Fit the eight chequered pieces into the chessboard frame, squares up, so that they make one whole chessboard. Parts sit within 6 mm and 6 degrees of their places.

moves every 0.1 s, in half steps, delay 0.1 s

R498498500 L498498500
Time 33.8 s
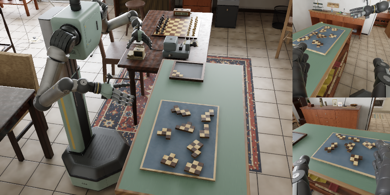C538 R467723556594531515516497401126t500425645i523574647m500574647r477574647e346745568 L477723685508524403400500491126t500576645i523426647m500426647r477426647e408734783

Li500498499r500498499
Li500490495r500490495
L498500502i500486493r500486493
Li500480489r500480489
Li500485491r500485491
Li500487491r500487491
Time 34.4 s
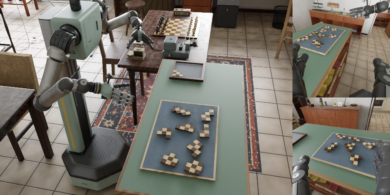C538 R467723556594531515516497401126t500425645i523574647m500574647r477574647e346745568 L477724685508524403400500491126t500576645i523413640m500426647r477413640e408734783

R498500502 Li500491492r500491492
hold
hold
R498492500 L498492500
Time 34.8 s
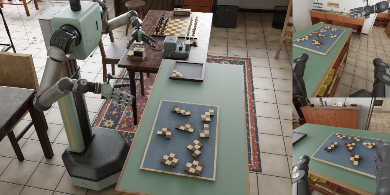C538 R467723556594531515516497401126t500425645i523574647m500574647r477574647e346745569 L477724685508524403400500491126t500576645i523399630m500426647r477399630e408734783

R498478500e500482498 L498478500i500499500r500499500e502482500
R498464502e500466502 L498464502i500500501r500500501e500464500
R498458502e499458504 L498460502i500500501r500500501e498458500
R498464502e499462504 L498464502e498462500
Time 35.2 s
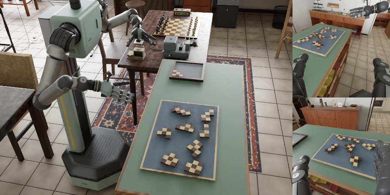C538 R467718556594531515516497401126t500425645i523574647m500574647r477574647e346741568 L477719685508524403400500491126t500576645i523397628m500426647r477397628e408730783

R498478500e499476504 L498478500e498474500
Li500499499r500499499
hold
hold
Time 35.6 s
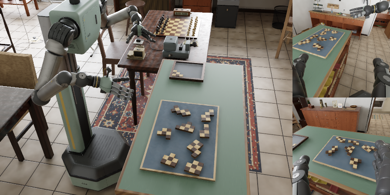C538 R467714556594531515516497401126t500425645i523574647m500574647r477574647e346736569 L477714685508524403400500491126t500576645i523399630m500426647r477399630e408724783

hold
hold
L498498502 B504496494
B511489485
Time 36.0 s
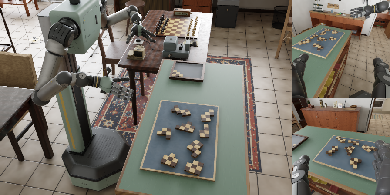C538 R466713556594531515516497401126t500425645i523574647m500574647r477574647e346736569 L477714685508524403400500492126t500576645i523399630m500426647r477399630e408724783

B519481474
B525474464
B531467456
B536461448
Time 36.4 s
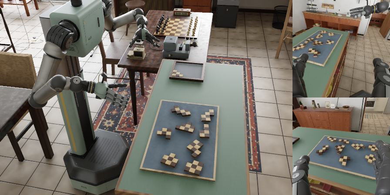C538 R462713537595531506507497400126t500425645i523574647m500574647r477574647e344736562 L484714665499524403400500500126t500576645i523399630m500426647r477399630e421724771

B540457441
B542454437
B544451435
B544451434
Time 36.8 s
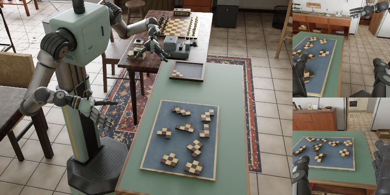C538 R449713500594531489489497401126t500425645i523574647m500574647r477574647e337736547 L493714622482524405402499519126t500576645i523399630m500426647r477399630e449724740

B544452435
B542455439
B538458444
B534463450
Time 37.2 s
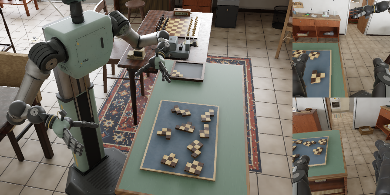C538 R427714464590531471470497405126t500425645i523574647m500574647r477574647e326736531 L494714574464524410407499537126t500576645i523399630m500426647r477399630e474724698

B529470458
B523476466
B515484477
B508492488
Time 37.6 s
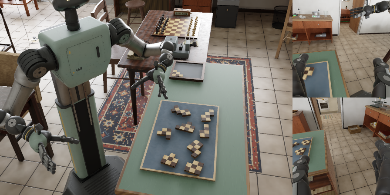C538 R409714444586531460459498409126t500425645i523574647m500574647r477574647e317736523 L489714546453524415412499548126t500576645i523399630m500426647r477399630e485724669

hold
hold
hold
hold
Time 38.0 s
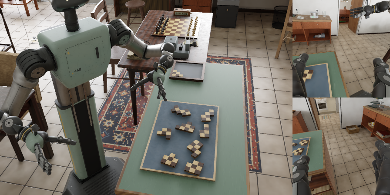C538 R407713444586531459458497409126t500425645i523574647m500574647r477574647e315736522 L489714544452524415413500549126t500576645i523399630m500426647r477399630e487724664

hold
hold
hold
hold
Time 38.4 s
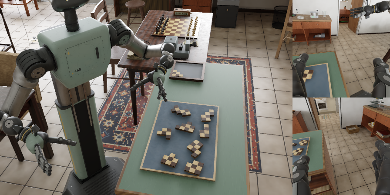C538 R408714443586531459458497409126t500425645i523574647m500574647r477574647e315736521 L489714543452524416413499549126t500576645i523399630m500426647r477399630e487724664

L504504503500502492500t500498500i500499499m500502500r500499499
L512510502498506479500t500495500m500505500
L522518504497510465500t500492500m500508500
L529526506496514450500t500490500m500510500
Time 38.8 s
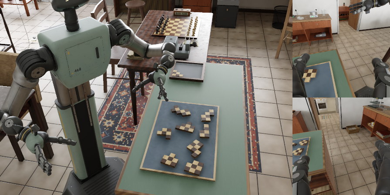C538 R408713443586531459458497409126t500425645i523574647m500574647r477574647e315736521 L491716544452528417415509552125t500572645i523399631m500430647r477399631e489723664

L536534505494522438500t500490500m500511500
L542540507496528432500t500491500m500511500
L543540507496532430500t500493500m500510500
L543540507496536430500t500494500m500504500
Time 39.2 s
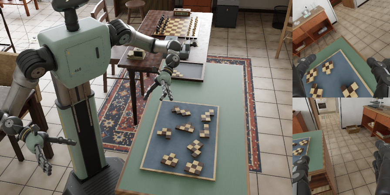C538 R408714443586531459458497409126t500425645i523574647m500574647r477574647e315736521 L500724545456547424439547564101t500561646i523399631m500443647r477399631e501714664

L544540505498540432500t500494499m500504500
L543540507499544434500t500502500m500506500
L543540507501546437500t500492501i500501500m500522499r500501500
L542538507502548439500t500501500i500498498m500500499r500498498
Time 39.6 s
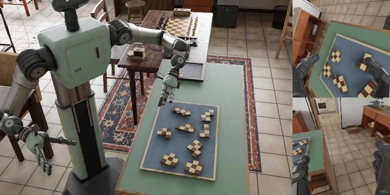C538 R408714443586531459458497409126t500425645i523574647m500574647r477574647e315736521 L510734546462567436492567574090t500558646i523399631m500450647r477399631e514700662

L540536506503548445500t500497499m500495500
L536532505503546454500t500497499i500497498m500491500r500497498
L536534505505548456500t500498499i500496496m500495500r500496496
L538538504507556455500i500497497r500497497e526524444
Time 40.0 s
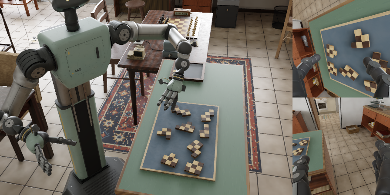C538 R408714443586531459458497409126t500425645i523574647m500574647r477574647e315736521 L519742547470581450544558568086t500554645i523400632m500450647r477400631e524688656

L540540504509562455500e531508437
L542540505511566455500e533490439
L542540505512566460500e531486439
L542540505516568462500e529484437
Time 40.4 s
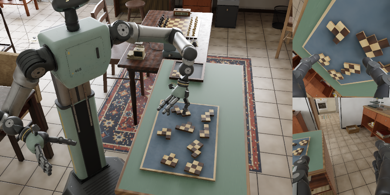C538 R408714443586531459458497409126t500425645i523574647m500574647r477574647e315736521 L529752548480592468586533539087t500553645i523398629m500448647r477398629e531689644

L542540505517568467500e527478436
L542540505518568471500e526472434
L540538506519566475500e524468435
L536534505519560479500e518472440
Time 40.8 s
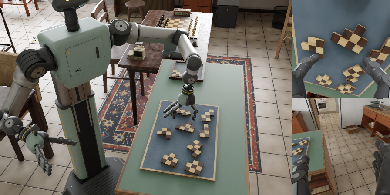C538 R408714443586531459458497409126t500425645i523574647m500574647r477574647e315736521 L539761549490599488599509492087t500553645i523397629m500448647r477397629e537684630

L528526504515548485500e512482451
L518516504512532490500e506494462
L509508504507516495500e502500478
L501504504502506498500e502496492
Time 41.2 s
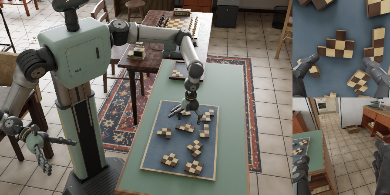C538 R408713443586531459458497409126t500425645i523574647m500574647r477574647e315736521 L544767549498600500592502461087t500553645i523397629m500448647r477397629e539680620

Le501500496
hold
hold
L497512505e500498498
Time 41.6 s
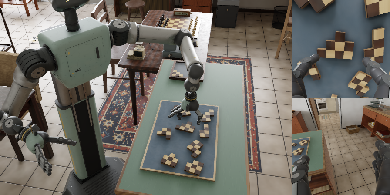C538 R408713443586531459458497409126t500425645i523574647m500574647r477574647e315736522 L545767550498600501592502460087t500553645i523397629m500448647r477397629e539680619

L496526511500498498500t500498500m500502500e502492502
L497530514t500499500m500501500e502492502
L498528512500498500500t500496500i500503502m500507500r500503502e500498498
L499530506t500499500i500499500m500501500r500499500e499504494
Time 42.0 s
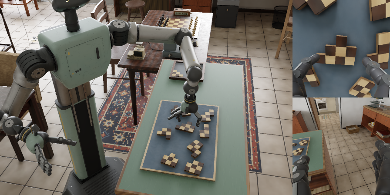C538 R408713443586531459458497409126t500425645i523574647m500574647r477574647e315736521 L544773552499600501592501461085t500552645i523398629m500449647r477398629e540678619

L497532504t500496500m500504500e499510494
L497526504t500494500i500498499m500505500r500498499
L498514500t500496500
Lm500505500
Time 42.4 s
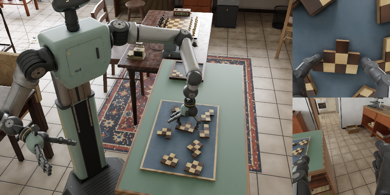C538 R408714443586531459458497409126t500425645i523574647m500574647r477574647e315736521 L544779552498600501592502462076t500548645i523397628m500455647r477397628e539680619

Lt500498500
L500498502m500503500
Lt500497500m500499500
Lt500499500i500501501m500504500r500501501
Lt500497500i500504503m500508499r500504503
Li500506505r500506505
L498498502t500496500i500506505m500508499r500506505
L498492502t500495500i500506505r500506505
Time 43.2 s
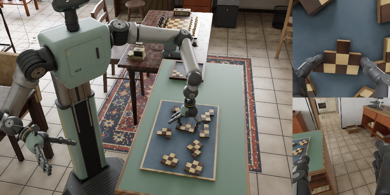C538 R408714443586531459458497409126t500425645i523574647m500574647r477574647e315736521 L544779552498600501592502462071t500547645i523401632m500458646r477401632e539680619

L498484502i500506505m500507500r500506505
L498472500
L498466500i500501501r500501501
L500476502
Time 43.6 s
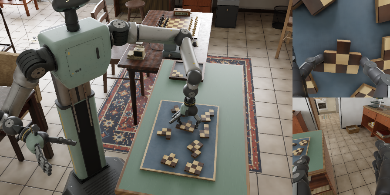C538 R408714443586531459458497409126t500425645i523574647m500574647r477574647e315736521 L544776552499600501592502462070t500547645i523407637m500459646r477407637e540679619

hold
hold
hold
hold
hold
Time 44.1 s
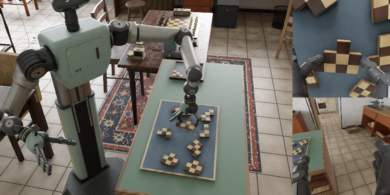C538 R408714443586531459458497409126t500425645i523574647m500574647r477574647e315736521 L544773552499600501592502462070t500547645i523407637m500459647r477407637e540678620

L496496501
hold
hold
hold
L503482515500494500500e501480515
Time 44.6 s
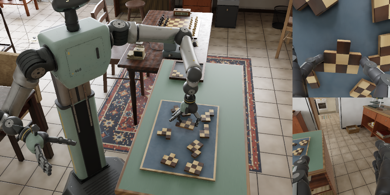C538 R408714443586531459458497409126t500425645i523574647m500574647r477574647e315736521 L544773552499600501592502462070t500547645i523407637m500459647r477407637e540678620

L505468534500488500500e500468531
L510468559500480500500e493474556
L515478585500474500500
L519488604498466500500
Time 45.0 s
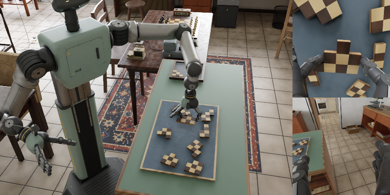C538 R408714443586531459458497409126t500425645i523574647m500574647r477574647e315736521 L545768559499600501595501470070t500547645i523407637m500459647r477407637e539673627

L523496615498462500500
L524498621500460498500
L524498619500460498500
L524498619500460500500
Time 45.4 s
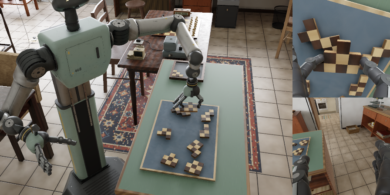C538 R408713443586531459458497409126t500425645i523574647m500574647r477574647e316736522 L551767584499600500600501498070t500547645i523407637m500459647r477407637e532670649

L524498621500458500500
L524498623500460498500
L524498623500460498500
L524498621500460498500
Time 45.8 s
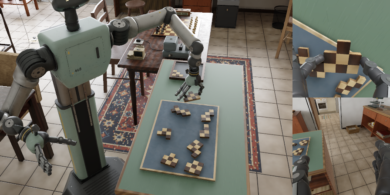C538 R408713443586531459458497409126t500425645i523574647m500574647r477574647e316736522 L557767610500600500596500528070t500547645i523407637m500459647r477407637e521665666

L522498621498460498500e452486545
L522498619498460498500e455490540
L524498621500460498500e463492531
L524498623500458498500
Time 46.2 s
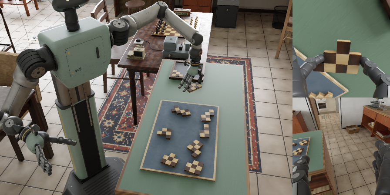C538 R408713443586531459458497409126t500425645i523574647m500574647r477574647e316736521 L563767636501600499583500556070t500547645i523407637m500459647r477407637e510661676

L522498619498460498500
L522496623500460498500
L522496621500460498500
L524496619498460498500e500506500
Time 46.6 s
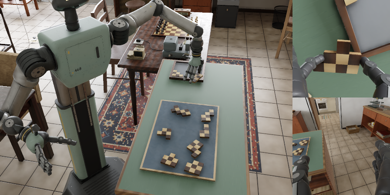C538 R408713443586531459458497409126t500425645i523574647m500574647r477574647e316736522 L569767663502600499561500579070t500547645i523407637m500459647r477407637e505659680

L523500617498462498500e507514495
L521512604500466498500
L518522591502468498500
L513520564500478498500
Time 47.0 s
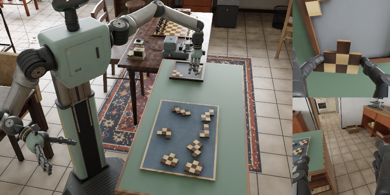C538 R408713443586531459458497409126t500425645i523574647m500574647r477574647e315736521 L574769689502600498535501593070t500547645i523407637m500459647r477407637e507662679

L508512540500486498500
L502504521
hold
hold
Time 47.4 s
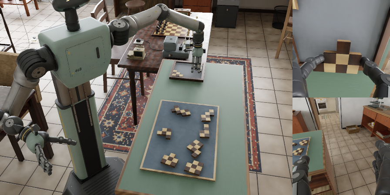C538 R408713443586531459458497409126t500425645i523574647m500574647r477574647e315736521 L577773699503600498523501597070t500547645i523407637m500459647r477407637e511665675

hold
hold
hold
L500506498498498500500
L501512494
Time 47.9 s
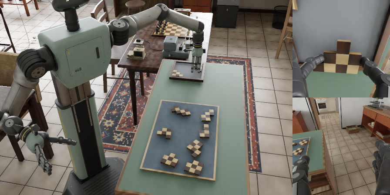C538 R408713443586531459458497409126t500425645i523574647m500574647r477574647e315736521 L577773699503600499524501597070t500547645i523407637m500459647r477407637e511665675

L501510494498498500500
L499508496498498500500
L498508500
L498506500
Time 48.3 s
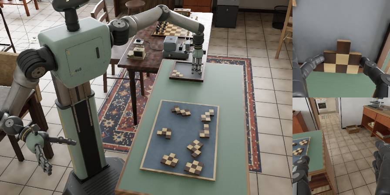C538 R408713443586531459458497409126t500425645i523574647m500574647r477574647e315736521 L577776698503600497522502598070t500547645i523407637m500459647r477407637e513666674

L498506500
L498508500
L498508500
L498508500
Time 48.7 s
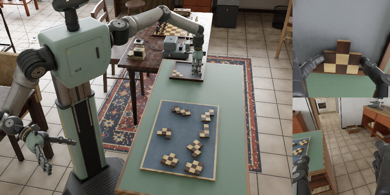C538 R408713443586531459458497409126t500425645i523574647m500574647r477574647e315736521 L577778698503600497522503598070t500547645i523407637m500459647r477407637e514667673

L498504500
hold
hold
hold
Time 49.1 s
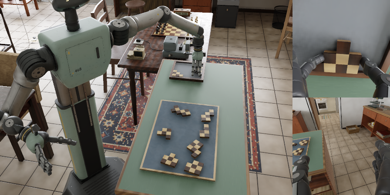C538 R408713443586531459458497409126t500425645i523574647m500574647r477574647e315736521 L577779698503600497522502598070t500547645i523407637m500459647r477407637e514667673

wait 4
L500498498500498500500t500497500m500504500
Lt500499500m500501500
Lt500501500m500499500
L500496498
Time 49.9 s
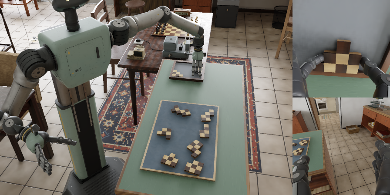C538 R408713443586531459458497409126t500425645i523574647m500574647r477574647e315736521 L577779698503600497521503598071t500547645i523407637m500458647r477407637e515668672

L500494500t500502500m500499500
L498490500m500499500
L496478499t500505500m500495500
L493468496500498498500t500498500i500490492m500502500r500490492
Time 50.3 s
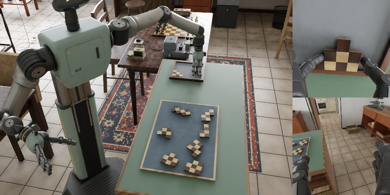C538 R408713443586531459458497409126t500425645i523574647m500574647r477574647e315736521 L578778697503600497521502598074t500549645i523407637m500457647r477407637e514667672

L487464485506498493500t500494500m500505500
L482462470511500486500t500494500m500505500e429480557
L475454452517500479500t500495500m500505500e407482563
L470446439519500475500t500496500e402480557
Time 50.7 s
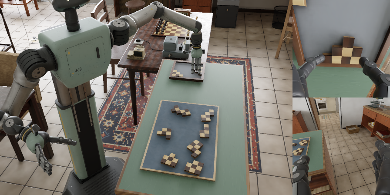C538 R408713443586531459458497409126t500425645i523574647m500574647r477574647e315736521 L576770693511599503520495598068t500545645i523399631m500460647r477399631e505663680

L466444428518500473500t500496500m500502500e413482543
L460450408516500471500t500499500e426484532
L453458390514500470500t500496500i500500499m500507499r500500499e445490521
L448474383506500481500t500497500i500499498m500501500r500499498e474498509
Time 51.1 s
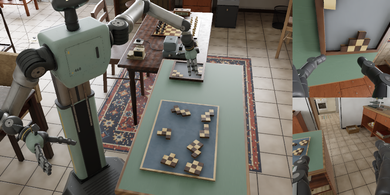C538 R408713443586531459458497409126t500425645i523574647m500574647r477574647e316736521 L568758676532593517517476596063t500542645i523399631m500462647r477399631e485659691

L449488381496500491500i500499499m500504500r500499499e500502500
L450498384490502498500t500499500i500496496m500497500r500496496e522506494
L449502381487502501500i500496496r500496496e535508489
L448504383487502501500m500497500e542508484
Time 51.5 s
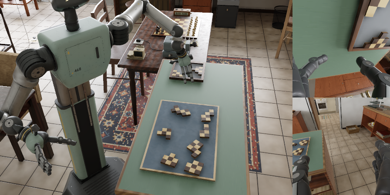C538 R408714443586531459458497409126t500425645i523574647m500574647r477574647e316736521 L557756651539591515515478596058t500540645i523401632m500464646r477401632e484659691

L450504384487502503500e556508477
L450506384486502509500e568514469
L450510386485500515500e577516461
L452512386486500518500i500496496r500496496e581514445
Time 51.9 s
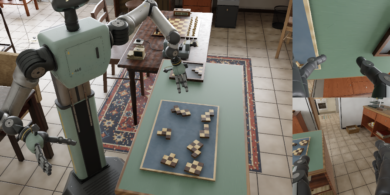C538 R408713443586531459458497409126t500425645i523574647m500574647r477574647e315736521 L546757625535594506517488598060t500540645i523402633m500462646r477402633e496662686

L450510386489502516500e588516439
L450506384489502512500
L448504383490500510500
L448504385490500510500i500496496r500496496
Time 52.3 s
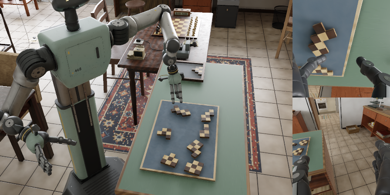C538 R408713443586531459458497409126t500425645i523574647m500574647r477574647e316736521 L535759599524597497518498598060t500540645i523402633m500462646r477402633e514665672

L448502385490500508500
L448502385491500506500
L450504388493500507500r500494494e562510376
L452510388496500511500i500496496
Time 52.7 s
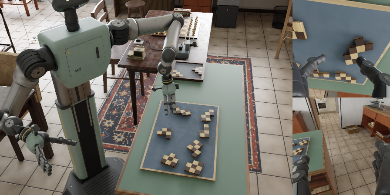C538 R408714443586531459458497409126t500425645i523574647m500574647r477574647e316736521 L523761574519598491518506598060t500540645i523402633m500462646r477402633e532669649

L454516388501500516500
L455528399506500520500r500496496e525508366
L464536415509500518500e514498380
L476528440509500514500
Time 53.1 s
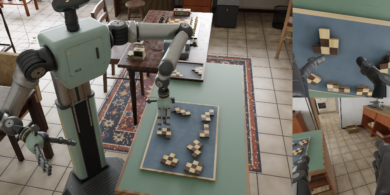C538 R408714443586531459458497409126t500425645i523574647m500574647r477574647e315736521 L513766550506600493517505598060t500540645i523402634m500462646r477401632e541671619

L483516462506500511500i500496496
L493506486503500507500
Lr500496496
L499500504
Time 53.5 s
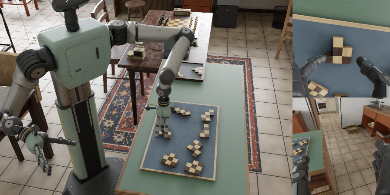C538 R407714443586531459458497409126t500425645i523574647m500574647r477574647e315736522 L510769543499600498517502599060t500540645i523403634m500462646r477402633e541672605

hold
Li500496497
Lr500496496
hold
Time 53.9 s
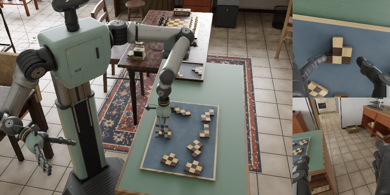C538 R408714443586531459458497409126t500425645i523574647m500574647r477574647e315736521 L510769543499600498517502599060t500540645i523402633m500462646r477402633e541672606

L501500504i500496496
hold
Li500496497r500496496
hold
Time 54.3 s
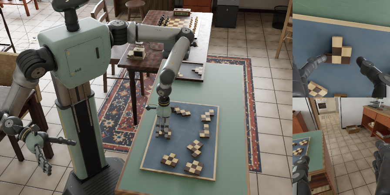C538 R408714443586531459458497409126t500425645i523574647m500574647r477574647e315736521 L510770544499600498517502599060t500540645i523401632m500462646r477402633e541672606

Li500497497r500495496
L500510502500498500500t500497500m500503500
L502526502i500501501m500505500r500496497
L504536503500498498500t500499500i500499500m500501500r500497497
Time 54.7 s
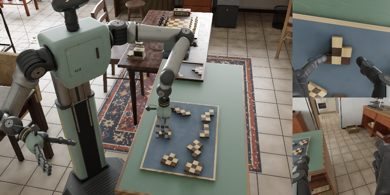C538 R407714443586531459458497409126t500425645i523574647m500574647r477574647e315736521 L510771544499600498516502599058t500539645i523398629m500463646r477400631e541672606

L504536501t500498500m500502500
L500528502t500495499i500503502m500506499r500501501
L500516502t500498500i500501500m500502500r500499499
L498508502t500496500i500499499m500504500
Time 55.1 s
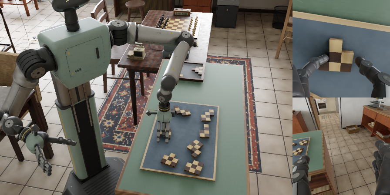C538 R408714443586531459458497409126t500425645i523574647m500574647r477574647e315736521 L511779543500600498515502599051t500536645i523400632m500468646r477398630e540676605

Lt500495500m500503500
hold
L500498502t500499500m500502500r500498498
Lt500497499i500499499m500507499r500500499
Li500502502r500502502
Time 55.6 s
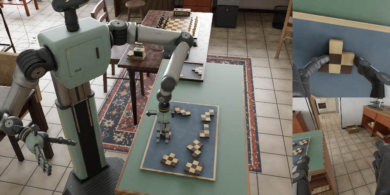C538 R408714443586531459458497409126t500425645i523574647m500574647r477574647e315736521 L511779543500600498515502599047t500533645i523400632m500469646r477400632e540677604

Lt500496499i500504503m500507499r500503503
Lt500495500i500504503r500503502
L500496502
L500490502i500505503r500503502
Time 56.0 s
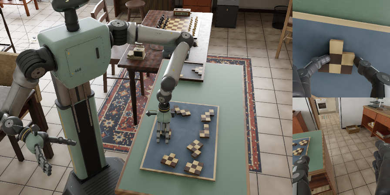C538 R408714443586531459458497409126t500425645i523574647m500574647r477574647e315736521 L511779543500600498515502599045t500533645i523405635m500470646r477405636e540677604

L498478502i500505503m500507499r500505503
L498466502t500496499i500505503r500505504
L500470502i500505503r500505503
L500486502
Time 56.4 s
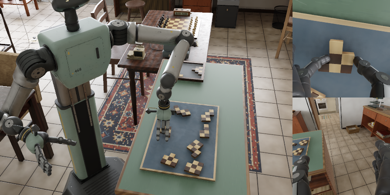C538 R408714443586531459458497409126t500425645i523574647m500574647r477574647e315736521 L511774543500600498515502599045t500533645i523410638m500470647r477409638e541675605

Lr500499499
Lr500501500
hold
L502488511500502500500
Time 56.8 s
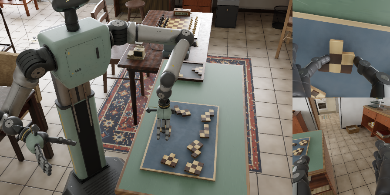C538 R408714443586531459458497409126t500425645i523574647m500574647r477574647e315736521 L511773544500600498515502599045t500533645i523413640m500470647r477412640e541674605

L503474525500506502500
L508474549498512502500
L517486575498520500500
L523494597500528500500
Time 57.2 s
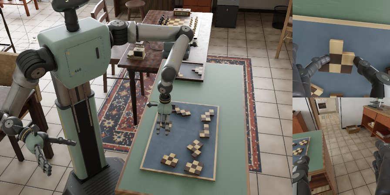C538 R407714443586531459458497409126t500425645i523574647m500574647r477574647e315736522 L513769551499600497522503597045t500533645i523413640m500470647r477413640e541672613

L526498612500532500500
L526500620500534500500
L526500624500534500500
L526498622500534500500
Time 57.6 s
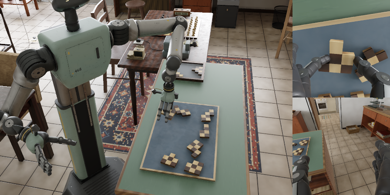C538 R408713443586531459458497409126t500425645i523574647m500574647r477574647e315736521 L519769576499600497545503589045t500533645i523413640m500470647r477413640e536670640

L526498624500536500500
L526500622500536498500
L526500620500536498500e408490600
L528498622500536500500e404490590
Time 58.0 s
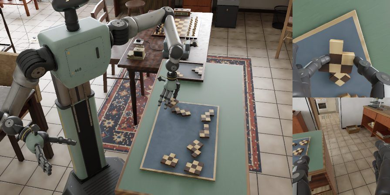C538 R408713443586531459458497409126t500425645i523574647m500574647r477574647e315736521 L525769602499600497567503574045t500533645i523413640m500470647r477413640e519667667

L526498622500536500500e407488575
L526500622500536498500e414486560
L526500622500536498500e421486547
L526498622500536500500e431484537
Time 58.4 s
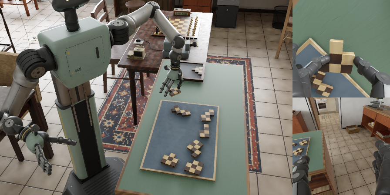C538 R408713443586531459458497409126t500425645i523574647m500574647r477574647e316736521 L532769629498600497585503553045t500533645i523413640m500470647r477413640e499664684

L526498622500534500500
L528500622500534498500
L528500622500536498500
L526498622500536498500e480482506
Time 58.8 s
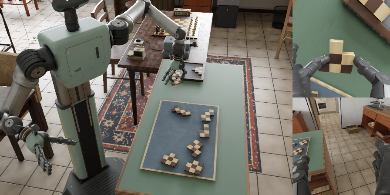C538 R408713443586531459458497409126t500425645i523574647m500574647r477574647e315736521 L538769656498600496596503529045t500533645i523413640m500470647r477413640e486660690

L526498624500536498500e487488503
L526498620500536498500e500486498
L526496620500536498500e518490491
L526506612500532500500e524496491
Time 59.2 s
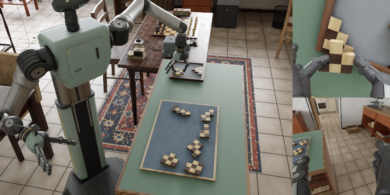C538 R408713443586531459458497409126t500425645i523574647m500574647r477574647e315736521 L545769683498600496600502502045t500533645i523413640m500470647r477413640e484656691

L523522599500530500500
L517524575500524498500
L510516551502514498500
L503508527502508498500
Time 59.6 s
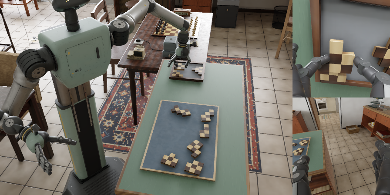C538 R408713443586531459458497409126t500425645i523574647m500574647r477574647e315736521 L549774702497600495598502482045t500533645i523413640m500470647r477413640e492657688

hold
L498498500
hold
hold
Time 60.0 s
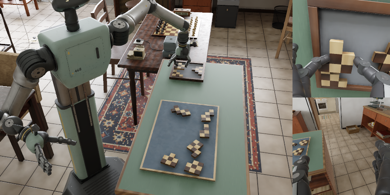C538 R408713443586531459458497409126t500425645i523574647m500574647r477574647e315736521 L550775705498600496598501480045t500533645i523413640m500470647r477413640e493658687

hold
hold
L497496495
hold
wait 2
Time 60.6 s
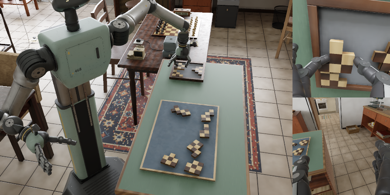C538 R408713443586531459458497409126t500425645i523574647m500574647r477574647e315736521 L550775704498600496598501480045t500533645i523413640m500470647r477413640e493658687

L500500502496502501500
L501502506
L501506504498502500500
L498508500
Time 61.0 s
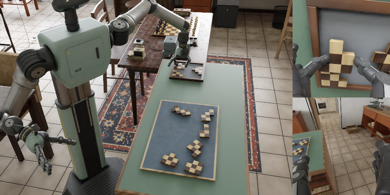C538 R408713443586531459458497409126t500425645i523574647m500574647r477574647e315736521 L550775705497600494598502479045t500533645i523413640m500470647r477413640e494659686

L496506499
L496506499
L498508500
L500508500
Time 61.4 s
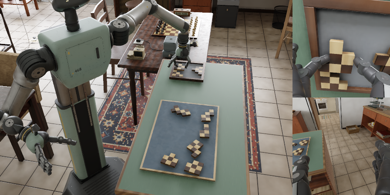C538 R408713443586531459458497409126t500425645i523574647m500574647r477574647e315736521 L550777705497600494598501479045t500533645i523413640m500470647r477413640e495660686

L500504500
hold
hold
L496498497
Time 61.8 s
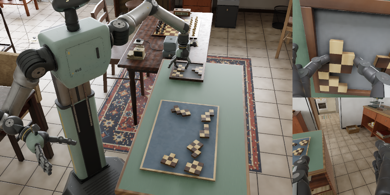C538 R408713443586531459458497409126t500425645i523574647m500574647r477574647e315736521 L550779705497600494598501479045t500533645i523413640m500470647r477413640e496661686

Lt500497499m500505499
L496498499t500499500m500502500
L495498497t500501500m500499500
hold
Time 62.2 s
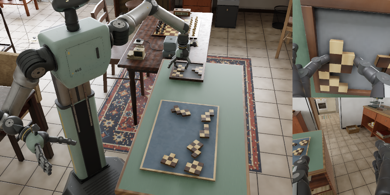C538 R408713443586531459458497409126t500425645i523574647m500574647r477574647e315736521 L550779705497600494598501479046t500534645i523413640m500470647r477413640e495661686

Lt500501500m500499500
L498494500t500501500m500499500
L498488500t500504500m500497500
L498478500t500505500m500496500
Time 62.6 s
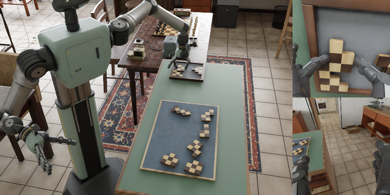C538 R408713443586531459458497409126t500425645i523574647m500574647r477574647e315736521 L550778705497600494598501479049t500535645i523413640m500468647r477413640e495660686

L497468495t500501500i500494496m500498500r500494496
L495464483506498493500t500503500i500489493m500496500r500490493e462478517
L493462466515496487500t500505500i500489492m500493500r500490493e437478526
L491452443523494476500t500509500i500491493m500490500r500492494e412476531
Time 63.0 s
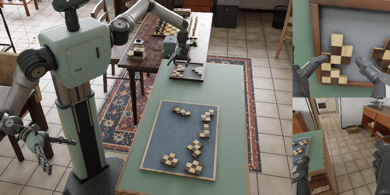C538 R408713443586531459458497409126t500425645i523574647m500574647r477574647e315736521 L549772703501600498598499480056t500538645i523405636m500465647r477407636e491656688

L489440424527492467500t500511500i500494495m500489500r500494496e409474526
L489440404526490464500t500511500m500489500r500496497e425478517
L489450385522490464500r500497497e455492509
L491468376510490469500
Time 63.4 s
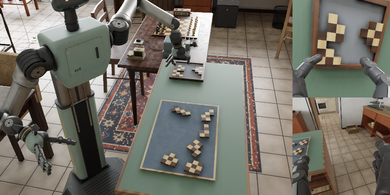C538 R407713443586531459458497409126t500425645i523574647m500574647r477574647e315736521 L547759685524595518596479484079t500549645i523398630m500452647r477399631e473651693

L491484376498492481500
L490496380490492490500
L492500380487492493500r500499500e551522490
L492502380484492499500
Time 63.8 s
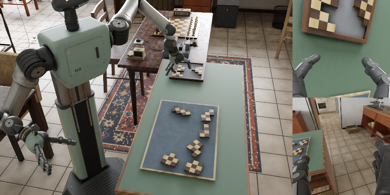C538 R408713443586531459458497409126t500425645i523574647m500574647r477574647e316736521 L545756659536591519593465491084t500552645i523398629m500450647r477398629e475652693

L490506380481492504500
L490508380480492506500
L490506378480492506500
L492506380482490509500e585530454
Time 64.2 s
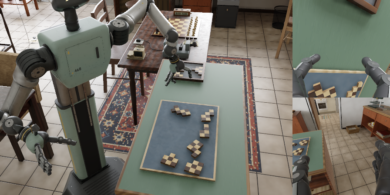C538 R408713443586531459458497409126t500425645i523574647m500574647r477574647e316736521 L543757632533594508594467501084t500552645i523398629m500450647r477397629e491657688

L492508380484490509500
L492516382487490516500
L491524384487490524500
L494532392492490529500
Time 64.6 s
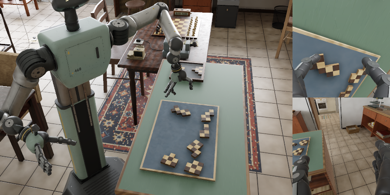C538 R408713443586531459458497409126t500425645i523574647m500574647r477574647e316736521 L541761606523597499597477512084t500552645i523398629m500450647r477397629e511663675

L495540403497492532500
L497536426503494527500
L497524454502496519500
L497510477502498511500
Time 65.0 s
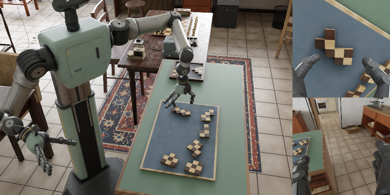C538 R408714443586531459458497409126t500425645i523574647m500574647r477574647e316736521 L540769586501600500598499518084t500552645i523398629m500450647r477397629e528669655

hold
hold
L498498502
hold
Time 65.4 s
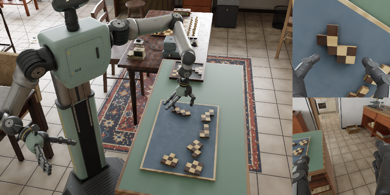C538 R408713443586531459458497409126t500425645i523574647m500574647r477574647e315736521 L540769585498600500598502519084t500552645i523398629m500450647r477397629e531670651

hold
hold
L497500504
hold
hold
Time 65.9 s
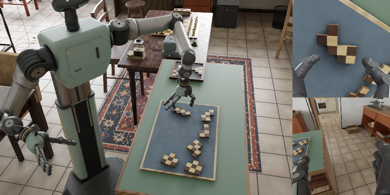C538 R408714443586531459458497409126t500425645i523574647m500574647r477574647e315736521 L540770585498600500598502519084t500552645i523398629m500450647r477397629e531670651

L500498502
hold
L500502500t500498500m500502500
L500518500500498500500m500503500
L500532500500496500500t500500499m500499500
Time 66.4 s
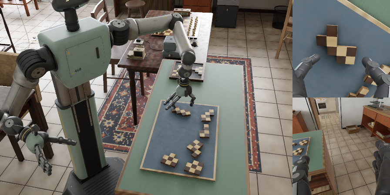C538 R408714443586531459458497409126t500425645i523574647m500574647r477574647e315736521 L540770585498600500598502519084t500552645i523398629m500450647r477397629e531670651

L500536500t500498500m500502500
L500532502t500497500i500501501m500505500r500501501
L498522502t500501500i500500499m500499500r500500499
L498512502t500498500m500501500
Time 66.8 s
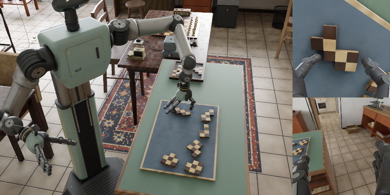C538 R408714443586531459458497409126t500425645i523574647m500574647r477574647e315736521 L540777585498600500598502521080t500550645i523398630m500452647r477397629e531672649

Lt500496500m500504500r500499499
Lm500504500r500498498
Lm500504500
Lt500497500m500504500
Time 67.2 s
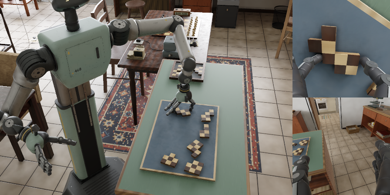C538 R408713443586531459458497409126t500425645i523574647m500574647r477574647e315736521 L540779585498600500598502521074t500547645i523402633m500455647r477400632e532673648

hold
L498496502t500502500m500501500
L498492502t500499500i500497498m500505499r500498498
L498482500i500499499r500501500
L498470500t500496500i500501500r500501501
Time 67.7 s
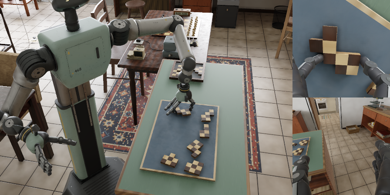C538 R408714443586531459458497409126t500425645i523574647m500574647r477574647e315736521 L540778585498600500598502521072t500547645i523401632m500458647r477401633e531672649

L498466500t500495500i500502502m500504500r500501501
L498480502i500505504
Li500506505
Li500503503m500505500r500501500
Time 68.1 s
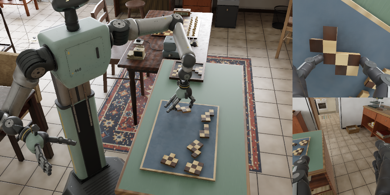C538 R408713443586531459458497409126t500425645i523574647m500574647r477574647e315736521 L540773585498600500598502521071t500546645i523404635m500457647r477403634e531671650

hold
L499492504500498500500i500498498
L500478518500494500500r500504503
L504470538500490500500
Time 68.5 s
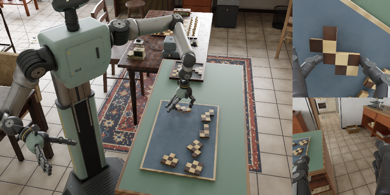C538 R408714443586531459458497409126t500425645i523574647m500574647r477574647e315736521 L541772586498600500598502522071t500546645i523407637m500457647r477405635e531671651

L507478567500482502500
L510490592502474502500
L514496611502468502500e447480571
Re499502494 L518498620502464502500e438484571
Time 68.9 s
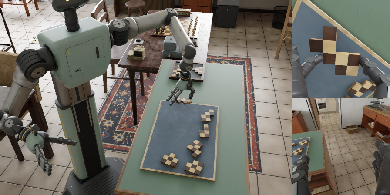C538 R408713443586531459458497409126t500425645i523574647m500574647r477574647e315736521 L543768602497600500593503537071t500546645i523409638m500457647r477409638e524667662

L517498626502462502500e437488567
L517498626504464503500
L517500628504464503500
L517498628504462503500
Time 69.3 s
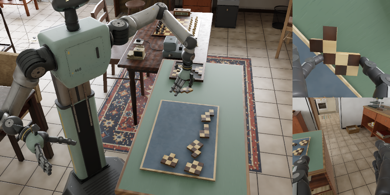C538 R408713443586531459458497409126t500425645i523574647m500574647r477574647e316736521 L547769629495600501579504561071t500546645i523409638m500457647r477409638e510663676

L515498626504464501500
L517498626504464501500e462496525
L517498626506464501500
L517496626506462501500
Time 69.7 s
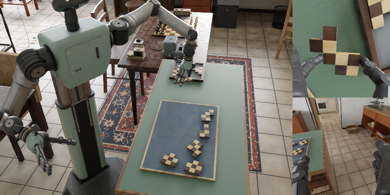C538 R408713443586531459458497409126t500425645i523574647m500574647r477574647e316736521 L552769657492600501558503581071t500546645i523409638m500457647r477409638e500661683

L515498628506462501500
L516502622506464501500
L514514609504470501500
L512522590504476501500e524520484
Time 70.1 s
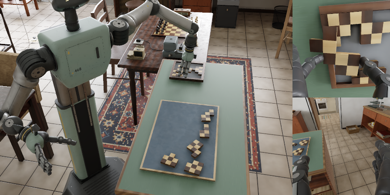C538 R408713443586531459458497409126t500425645i523574647m500574647r477574647e316736521 L556770684490599502533501594071t500546645i523409638m500457647r477409638e499660684

L509520563504482501500
L505512536504488499500
L499504516
hold
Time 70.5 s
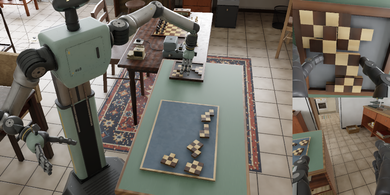C538 R408713443586531459458497409126t500425645i523574647m500574647r477574647e316736521 L558774696489599503521500598071t500546645i523409638m500457647r477409638e503663681

hold
hold
hold
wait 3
L498502500496500501500
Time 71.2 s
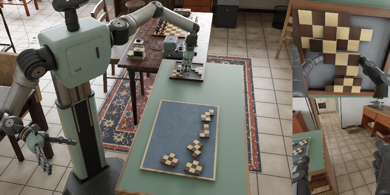C538 R408713443586531459458497409126t500425645i523574647m500574647r477574647e316736521 L558774696489599503522499598071t500546645i523409638m500457647r477409638e503663681

L498506500494500501500
hold
hold
hold
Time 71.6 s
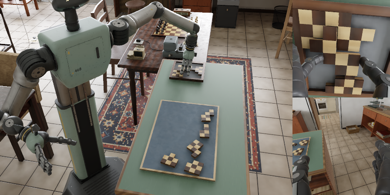C538 R408713443586531459458497409126t500425645i523574647m500574647r477574647e316736521 L558775696489599500522502598071t500546645i523409638m500457647r477409638e504664681

hold
hold
hold
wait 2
L496498499
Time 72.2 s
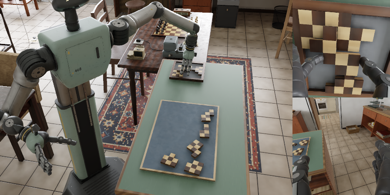C538 R408713443586531459458497409126t500425645i523574647m500574647r477574647e316736521 L558775696489599500522502598071t500546645i523409638m500457647r477409638e504664681

L498500502502500500500
L498502502
L498504500
L498506498
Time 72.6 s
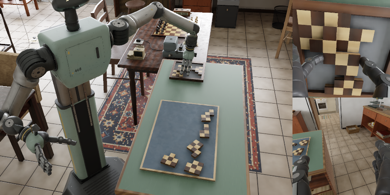C538 R408713443586531459458497409126t500425645i523574647m500574647r477574647e316736521 L557776696489599501522501598071t500546645i523409638m500457647r477409638e504664681

L498508498
L498508500
L498508500
hold
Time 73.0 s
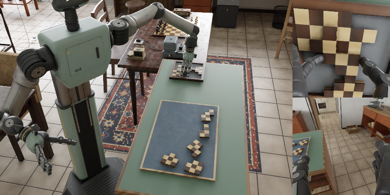C538 R408713443586531459458497409126t500425645i523574647m500574647r477574647e316736521 L558778696489599501522501598071t500546645i523409638m500457647r477409638e505664680

hold
hold
L500498500t500498500i500497498m500503500
Lt500501500i500499500m500500501
L500498500m500499500
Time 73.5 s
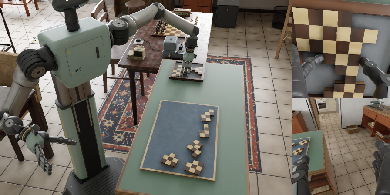C538 R408713443586531459458497409126t500425645i523574647m500574647r477574647e316736521 L558779696489599501522501598071t500546645i523409638m500457647r477409638e506665680

Lt500501500
L498494500t500501500i500501501m500499499
L498488500t500502500i500500501
L498478502t500504500i500499500m500495500r500499499
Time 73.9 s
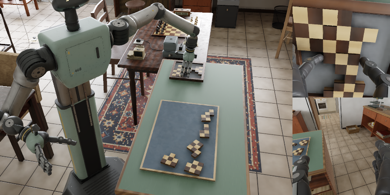C538 R408713443586531459458497409126t500425645i523574647m500574647r477574647e316736521 L558778696489599501522501598073t500547645i523408638m500456647r477409638e506665680

L496470497t500501500i500494496m500498500r500494495
L491466484504504493500t500504500i500493495m500495500r500491493
L486462467510508482500i500493494r500491493e428484542
L482454447516514471500i500495496r500494495e399484553
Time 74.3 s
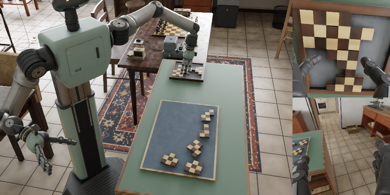C538 R408713443586531459458497409126t500425645i523574647m500574647r477574647e316736521 L558773695491600502523500597078t500549645i523404635m500453647r477405635e501662683

L482446431517518465500i500495495m500498500r500496497e397480546
L477444416518520463500e407480534
L475452393520526463500e432484521
L472462378517532469500e461492510
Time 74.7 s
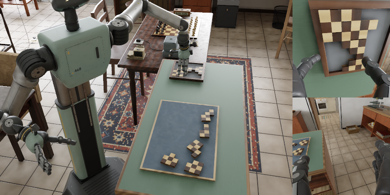C538 R407713443586531459458497409126t500425645i523574647m500574647r477574647e315736521 L554761682517597516532479592084t500552645i523400632m500450646r477397629e480658692

L473476374508532481500i500498498e500496500
L474490376503532495500e530504492
L474500378499532504500i500495496
L474506376496532507500
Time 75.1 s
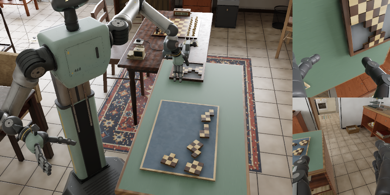C538 R407713443586531459458497409126t500425645i523574647m500574647r477574647e316736521 L549756655537591517549465580084t500552645i523403634m500450646r477397629e479657693

L474508378495532513500
L474508378495532515500e588522461
L474506378495532513500i500498498
L474504378496532509500
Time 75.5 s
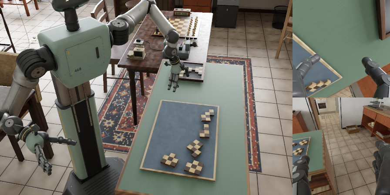C538 R408713443586531459458497409126t500425645i523574647m500574647r477574647e316736521 L543757628532595506569472566084t500552645i523399630m500450646r477397629e496659686

L474504378496532507500
L472504378497532505500i500498498
L474500378497530504500
L474498378498532502500i500497497
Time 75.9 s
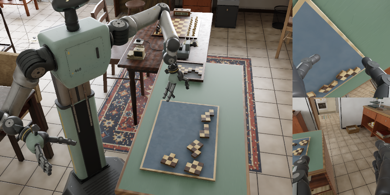C538 R408713443586531459458497409126t500425645i523574647m500574647r477574647e315736521 L537759601527596497585478548084t500552645i523399631m500450646r477397629e515664671

L474496380496532499500
L472494380495532497500e561516394
L472492380495532493500e557510389
L473490382494532491500e545508391
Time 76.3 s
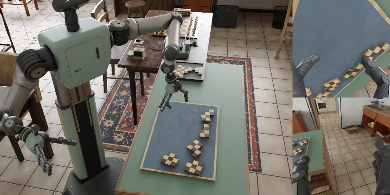C538 R408714443586531459458497409126t500425645i523574647m500574647r477574647e315736521 L531759574525596488594479526084t500552645i523399631m500450646r477397629e532669649

L471492382492532490500
L473490382490532490500
L471490382489530492500
L474494380493530494500
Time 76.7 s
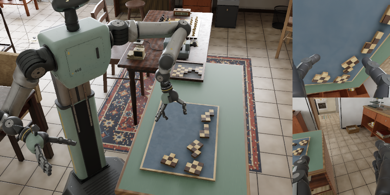C538 R408714443586531459458497409126t500425645i523574647m500574647r477574647e315736521 L526757547528593477596473504084t500552645i523399631m500450646r477397629e540671625

L476500381498532498500
L476510381507532504500e497502387
L476526381520530512500
L479538385529528518500e471498355
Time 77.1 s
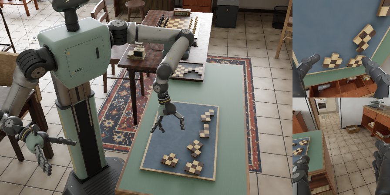C538 R408714443586531459458497409126t500425645i523574647m500574647r477574647e315736521 L520757520522593471594472481084t500552645i523399631m500450646r477397629e541673601

L482546400535526519500e455482350
L488540418533522517500e442476355
L494526442526514513500e443486388
L497514465518508510500e452492425
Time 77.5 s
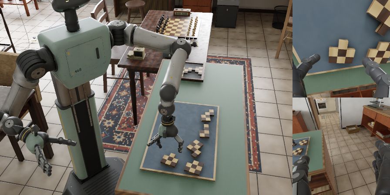C538 R408714442586531459458497409126t500425645i523574647m500574647r477574647e315736522 L515767497504600493591494458084t500552645i523399631m500450646r477397629e531671569

L499506487e475498464
Le493498493
L503498505
hold
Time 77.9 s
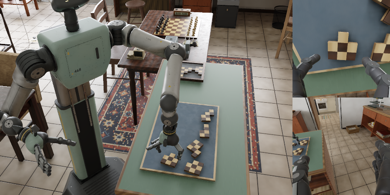C538 R407714443586531459458497409126t500425645i523574647m500574647r477574647e315736522 L514769493499600501589502455084t500552645i523399631m500450646r477397629e525669559

L500504502t500498500i500498498m500503500
L502522502500498500500t500497500i500499499m500505500
L503536505500496500500t500500499i500498498m500501500
L503538505t500501500m500501500
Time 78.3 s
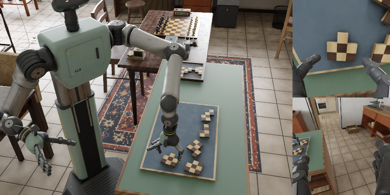C538 R407714443586531459458497409126t500425645i523574647m500574647r477574647e315736522 L514771492499600501589502455081t500551645i523400632m500452646r477397629e525671559

L501532504t500497500i500499499m500505500r500502501
L502522502t500499500i500497497m500502500r500500499
L500510502t500495500m500505500r500499499
L499504504t500496500m500501500
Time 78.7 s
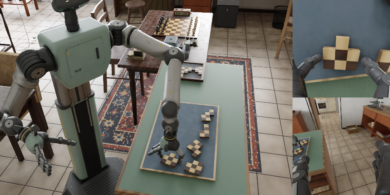C538 R407714443586531459458497409126t500425645i523574647m500574647r477574647e315736522 L515779493499600501590502456077t500550645i523401633m500455646r477399631e524675558

Lt500496500
Lt500497500
L500498502t500497500
Lt500499500i500497497m500504500r500501501
L500496502t500499500i500499499m500506500r500505504
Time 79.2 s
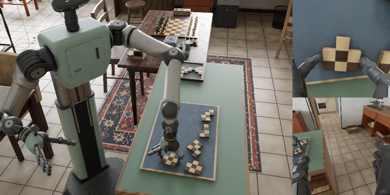C538 R407714443586531459458497409126t500425645i523574647m500574647r477574647e315736522 L515779493499600501590502456072t500546645i523401632m500456646r477397629e524675558

L500492502t500498500i500501501m500507500r500506505
L500482502t500497500i500501501r500506505
L499470504t500496500r500506505
L499466504i500501500r500506504
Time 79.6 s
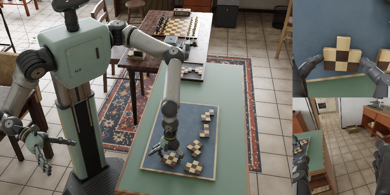C538 R407714443586531459458497409126t500425645i523574647m500574647r477574647e315736522 L514777493499600501590501456071t500546645i523403634m500458647r477403634e524674558

L500478502i500501501r500504503
hold
Li500503502r500502501
Li500501501
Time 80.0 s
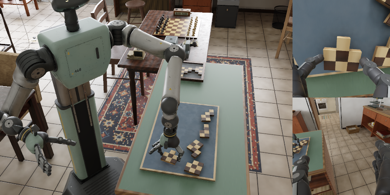C538 R407714443586531459458497409126t500425645i523574647m500574647r477574647e315736522 L514773493499600501590501456071t500546645i523403634m500458647r477407637e525672559

hold
Li500501500
L501498506i500500499
L503498507
Li500503502
hold
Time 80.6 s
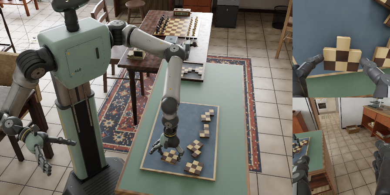C538 R407714443586531459458497409126t500425645i523574647m500574647r477574647e315736522 L515773493499600501590501456071t500546645i523406635m500458647r477410638e525672559

hold
L505484517
L509470535
L518474561500498502500
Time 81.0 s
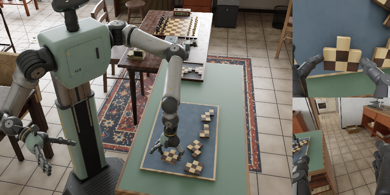C538 R407714442586531459458497409126t500425645i523574647m500574647r477574647e315736522 L515772494499600501590501456071t500546645i523409638m500458647r477410638e526671560

L525486587500496502500
L531494606500496500500
L533498617500496500500
L535500619500496500500e533488607
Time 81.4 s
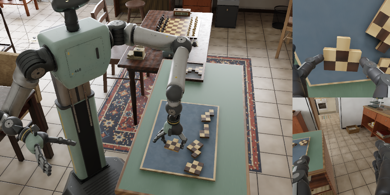C538 R407714443586531459458497409126t500425645i523574647m500574647r477574647e315736522 L521768511499600501591501458071t500546645i523409638m500458647r477410638e535669577

L534500621502496500500
L534498621502494500500
L534498621
L536498622500496502500
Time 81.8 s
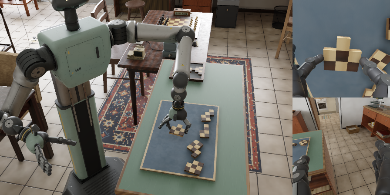C538 R408714443586531459458497409126t500425645i523574647m500574647r477574647e316736522 L529769538500600501592501462071t500546645i523409638m500458647r477410638e541667603

L536500622500496500500
L534500623500494500500
L534498621
L534498621502496500500
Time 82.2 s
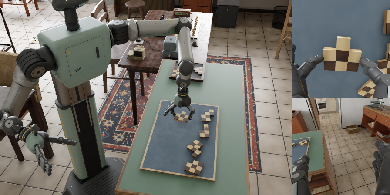C538 R408713443586531459458497409126t500425645i523574647m500574647r477574647e316736522 L537769564499600500594501465071t500546645i523409638m500458647r477410638e539667631

L534498621502496500500
L534498621500496500500
L534498621500494498500
L534500621e438506581
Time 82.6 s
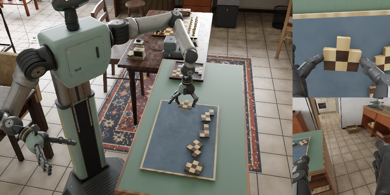C538 R408713443586531459458497409126t500425645i523574647m500574647r477574647e316736522 L545768591499600500595501467071t500546645i523409638m500458647r477410638e528667655

L535500619500496500500e438510573
L535498619500496500500e442506564
L534498621502496498500e446502552
L532498621502494498500e450506543
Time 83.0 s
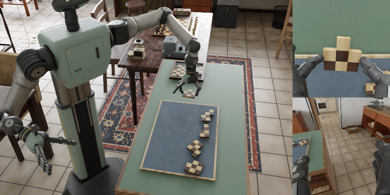C538 R408713443586531459458497409126t500425645i523574647m500574647r477574647e315736521 L554769617500600500596500471071t500546645i523409638m500458647r477410638e515668672

L534498621
L535498619500496500500
L533498619500496500500
L533498619500496498500e481500514
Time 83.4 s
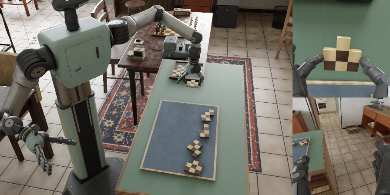C538 R408713443586531459458497409126t500425645i523574647m500574647r477574647e316736521 L562769644500600500597500474071t500546645i523409638m500458647r477410638e506668680

L533500617502494498500
L532512605
L526522591502498498500
L517522567502498498500
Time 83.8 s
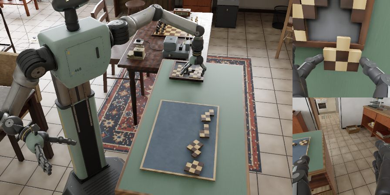C538 R408713443586531459458497409126t500425645i523574647m500574647r477574647e316736521 L570770669500600500597500477071t500546645i523409638m500458647r477410638e504667681

L510514541
L505504517
L499498506500498498500
hold
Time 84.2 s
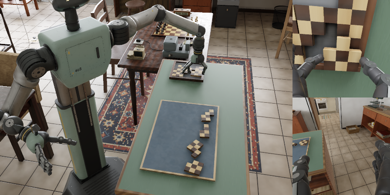C538 R408713443586531459458497409126t500425645i523574647m500574647r477574647e316736521 L573774679500600500598500478071t500546645i523409638m500458647r477410638e507667678

hold
hold
hold
L496498497
L497498495
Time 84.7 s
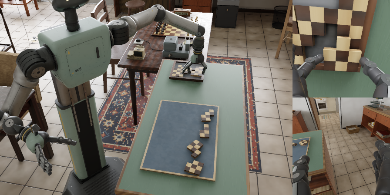C538 R408713443586531459458497409126t500425645i523574647m500574647r477574647e316736521 L573774679501600500598499479071t500546645i523409638m500458647r477410638e507667679

hold
hold
hold
L494500499498502500500
L493502496
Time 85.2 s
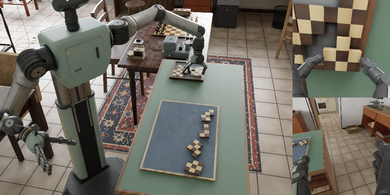C538 R408713443586531459458497409126t500425645i523574647m500574647r477574647e316736521 L573774679501600500598499479071t500546645i523409638m500458647r477410638e507667679

L492502498498500500500
hold
hold
hold
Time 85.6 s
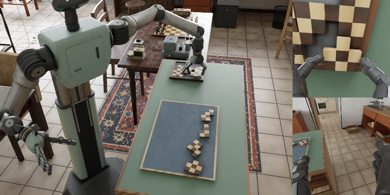C538 R408713443586531459458497409126t500425645i523574647m500574647r477574647e316736521 L572775678501600499598499478071t500546645i523409638m500458647r477410638e506668679

hold
L498498500
L498500502
L498502502
L498506500
L498508500e505506497
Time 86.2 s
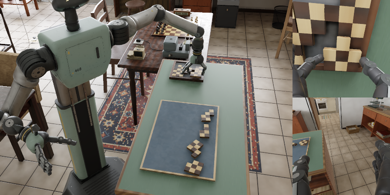C538 R408713443586531459458497409126t500425645i523574647m500574647r477574647e316736521 L572776679501600499598499478071t500546645i523409638m500458647r477410638e507668679

Re500500500 L498504500e502508498
L498500500500500500500
hold
hold
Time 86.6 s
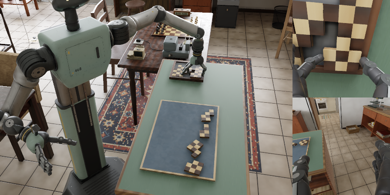C538 R408714443586531459458497409126t500425645i523574647m500574647r477574647e316736521 L572777679500600499598499478071t500546645i523409638m500458647r477410638e507669679

L498498498t500497500m500504500
L500496498t500499500m500501500
Lt500501500m500499500
hold
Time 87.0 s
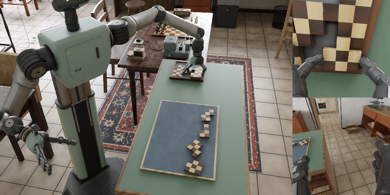C538 R408713443586531459458497409126t500425645i523574647m500574647r477574647e316736521 L572777678500600499598499478071t500546645i523409638m500457647r477410638e507669678

L498494500t500501500m500499500
L498488500t500503500i500497498m500497500r500497498
L498478500t500505500i500493495m500494500r500492495
L496468497t500501500i500491493m500498500r500491494
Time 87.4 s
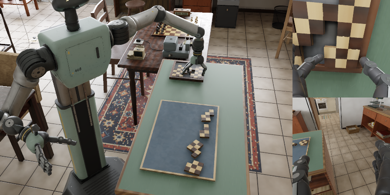C538 R408713443586531459458497409126t500425645i523574647m500574647r477574647e316736521 L572776678500600499598499478073t500547645i523409638m500456647r477409638e507668679

L493464484504494493500t500503500i500492494m500496500r500492494
L490462467510486484500t500503500i500494495m500497500r500496496
L485456444512478472500r500497497e432508541
L484450421512470462500t500502500
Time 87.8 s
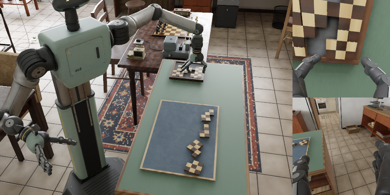C538 R408713443586531459458497409126t500425645i523574647m500574647r477574647e316736521 L572769675506600503598494483081t500550645i523399631m500452647r477399631e501667683

L481450402505462456500i500499499
L478458387497458456500r500497498e466516515
L480470379485454466500
L482484380476456479500r500496497
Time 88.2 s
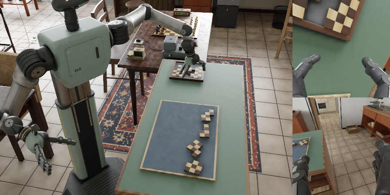C538 R407713443586531459458497409126t500425645i523574647m500574647r477574647e316736521 L568758655534593513593464509084t500552645i523398629m500450647r477401632e489670689

L482494378470456488500r500498498
L482498380468456496500e560510467
Re500500500 L479500381466456497500e565506460
L481500384466458497500r500497498e566494456
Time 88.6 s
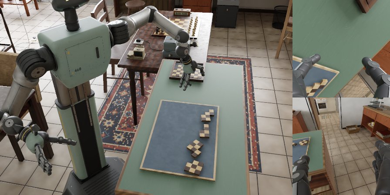C538 R408713443586531459458497409126t500425645i523574647m500574647r477574647e316735522 L564756629541591507579461547084t500552645i523398629m500450647r477399631e498672684

L479500383465458501500e568494447
L481496382465456501500r500498498e572488439
L481498384467456503500
L481498382466456505500
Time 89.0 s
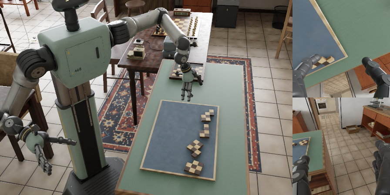C538 R408713443586531459458497409126t500425645i523574647m500574647r477574647e316736521 L560756603541591497558476578084t500552645i523398629m500450647r477397629e514670673

L481498382466456507500
L481498386466456507500
L481496386465456509500
L481496384467458510500
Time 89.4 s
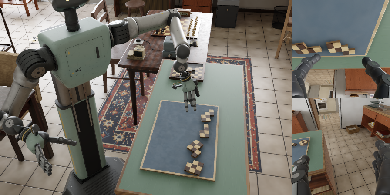C538 R408714443586531459458497409126t500425645i523574647m500574647r477574647e316736521 L557757576539591488529500596084t500552645i523398629m500450647r477397629e529666655

L481496382469458512500e545486401
L481496384469458514500e536486403
L481494384469456514500e526492405
L481494384471456514500e520498402
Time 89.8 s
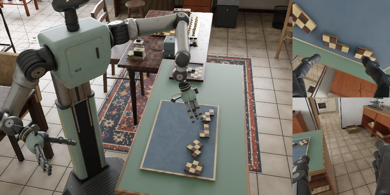C538 R408714443586531459458497409126t500425645i523574647m500574647r477574647e315736521 L552756550536591479496524597084t500552645i523398629m500450647r477397629e538663633

L481496384472458517500e516500401
L481496384472458519500e509504406
L483500384474458519500
L483504384479458522500
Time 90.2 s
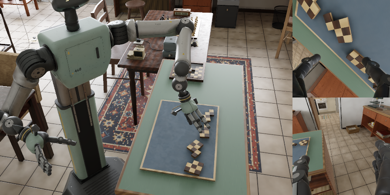C538 R408714443586531459458497409126t500425645i523574647m500574647r477574647e315736521 L548756524532590471461541583084t500552645i523398629m500450647r477397629e541663612

L485514385492456529500
L487528387505456534500
L489534406512464531500e458518359
L490532431517472526500e448508375
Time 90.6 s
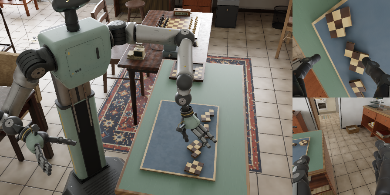C538 R408713443586531459458497409126t500425645i523574647m500574647r477574647e315736521 L545760498521595475428532561084t500552645i523398629m500450647r477397629e538667585

L495528446518478520500e437506381
L497524454517480518500e428514383
L499518463516484513500e418518391
L500510471514488509500e410522404
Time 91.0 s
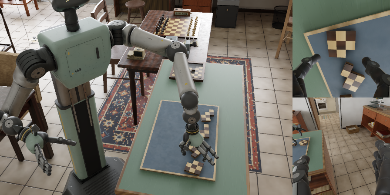C538 R407714443586531459458497409126t500425645i523574647m500574647r477574647e315736522 L542768484506600492413509549084t500552645i523398629m500450647r477397629e524669558

L499500484e439520438
L501494496500498500500e480512479
Le497504495
L503500507
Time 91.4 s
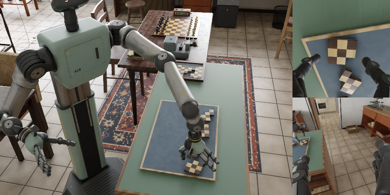C538 R407714442586531459458497409126t500425645i523574647m500574647r477574647e316736522 L541769480501600499411501545084t500552645i523398629m500450647r477397629e513673545

hold
hold
hold
hold
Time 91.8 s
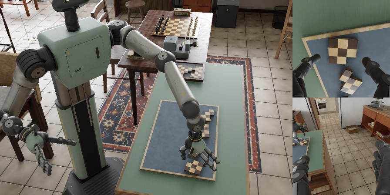C538 R407714443586531459458497409126t500425645i523574647m500574647r477574647e316736522 L542769480501600499411502545084t500552645i523398629m500450647r477397629e512673545

L500498508
L502498511
hold
L499498506
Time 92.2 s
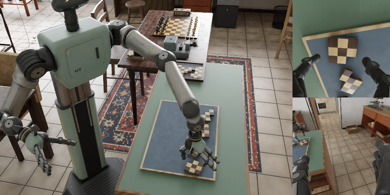C538 R407714443586531459458497409126t500425645i523574647m500574647r477574647e316736522 L542769481502600499411502545084t500552645i523398629m500450647r477397629e513673546

hold
hold
L497522505500498500500t500498500m500502500
L496544507500496500500t500497500m500503500r500501501
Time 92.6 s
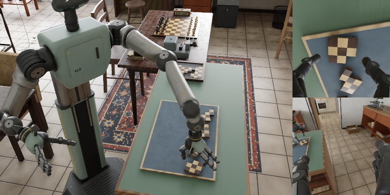C538 R407714443586531459458497409126t500425645i523574647m500574647r477574647e316736522 L542769481502600499411502545084t500552645i523398629m500450647r477397629e514672546

L496546507500496500500t500496500i500504504m500505500r500505504
L499534504t500498500i500499500m500502500r500499500
L500522502t500497500m500504500r500499499e484518489
L497512504t500497500m500505500
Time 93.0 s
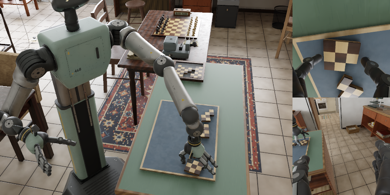C538 R407714443586531459458497409126t500425645i523574647m500574647r477574647e316736522 L542779481501600499409502542078t500549645i523399631m500454647r477400631e510679544

L499504504t500497500
Lt500497500
Lt500496500m500500499
Lt500501500
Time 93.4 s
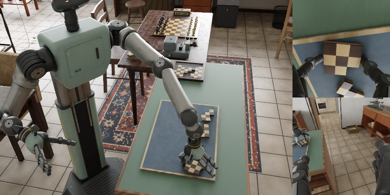C538 R407714443586531459458497409126t500425645i523574647m500574647r477574647e315736521 L541781481501600499409501542073t500547645i523399630m500457646r477398629e510680544

Lt500498500i500500499m500506500r500502502
L501498504i500502502r500505504
L501494506t500497500i500503502r500506505
L499486506t500496500i500502502m500505500r500506505
L499472504r500506505
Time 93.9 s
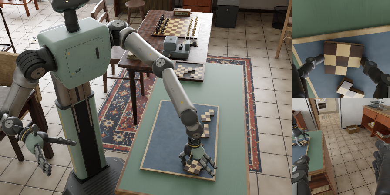C538 R407714443586531459458497409126t500425645i523574647m500574647r477574647e315736521 L542780481501600499409502542071t500547645i523402633m500459647r477402633e510680544

L497464504i500504503r500505504
L497474504i500502502r500503502
hold
Lt500496500i500501501
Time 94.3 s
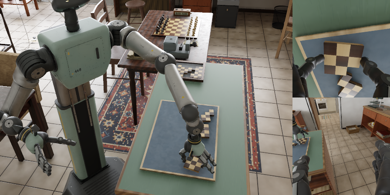C538 R407714443586531459458497409126t500425645i523574647m500574647r477574647e315736522 L542775481502600499409502542071t500547645i523405635m500459647r477408637e513676546

L499498504i500501500r500501501
L500496508i500500499
L500484520500506500500
L502472539500512500500r500499499
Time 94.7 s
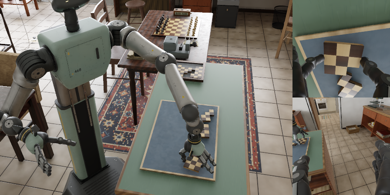C538 R407714442586531459458497409126t500425645i523574647m500574647r477574647e315736522 L541774482502600499410502543071t500547645i523408638m500459647r477408638e513675546

L506472569502522502500
L507480597502532502500
L508488618502540502500r500501500e572464609
L508496628502544502500
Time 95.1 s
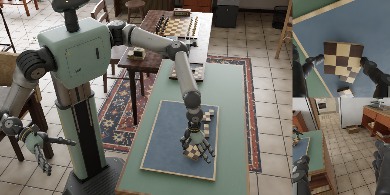C538 R407714443586531459458497409126t500425645i523574647m500574647r477574647e315736522 L543769498502600499420502560071t500547645i523409638m500459647r477407637e528669562

L507500634504546503500
L507500636504546503500
L507498632502546502500
L507500634502548502500
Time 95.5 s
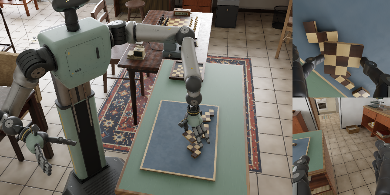C538 R408714443586531459458497409126t500425645i523574647m500574647r477574647e315736522 L545768527501600499446501584071t500547645i523409638m500459647r477409638e539663589

L509500635504548503500e507486614
L507500634504546503500e498498618
L507500632502546502500e488510626
L509500635502546502500
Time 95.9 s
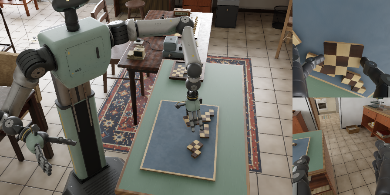C538 R408714443586531459458497409126t500425645i523574647m500574647r477574647e316736522 L548769556500600500480500598071t500547645i523409638m500459647r477409638e541661617

L509498635502548502500
L507498634502548502500
L507498632502548502500
L506500630502548502500
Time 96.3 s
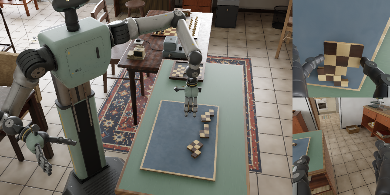C538 R408713443586531459458497409126t500425645i523574647m500574647r477574647e316736522 L550768586499600500516501599071t500547645i523409638m500459647r477409638e533664646

L507500632502548502500
L507500632502548500500
L507500632502548500500e431508576
L507498634502548502500e434496564
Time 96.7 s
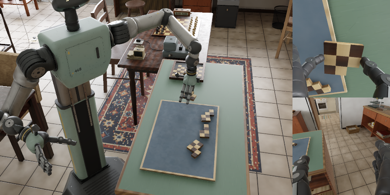C538 R408713443586531459458497409126t500425645i523574647m500574647r477574647e316736521 L553769615498600500550501587071t500547645i523409638m500459647r477409638e518670668

L509498635502548502500e440484553
L509498633500548500500
L507498634500548500500
L507498632500548502500
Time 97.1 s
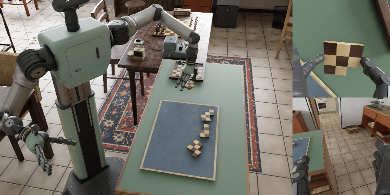C538 R408713443586531459458497409126t500425645i523574647m500574647r477574647e316736521 L555769644497600501577502563071t500547645i523409638m500459647r477409638e504667681

L507498632502548502500
L509498633502548500500e474490517
L507496632500548500500
L507496634500548502500
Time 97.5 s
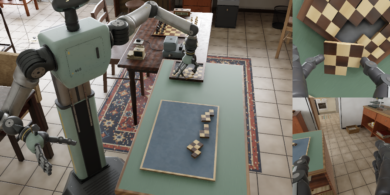C538 R408713443586531459458497409126t500425645i523574647m500574647r477574647e316736521 L558769673497600501595503532071t500547645i523409638m500459647r477409638e497664685

L507496634500548502500
L509500626500546502500
L508512618502544500500
L508522602502538500500
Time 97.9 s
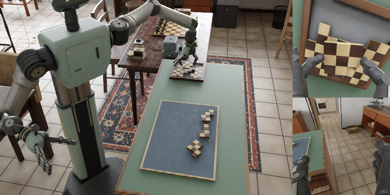C538 R408713443586531459458497409126t500425645i523574647m500574647r477574647e315736521 L560769702495600501600505497071t500547645i523409638m500459647r477409638e500661684

L505520573500526500500
L503512544500516500500
L500504520502508498500
hold
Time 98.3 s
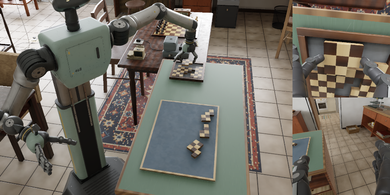C538 R408713443586531459458497409126t500425645i523574647m500574647r477574647e315736521 L561774716495600501598505479071t500547645i523409638m500459647r477409638e508664678

hold
L498498500
hold
hold
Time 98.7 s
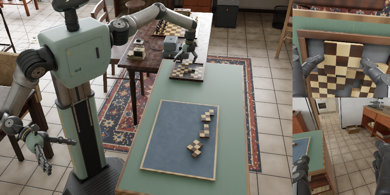C538 R408713443586531459458497409126t500425645i523574647m500574647r477574647e315736521 L561774716496600502598505479071t500547645i523409638m500459647r477409638e508664678

L498504498498500500500
L499508496496500501500
L501504496
hold
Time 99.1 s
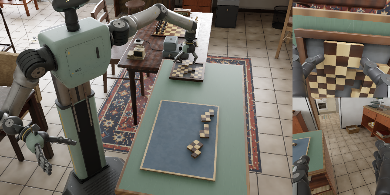C538 R408713443586531459458497409126t500425645i523574647m500574647r477574647e315736521 L561776716495600500598505479071t500547645i523409638m500459647r477409638e509666677

hold
hold
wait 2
L496498497
L497498495
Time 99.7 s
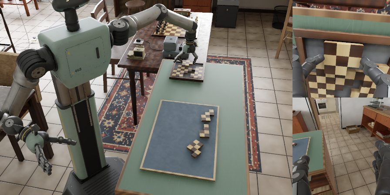C538 R408713443586531459458497409126t500425645i523574647m500574647r477574647e315736521 L562776716495600500598505479071t500547645i523409638m500459647r477409638e509666677

L497496495
hold
hold
L498500502
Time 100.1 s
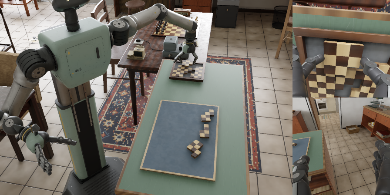C538 R408713443586531459458497409126t500425645i523574647m500574647r477574647e315736521 L561776715495600500598505479071t500547645i523409638m500459647r477409638e509665677

L497502504498500498500
L498502502
L498502500
L498504498
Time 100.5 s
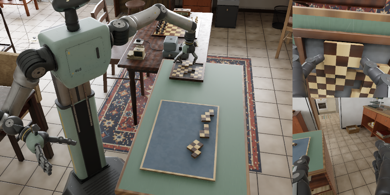C538 R408713443586531459458497409126t500425645i523574647m500574647r477574647e315736521 L561776716496600500598504479071t500547645i523409638m500459647r477409638e508666678

L498506498
L498510500
L500510500
hold
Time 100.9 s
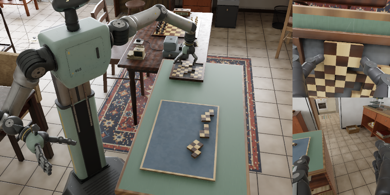C538 R408713443586531459458497409126t500425645i523574647m500574647r477574647e315736521 L561778715496600500598504479071t500547645i523409638m500459647r477409638e509667677

L498500500
L496498499
hold
Lt500497500i500496497m500504499
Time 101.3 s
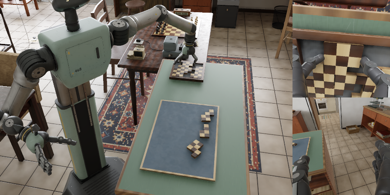C538 R408713443586531459458497409126t500425645i523574647m500574647r477574647e315736521 L562779715496600500598504479071t500547645i523409638m500459647r477409638e509667677

L496498499t500499500i500499499m500501500
L494498501t500501500i500499500m500499500
hold
Lt500501500m500499500
L498494500t500502500i500499500m500499500
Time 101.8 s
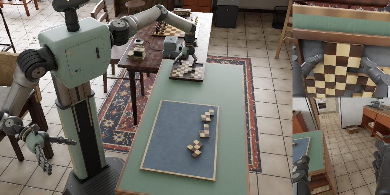C538 R408713443586531459458497409126t500425645i523574647m500574647r477574647e315736521 L561779716496600500598504479073t500548645i523409639m500457647r477409638e509667677

L498488500t500504500i500502501m500497500
L498478500t500505500i500502501m500496500
L497470495502498498500t500497500i500489491m500502500r500488491e483490513
L493468482507498493500t500493500m500505500
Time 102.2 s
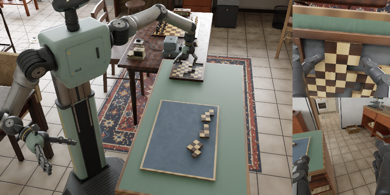C538 R408713443586531459458497409126t500425645i523574647m500574647r477574647e315736521 L561777716496600500598504479078t500551645i523412641m500455647r477409638e508666678

L495464466511500486500t500493500m500505500
L494454450517500477500m500505500e401466555
L497446436520500471500t500497500r500499499e396474550
L497442424521500468500
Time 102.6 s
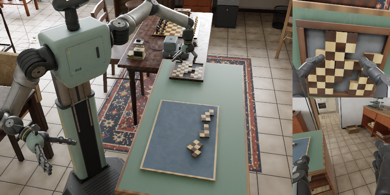C538 R408713443586531459458497409126t500425645i523574647m500574647r477574647e316736521 L561769709507599509598495480068t500545645i523399630m500459647r477398629e493660687

L500448402520500463500t500496500
L500456382515500466500t500499500m500503500e444490515
L501470374505500476500t500497500i500502502m500506500r500504504e478504506
L501486376495500487500i500500499m500501500r500500501e511512498
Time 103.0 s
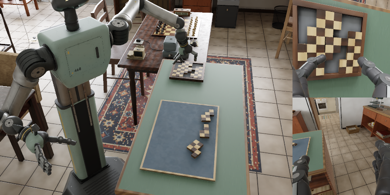C538 R407713443586531459458497409126t500425645i523574647m500574647r477574647e316736521 L561757689532592524594473477063t500542645i523398630m500462647r477397629e476655693

L505498378489502492500m500498500e532512492
L503502378489502496500t500498500i500498498m500497500r500499499e546512487
L503500378488502498500i500496496e555514483
L501500378488502500500i500496496r500498498e558514477
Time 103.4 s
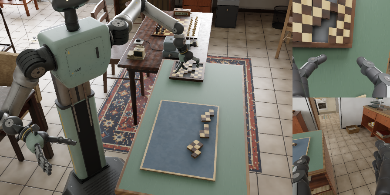C538 R408713443586531459458497409126t500425645i523574647m500574647r477574647e316736521 L562755663539590519591465479060t500541645i523401632m500463647r477399631e482658692

L503500378486502499500e563518474
L502500380486502497500i500496496
L502500380486502497500i500496496
L500500380486502499500
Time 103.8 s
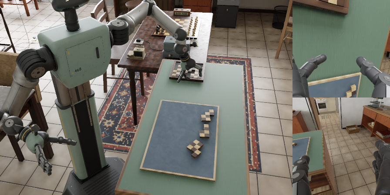C538 R408713443586531459458497409126t500425645i523574647m500574647r477574647e316736521 L562755636541591509590462481060t500540645i523401632m500462647r477399631e496661686

L500498380486500499500
L502498380486500499500
L502498382487502501500
L502498380487502501500
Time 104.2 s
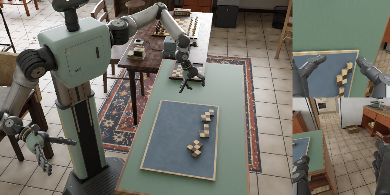C538 R408713443586531459458497409126t500425645i523574647m500574647r477574647e316736521 L563756609541591500590459485060t500540645i523401632m500462647r477399631e512664675

L502496380486502499500
L500498382485502501500
L500502382487502505500
L502508380491502513500e557508401
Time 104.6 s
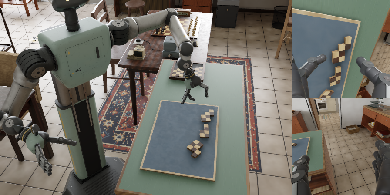C538 R408714443586531459458497409126t500425645i523574647m500574647r477574647e316736521 L564756582540591490590459488060t500540645i523401632m500462647r477399631e526667659

L506524383499500524500e558504379
L510536384507500534500e553508354
L507548395514500542500e541510343
L504546413516500540500e524508342
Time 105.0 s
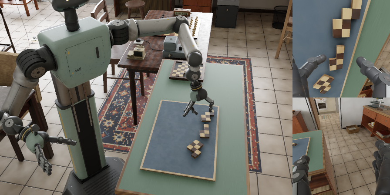C538 R408713443586531459458497409126t500425645i523574647m500574647r477574647e316736522 L564761556523597489596476488060t500540645i523401632m500462647r477399631e538669632

L504528440514500529500e511502369
L501514464510498518500
L500506488504498509500
hold
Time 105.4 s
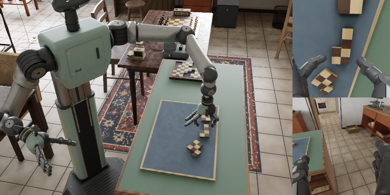C538 R408714442586531459458497409126t500425645i523574647m500574647r477574647e315736522 L565769541499600500599501487060t500540645i523401632m500462647r477399631e541670605

hold
hold
hold
hold
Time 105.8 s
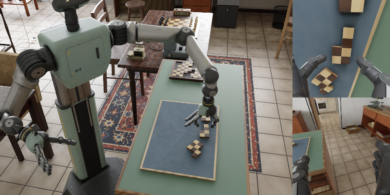C538 R408713443586531459458497409126t500425645i523574647m500574647r477574647e315736522 L565769541497600500599503488060t500540645i523401632m500462647r477399631e541670604

hold
L499498504
hold
hold
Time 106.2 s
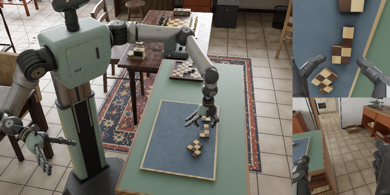C538 R408714443586531459458497409126t500425645i523574647m500574647r477574647e315736522 L565769541497600500599503488060t500540645i523401632m500462647r477399631e541670604

hold
L498518500t500498500i500496497m500503500r500498498
L498534502500498498500i500497497
L498538502t500496499i500499499m500506499r500501501
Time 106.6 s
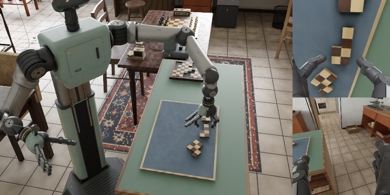C538 R408714443586531459458497409126t500425645i523574647m500574647r477574647e315736522 L565771541497600500599503488060t500540645i523401632m500462647r477399631e541671603

L498534502t500498500i500498498m500502500r500498498
L498524502t500495500m500504500
L500514502t500495500m500504500
L500504502m500505500
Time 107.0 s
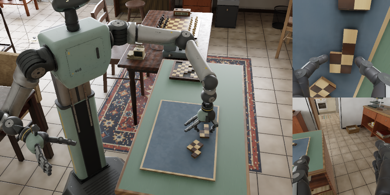C538 R408714443586531459458497409126t500425645i523574647m500574647r477574647e315736521 L564779541498600501599502489052t500537645i523398630m500467646r477400632e540675602

Lt500495500
Lt500498500i500501501m500504500r500498498
Lt500497500i500505505m500505499r500501500
Lt500497500i500506505m500506499r500502501
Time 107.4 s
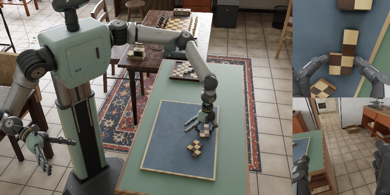C538 R408714443586531459458497409126t500425645i523574647m500574647r477574647e315736522 L565779541498600500599502489046t500533645i523398629m500469647r477401632e540675601

Li500506505r500501501
L498492502t500496499i500504503r500499500
L498484502i500504503
L498474502
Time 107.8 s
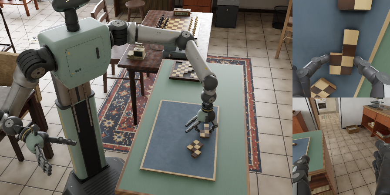C538 R408714443586531459458497409126t500425645i523574647m500574647r477574647e315736522 L565778541498600500599502489046t500533645i523404635m500470647r477404635e540675602

L498466502i500504503r500502501
L498474502r500504503
hold
Lr500504502
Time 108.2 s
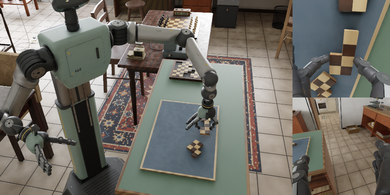C538 R408713443586531459458497409126t500425645i523574647m500574647r477574647e315736522 L564773541498600500599502489045t500533645i523408638m500470647r477406636e541672603

hold
L499496504500498502500
L496482518500492500500
L495472536500482500500
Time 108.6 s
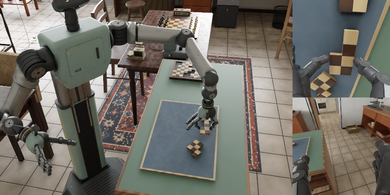C538 R408714443586531459458497409126t500425645i523574647m500574647r477574647e315736522 L565773541497600500599503490045t500533645i523408638m500470647r477410638e541672603

L491476563500468500500
L487488591500456500500
L484496615500446500500
L484500627500438500500
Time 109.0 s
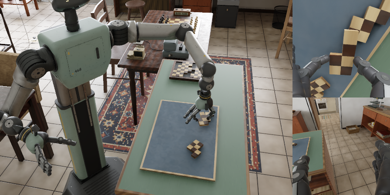C538 R408714443586531459458497409126t500425645i523574647m500574647r477574647e315736522 L563769557498600500599502517045t500533645i523408638m500470647r477410638e541671618

L483500631500434500500
L483498631502436500500
L483498631502436500500
L483498631502434500500
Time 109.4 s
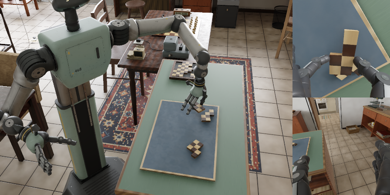C538 R408713443586531459458497409126t500425645i523574647m500574647r477574647e315736521 L560769586498600500578501562045t500533645i523408638m500470647r477410638e534670644

L483498633500434500500
L481498633500434500500
Re500500500 L482498635502434500500e428488583
L483498631502436498500
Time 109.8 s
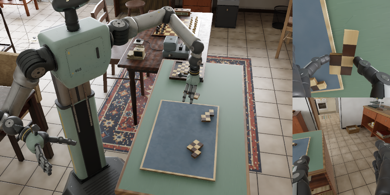C538 R408713443586531459458497409126t500425645i523574647m500574647r477574647e316736521 L557769616498600500538500592045t500533645i523408638m500470647r477410638e520666666

L483500631500436498500
L481500633500436498500
L481498631500434498500e427494548
L483498633502434500500e432498543
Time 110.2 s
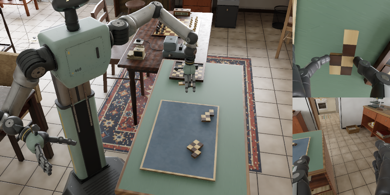C538 R408713443586531459458497409126t500425645i523574647m500574647r477574647e316736521 L554769645499600500489500599045t500533645i523408638m500470647r477410638e504663681

L483498631502436500500e437498536
L483498631502436498500
L483498631500434498500
L483498631500434498500
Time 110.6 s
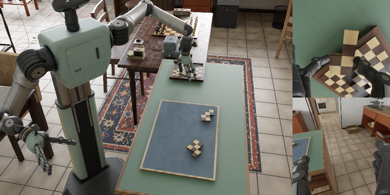C538 R408713443586531459458497409126t500425645i523574647m500574647r477574647e315736521 L551769674499600500442499581045t500533645i523408638m500470647r477410638e490663689

L481498631502436498500e466512515
L482500629502438498500
L484512617502442498500
L488524600502450498500
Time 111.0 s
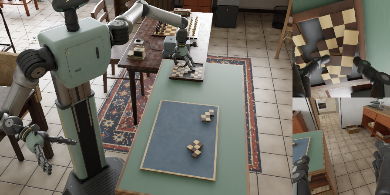C538 R408713443586531459458497409126t500425645i523574647m500574647r477574647e315736521 L547770703500600500410500544045t500533645i523408638m500470647r477410638e483665692

L492522570502464498500
L495514544502478498500
L496504520
L497498504500498500500
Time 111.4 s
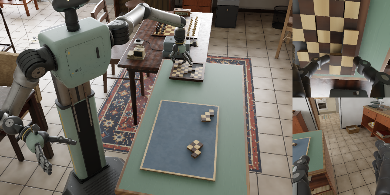C538 R408713443586531459458497409126t500425645i523574647m500574647r477574647e315736521 L546774717500600501402500521045t500533645i523409638m500470647r477410638e485669691

hold
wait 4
L498498498
hold
hold
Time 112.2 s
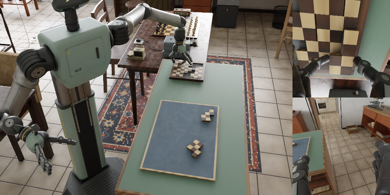C538 R408713443586531459458497409126t500425645i523574647m500574647r477574647e315736521 L546774717500600500402500521045t500533645i523409638m500470647r477410638e485669691

hold
L500498502498500498500
L501498506
L501500506498500498500
L502502502
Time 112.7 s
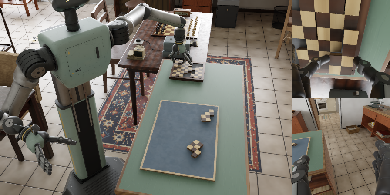C538 R408713443586531459458497409126t500425645i523574647m500574647r477574647e315736521 L546775717501600499402501521045t500533645i523409638m500470647r477410638e485669691

hold
hold
hold
L498498500500502500500
hold
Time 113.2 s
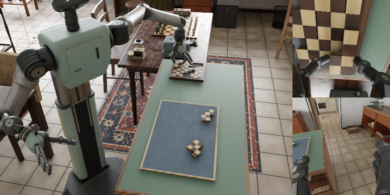C538 R408713443586531459458497409126t500425645i523574647m500574647r477574647e315736521 L547775718502600499402502521045t500533645i523409638m500470647r477410638e485669691

L498500500500502500500
L498502498
L498502498
L498502498
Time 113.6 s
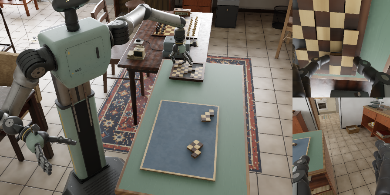C538 R408713443586531459458497409126t500425645i523574647m500574647r477574647e315736521 L547776718502600499403502523045t500533645i523409638m500470647r477410638e486670690

hold
hold
L500498500
L500498500500498500500
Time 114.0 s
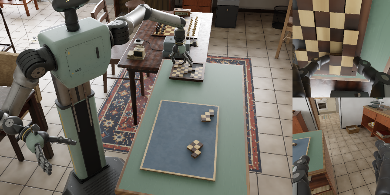C538 R408713443586531459458497409126t500425645i523574647m500574647r477574647e315736521 L547776718502600499403502523045t500533645i523409638m500470647r477410638e486670690

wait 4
L500498498
hold
hold
hold
Lt500498500m500503500
L498500500t500499500m500501500
Lt500501500m500499500
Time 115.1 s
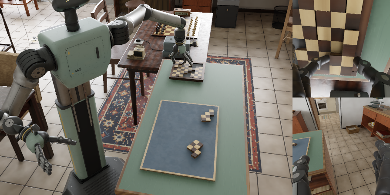C538 R408713443586531459458497409126t500425645i523574647m500574647r477574647e315736521 L547776718501600499402502522046t500533645i523409638m500470647r477410638e486670690

Lt500501500
L498496500t500501500m500498500
L498492500t500502500
L498482500t500504500i500496497m500494500r500496498
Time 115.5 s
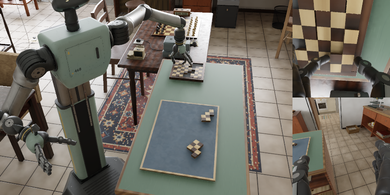C538 R408713443586531459458497409126t500425645i523574647m500574647r477574647e315736521 L547776718502600499402502522048t500535645i523409638m500469647r477410638e486670690

L499474496t500501500i500493495m500498500r500493495
L500468482507504493500t500504500i500491493m500495500r500492495
L501462465515508489500t500506500i500493494m500493500r500492494
L505452444522514482500t500510500m500490500e422488521
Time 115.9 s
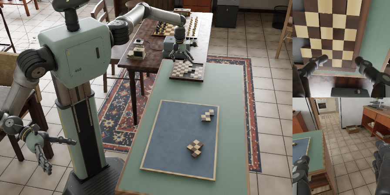C538 R408713443586531459458497409126t500425645i523574647m500574647r477574647e315736521 L547771716503600501403503523053t500537645i523402633m500466647r477403634e482667692

L511446425530520475500t500511500i500496497m500489500e418494522
L515446405530524472500t500511500m500489500r500498498
L518454385528530473500r500497497
L519468377522532482500
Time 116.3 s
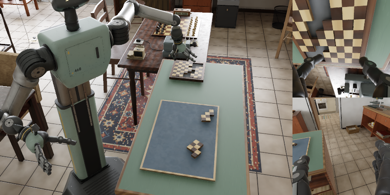C538 R407713443586531459458497409126t500425645i523574647m500574647r477574647e315736521 L550760702522595520409513538076t500547645i523399631m500454647r477400632e466664696

L523482378512534492500e526500495
L525494379504534499500r500496497
L525500381502534502500
L523500380502534502500r500498498
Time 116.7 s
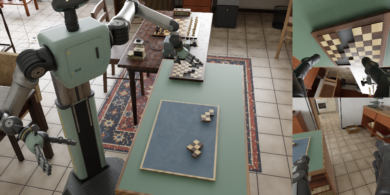C538 R408713443586531459458497409126t500425645i523574647m500574647r477574647e315736521 L555755675536590523422515561084t500551645i523397629m500450647r477400631e471663695

L520500382500534502500e565508481
Re500500500 L521500380500534502500e570512476
L523498380500534502500e576508469
L523498380500534502500e579504461
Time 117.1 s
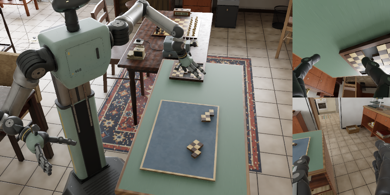C538 R408713443586531459458497409126t500425645i523574647m500574647r477574647e315736521 L560756649539591514441513579084t500551645i523397629m500450647r477398629e486664691

L522500384502534500500e580510459
L522498382502534500500e580510449
L523498380500532500500e581506445
L520502382500532500500e576504438
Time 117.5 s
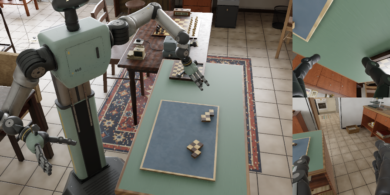C538 R408713443586531459458497409126t500425645i523574647m500574647r477574647e316736521 L565756622541591505463512592084t500552645i523397629m500450647r477398629e504665681

L520504384501534504500e574506429
L524514384503534515500
L526528385505534527500
L526542393507530536500
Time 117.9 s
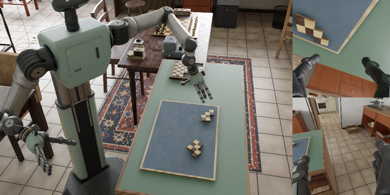C538 R408713443586531459458497409126t500425645i523574647m500574647r477574647e315736521 L570758596536593496487509599084t500552645i523397629m500450647r477398629e522667664

L524548403508528542500e574508360
L517538428509522537500e552504374
L512520453507514526500e530504406
L502508478503506513500e512504449
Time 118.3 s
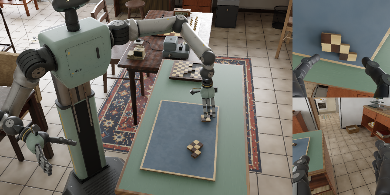C538 R408714443586531459458497409126t500425645i523574647m500574647r477574647e315736521 L574768574506600497506502600084t500552645i523397629m500450647r477398629e537668636

hold
L498498502500500500500
hold
L500500500t500499500m500501500
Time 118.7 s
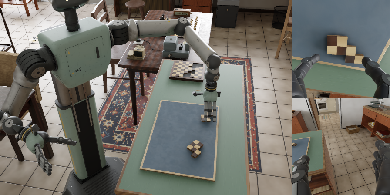C538 R408713443586531459458497409126t500425645i523574647m500574647r477574647e316736522 L575769572500600499509501600084t500552645i523397629m500450647r477398629e539669630

L500512502500498500500
L498530502t500496500i500503503m500506500r500503502
L498538502500498500500t500498500i500501500m500502500r500499500
L500536502t500498500i500501501m500503500r500499500
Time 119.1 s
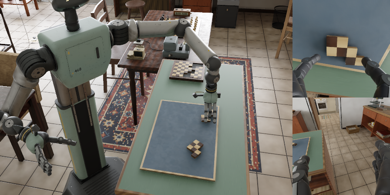C538 R408714443586531459458497409126t500425645i523574647m500574647r477574647e316736522 L575773571499600499508501600082t500551645i523397629m500451647r477398630e539670628

L500526502t500502500i500499499m500501500
L498516502t500498500m500504500
Lt500496500m500505500
L498500502t500495500i500498498m500505500
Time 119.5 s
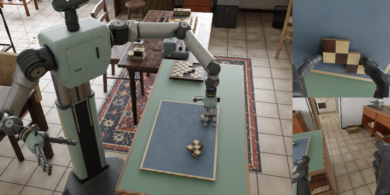C538 R408713443586531459458497409126t500425645i523574647m500574647r477574647e316736522 L575779571499600499508501600078t500550645i523399631m500454647r477398630e539673627

hold
Lt500502500m500501500
Lt500499500i500499499m500506500r500499499
Li500501501r500502501
L498494500t500497500i500502502r500503502
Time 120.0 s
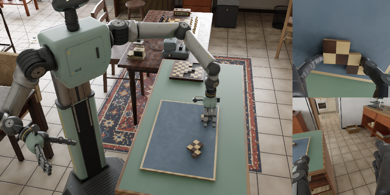C538 R408714443586531459458497409126t500425645i523574647m500574647r477574647e316736522 L575780572499600499508501600073t500548645i523400631m500457647r477399631e539673627

L498488500t500496500i500503502r500503502
L498476502i500503502
L498464502r500498499
L498470500i500504503m500505500
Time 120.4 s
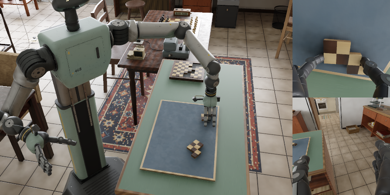C538 R408714443586531459458497409126t500425645i523574647m500574647r477574647e316736522 L575777572499600499508501600071t500547645i523403634m500459647r477407637e539672628

L498486502i500505504
L498496500
hold
Li500501500m500505499r500501500
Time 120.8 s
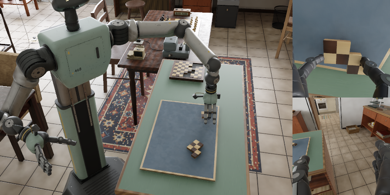C538 R408713443586531459458497409126t500425645i523574647m500574647r477574647e316736522 L575773572500600499508501600071t500547645i523407637m500459647r477404635e539671629

L496486511
L494472527r500502501
L491470553500502500500r500504503
L486478579
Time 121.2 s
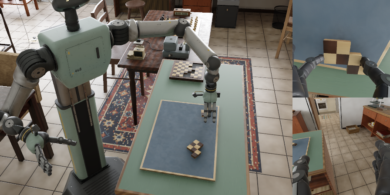C538 R408714443586531459458497409126t500425645i523574647m500574647r477574647e316736522 L575771574500600499508501600071t500547645i523409638m500459646r477406635e538670632

L485488603500504500500
L484494617500504500500
L482498625500504500500
L480500625500506500500
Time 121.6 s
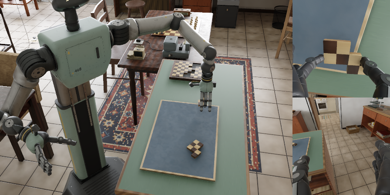C538 R408713443586531459458497409126t500425645i523574647m500574647r477574647e316736522 L572768595500600499510501599071t500547645i523409637m500459646r477409638e531668650

L480500625
Re500502498 L483498623502504500500e440500573
L482498625502506500500
L480498625500506500500
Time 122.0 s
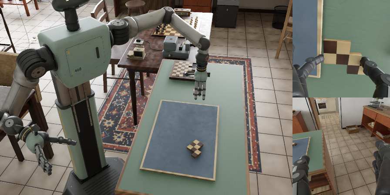C538 R408713443586531459458497409126t500425645i523574647m500574647r477574647e316736521 L569768623500600499514501599071t500547645i523409637m500459646r477409638e519667668

L480498627500504500500
L480498625502504500500
L482498625502504500500e450494537
Re498500500 L483498623502504498500e450494533
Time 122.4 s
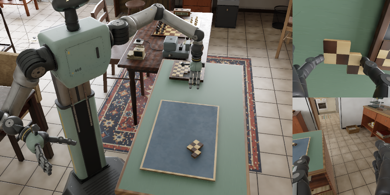C538 R408713443586531459458497409126t500425645i523574647m500574647r477574647e316736521 L565768651500600499518501598071t500547645i523409637m500459646r477409638e505665680

L482506615502504498500e462496525
L485522601500504498500
L488526577500504500500
L491518551
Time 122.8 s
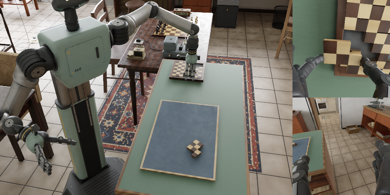C538 R408713443586531459458497409126t500425645i523574647m500574647r477574647e315736521 L562771675501600499521501598071t500547645i523409637m500459646r477409638e497665685

L495508524
L496500507
L498496502502500498500
hold
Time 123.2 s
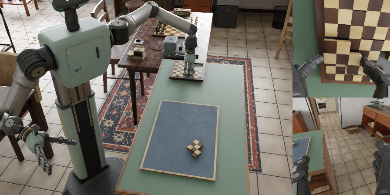C538 R408713443586531459458497409126t500425645i523574647m500574647r477574647e315736521 L562774683501600499522501597071t500547645i523409637m500459646r477409638e497664685

hold
L496504497
L495510497498500498500
L495508497
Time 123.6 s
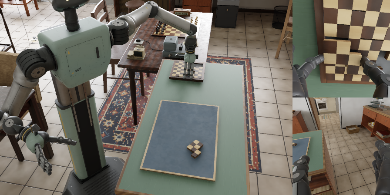C538 R408713443586531459458497409126t500425645i523574647m500574647r477574647e315736521 L561774683501600500522500597071t500547645i523409637m500459646r477409638e497664685

hold
hold
hold
L498498498500498502500
L498500500
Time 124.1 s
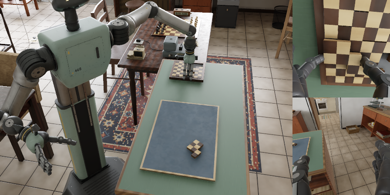C538 R408713443586531459458497409126t500425645i523574647m500574647r477574647e315736521 L561775683502600499522500597071t500547645i523409637m500459646r477409638e496665686

L498502500500500500500
L498502500
L498502500
hold
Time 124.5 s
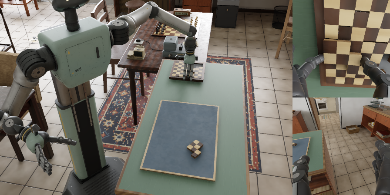C538 R408713443586531459458497409126t500425645i523574647m500574647r477574647e315736521 L561776682501600499522501598071t500547645i523409637m500459646r477409638e497665685

hold
hold
hold
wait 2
L496498501
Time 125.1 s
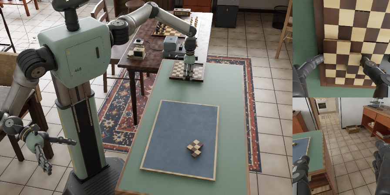C538 R408713443586531459458497409126t500425645i523574647m500574647r477574647e315736521 L561776682501600499522501598071t500547645i523409637m500459646r477409638e497665685

hold
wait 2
L498498500t500498500m500502500
Lt500501500m500501500
Lm500499500
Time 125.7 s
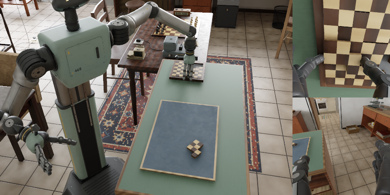C538 R408713443586531459458497409126t500425645i523574647m500574647r477574647e315736521 L561776683501600499522501598071t500547645i523409637m500459646r477409638e497665685

Lt500501500
L498496500t500501500m500499500
L498492500t500502500m500498500
L498482500t500504500i500496497m500493500r500496497
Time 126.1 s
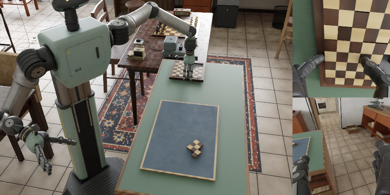C538 R408713443586531459458497409126t500425645i523574647m500574647r477574647e315736521 L561776683501600499522501598073t500548645i523409637m500458646r477409638e497665685

L499474496500500498500t500501500i500493495m500497500r500492494
L495468483506502493500t500503500i500492494m500495500r500491493
L493460464511504486500t500503500i500493495m500496500r500492494e459494520
L491448435515506475500t500502500i500495496r500495496
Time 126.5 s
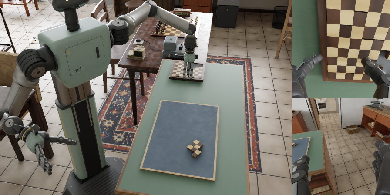C538 R408713443586531459458497409126t500425645i523574647m500574647r477574647e315736521 L561772681504600501522498597079t500551645i523403633m500453647r477403634e494663687

L490438410519508465500r500497497
L488442389518510463500
L489456375513512466500i500499499r500498498e496500501
L490474371504514478500e526512491
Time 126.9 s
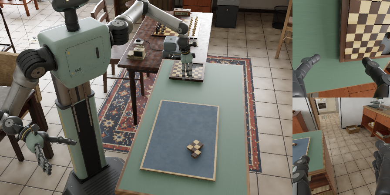C538 R407713443586531459458497409126t500425645i523574647m500574647r477574647e315736521 L559759664527595513525480595085t500552645i523398630m500450647r477400632e484661691

L492486372496516489500
L494496372493516496500
L491500374492516498500
L491500374492514500500r500497497
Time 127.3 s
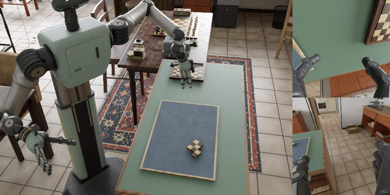C538 R408713443586531459458497409126t500425645i523574647m500574647r477574647e315736521 L558756635540591509533476591085t500552645i523398629m500450647r477399631e493663687

L491500374492514500500
L491498376490516500500
L489498373489516502500
L491498376491516502500
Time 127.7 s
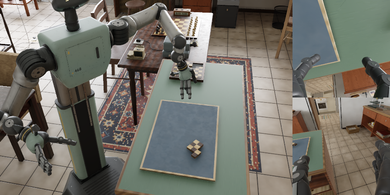C538 R408714443586531459458497409126t500425645i523574647m500574647r477574647e315736521 L556756607540592499543482588085t500552645i523398629m500450647r477400631e511664675

L491498374492516500500
L491498374490514500500
L490498378490514500500
L491496376492516500500e552508407
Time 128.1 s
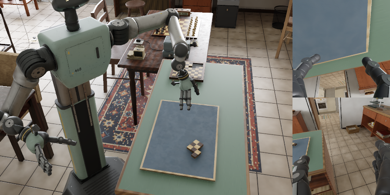C538 R408714443586531459458497409126t500425645i523574647m500574647r477574647e315736521 L554756579538592488553488584085t500552645i523398629m500450647r477400631e527667657

L491496376492516500500e546500403
L493498376493514503500
L493506376498514508500
L493520376507514518500
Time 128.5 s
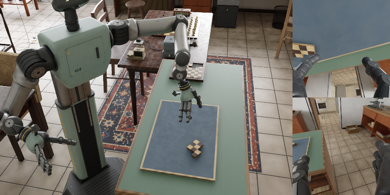C538 R408713443586531459458497409126t500425645i523574647m500574647r477574647e315736521 L553756551535591479562494578085t500552645i523398629m500450647r477400631e537668636

L494534378515514528500
L498542391520512533500
L499544408524510533500e488500340
L500534433521508527500e480496359
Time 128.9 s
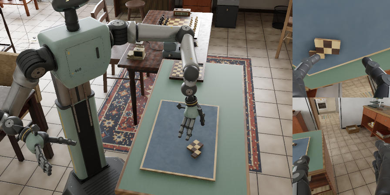C538 R408714443586531459458497409126t500425645i523574647m500574647r477574647e315736522 L551763525515598486571499571085t500552645i523398629m500450647r477400631e541671605

L501516453515504517500e474500397
L498508479510502510500
hold
L501502504
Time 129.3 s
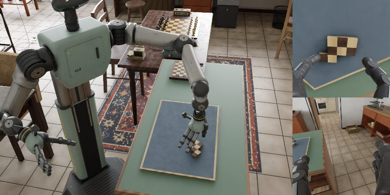C538 R407713442586531459458497409126t500425645i523574647m500574647r477574647e316735522 L550769513498600499574502568085t500552645i523397629m500450647r477400631e536670581

hold
Lt500499500m500501500r500498498
L500514500498498500500m500502500
L502532502500496500500t500496500i500503503m500506500r500500499
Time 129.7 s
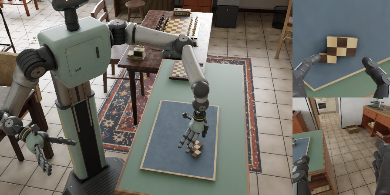C538 R408714443586531459458497409126t500425645i523574647m500574647r477574647e316735522 L550769513498600499574502568085t500552645i523398629m500450647r477400631e536671581

L502538502500496498500t500498500i500499500m500502500r500497497
L500536502t500498500i500501500m500503500r500497497
L500526502t500501500i500499499m500501500
L499516504t500498500m500504500r500496496
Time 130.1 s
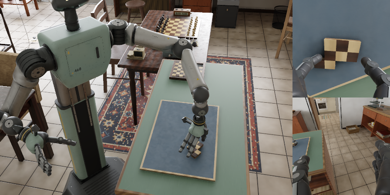C538 R408714443586531459458497409126t500425645i523574647m500574647r477574647e316735522 L551777513499600499572501569079t500550645i523398630m500453647r477402633e535675579

Lt500496500m500505500
L500500502t500495500
Lt500496500
Lt500497500m500501500
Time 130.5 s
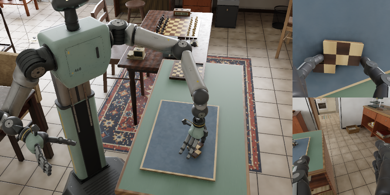C538 R408714443586531459458497409126t500425645i523574647m500574647r477574647e316735522 L551779513499600499572501569072t500547645i523399631m500457647r477402633e535676579

Lt500499500i500499499m500505500r500496497
Lt500499500i500502501m500506500r500499499
L498494502t500498500i500503502m500507500r500501500
L500488502t500497500i500503502r500503502
L500474502t500496500r500505504
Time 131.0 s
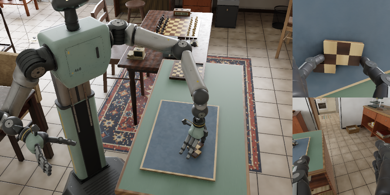C538 R408714443586531459458497409126t500425645i523574647m500574647r477574647e316735522 L550779513499600499572501569071t500548645i523403634m500459647r477401633e535676579

L498464502i500498499r500505504
L497472504r500505504
hold
hold
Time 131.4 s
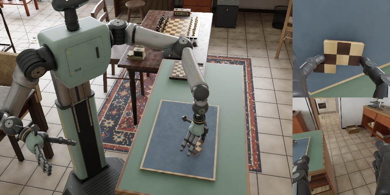C538 R408714443586531459458497409126t500425645i523574647m500574647r477574647e316735522 L551774513499600499572501569071t500548645i523405636m500459647r477407637e536673580

hold
Li500501501
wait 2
L499498504i500500499
hold
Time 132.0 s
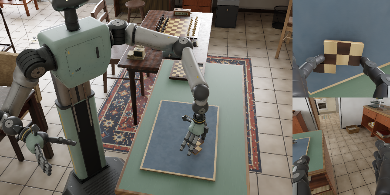C538 R408714443586531459458497409126t500425645i523574647m500574647r477574647e316735522 L551773513499600499572501569071t500548645i523405635m500459647r477408638e536673580

hold
L501484516500502502500
L503470535500506502500
L507472565500508500500
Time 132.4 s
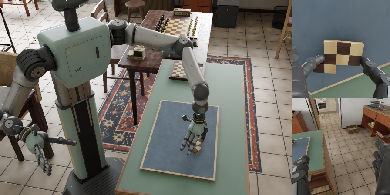C538 R408714443586531459458497409126t500425645i523574647m500574647r477574647e316735522 L551772515499600499572502569071t500548645i523408638m500459647r477408638e536673582

L510482592500512500500
L516490611500516500500
L516498622500516500500
L516500630500518500500e506486611
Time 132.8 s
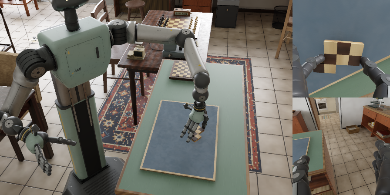C538 R407714443586531459458497409126t500425645i523574647m500574647r477574647e316735522 L553768533499600499579501562071t500548645i523409638m500459647r477408638e541670601

L516500630502518502500
L515498628502518502500
L515498628500518500500
L514498630500518500500
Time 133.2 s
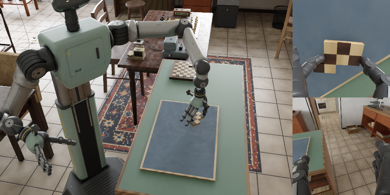C538 R408713443586531459458497409126t500425645i523574647m500574647r477574647e315736521 L558768561499600499586501550071t500548645i523409638m500459647r477408638e540667626

L516498630502518500500
L517500628502518500500
L517500628500518500500
L514498630500518500500
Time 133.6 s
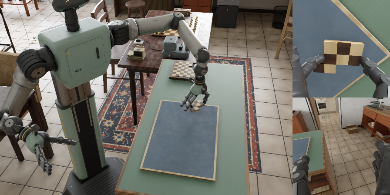C538 R408713443586531459458497409126t500425645i523574647m500574647r477574647e315736521 L562768589499600499593501538071t500548645i523409638m500459647r477408638e532667649

L514498630502518498500
L515498628502518498500
L517498628500518500500
L517498628500518500500
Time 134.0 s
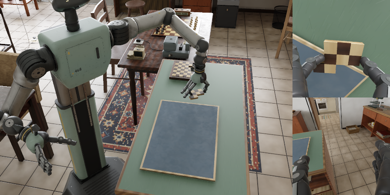C538 R408713443586531459458497409126t500425645i523574647m500574647r477574647e315736521 L566768618500600499597501525071t500548645i523409638m500459647r477408638e520667667

Re500498500 L515498628502518500500e457504542
L515496626502518498500
L515498628500518498500
L514498630502518500500
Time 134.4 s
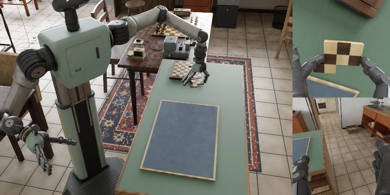C538 R408713443586531459458497409126t500425645i523574647m500574647r477574647e315736521 L570768646500600499599500511071t500548645i523409638m500459647r477408638e510668676

L515496628502518500500
L515496626500518498500
L516496630500518498500e507502497
L515496628502520498500
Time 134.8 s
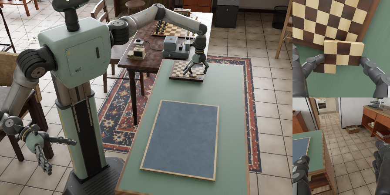C538 R408713443586531459458497409126t500425645i523574647m500574647r477574647e315736521 L574768674500600499600500497071t500548645i523409638m500459647r477408638e507665678

L515500624502518498500
L515510615502516498500
L517518597502514498500
L512516570502512498500
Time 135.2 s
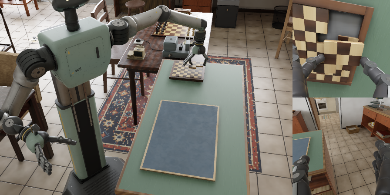C538 R408713443586531459458497409126t500425645i523574647m500574647r477574647e315736521 L578770701500600499599500484071t500548645i523409638m500459647r477408638e515667672

L508510542502508498500
L500506520
hold
L496498501
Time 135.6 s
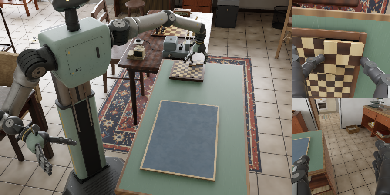C538 R408713443586531459458497409126t500425645i523574647m500574647r477574647e315736521 L580774712500600500598500478071t500548645i523409638m500459647r477408638e520671666

hold
hold
L496502497498500500500
L495506495
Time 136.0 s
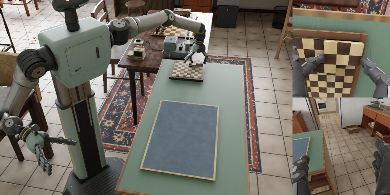C538 R408713443586531459458497409126t500425645i523574647m500574647r477574647e315736521 L579774712500600500598500479071t500548645i523409638m500459647r477408638e520671667

L493508496498498500500
L494506499498498500500
L496502499
hold
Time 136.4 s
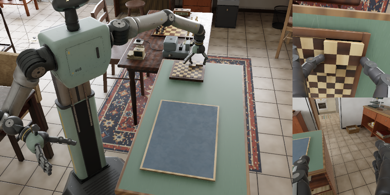C538 R408713443586531459458497409126t500425645i523574647m500574647r477574647e315736521 L579776711500600498598499480071t500548645i523409638m500459647r477408638e519671667

hold
hold
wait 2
L496496497
hold
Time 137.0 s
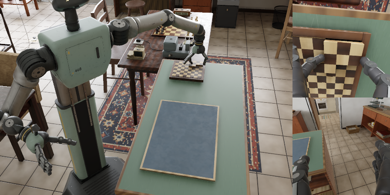C538 R408713443586531459458497409126t500425645i523574647m500574647r477574647e315736521 L579776711500600498598499479071t500548645i523409638m500459647r477408638e519671667

hold
hold
L498496500500500502500
L498498500
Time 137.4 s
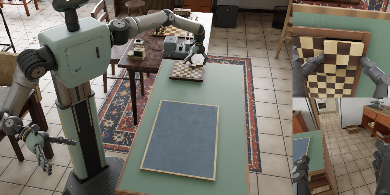C538 R408713443586531459458497409126t500425645i523574647m500574647r477574647e315736521 L579776711500600498598499479071t500548645i523409638m500459647r477408638e519671667

L498500500
L496502501
L498504500
L498504500
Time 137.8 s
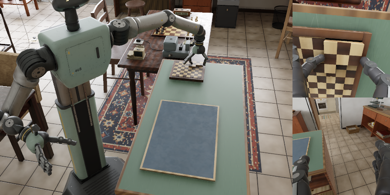C538 R408713443586531459458497409126t500425645i523574647m500574647r477574647e315736521 L579777711499600498598500480071t500548645i523409638m500459647r477408638e520671666

hold
hold
hold
L496498499t500498500i500498498m500502500
L496500499t500501500i500499500m500501500
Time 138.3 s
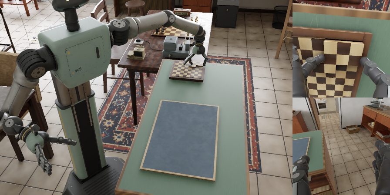C538 R408713443586531459458497409126t500425645i523574647m500574647r477574647e315736521 L579777711499600498598500480071t500548645i523409638m500459647r477408638e520671666

Lm500499500
Lt500501500
L498496500t500501500m500498500
L498492500t500501500m500497500
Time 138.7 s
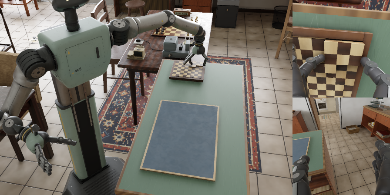C538 R408713443586531459458497409126t500425645i523574647m500574647r477574647e315736521 L579777711499600498598500480072t500549645i523409638m500459647r477408638e520671666

L498482502t500504500i500498499m500493500r500498498
L496474501500500498500t500503500i500494495m500493500r500494495e492486509
L487466495506498493500t500501500i500492494r500492493e475464534
L476458489511498488500i500492494r500492494e441444559
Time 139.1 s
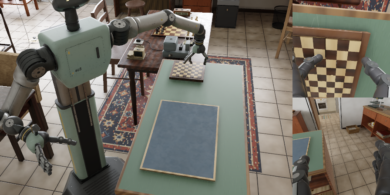C538 R408713443586531459458497409126t500425645i523574647m500574647r477574647e315736521 L579775711500600498598500479080t500551645i523406637m500453647r477407636e519670667

Re500500500 L473446482511500484500i500494495e418434573
L471436480514500480500r500496497
L474426478519500477500i500498498
L475426474517500477500
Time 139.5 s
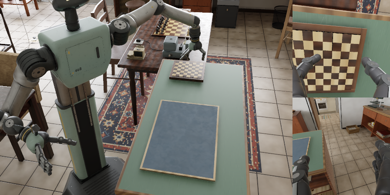C538 R408714443586531459458497409126t500425645i523574647m500574647r477574647e315736521 L574763708512599508597490479082t500551645i523399631m500451647r477398630e502656682

L476436477515500479500
L480446479514500482500i500497497e432474523
L485460485511500486500e450482514
L488472489506500489500e465488509
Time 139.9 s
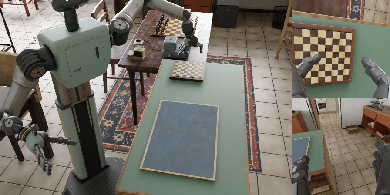C538 R407713443586531459458497409126t500425645i523574647m500574647r477574647e315736521 L570748704528594521595477477082t500551645i523400631m500451647r477398629e484646689

L493482494503500495500
L496490497
hold
hold
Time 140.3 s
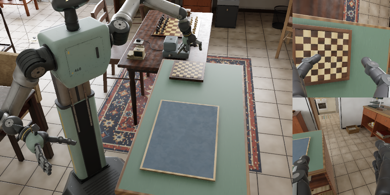C538 R408713443586531459458497409126t500425645i523574647m500574647r477574647e315736521 L568744703533591524593473476082t500551645i523400631m500451647r477398629e479644691

hold
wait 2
L498500500
hold
hold
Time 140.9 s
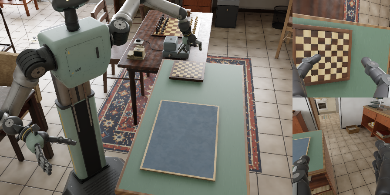C538 R408713443586531459458497409126t500425645i523574647m500574647r477574647e315736521 L568744703532591524593473476082t500551645i523400631m500451647r477398629e479644691

L498498498
hold
hold
hold
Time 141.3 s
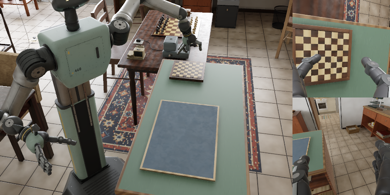C538 R408713443586531459458497409126t500425645i523574647m500574647r477574647e315736521 L568744703533591524593473476082t500551645i523400631m500451647r477398629e479644691

hold
hold
hold
hold
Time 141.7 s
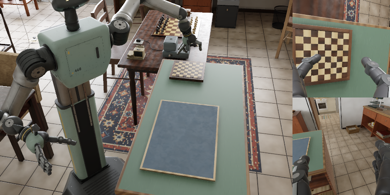C538 R408713443586531459458497409126t500425645i523574647m500574647r477574647e315736521 L568744703533591524593473476082t500551645i523400631m500451647r477398629e479644691

done
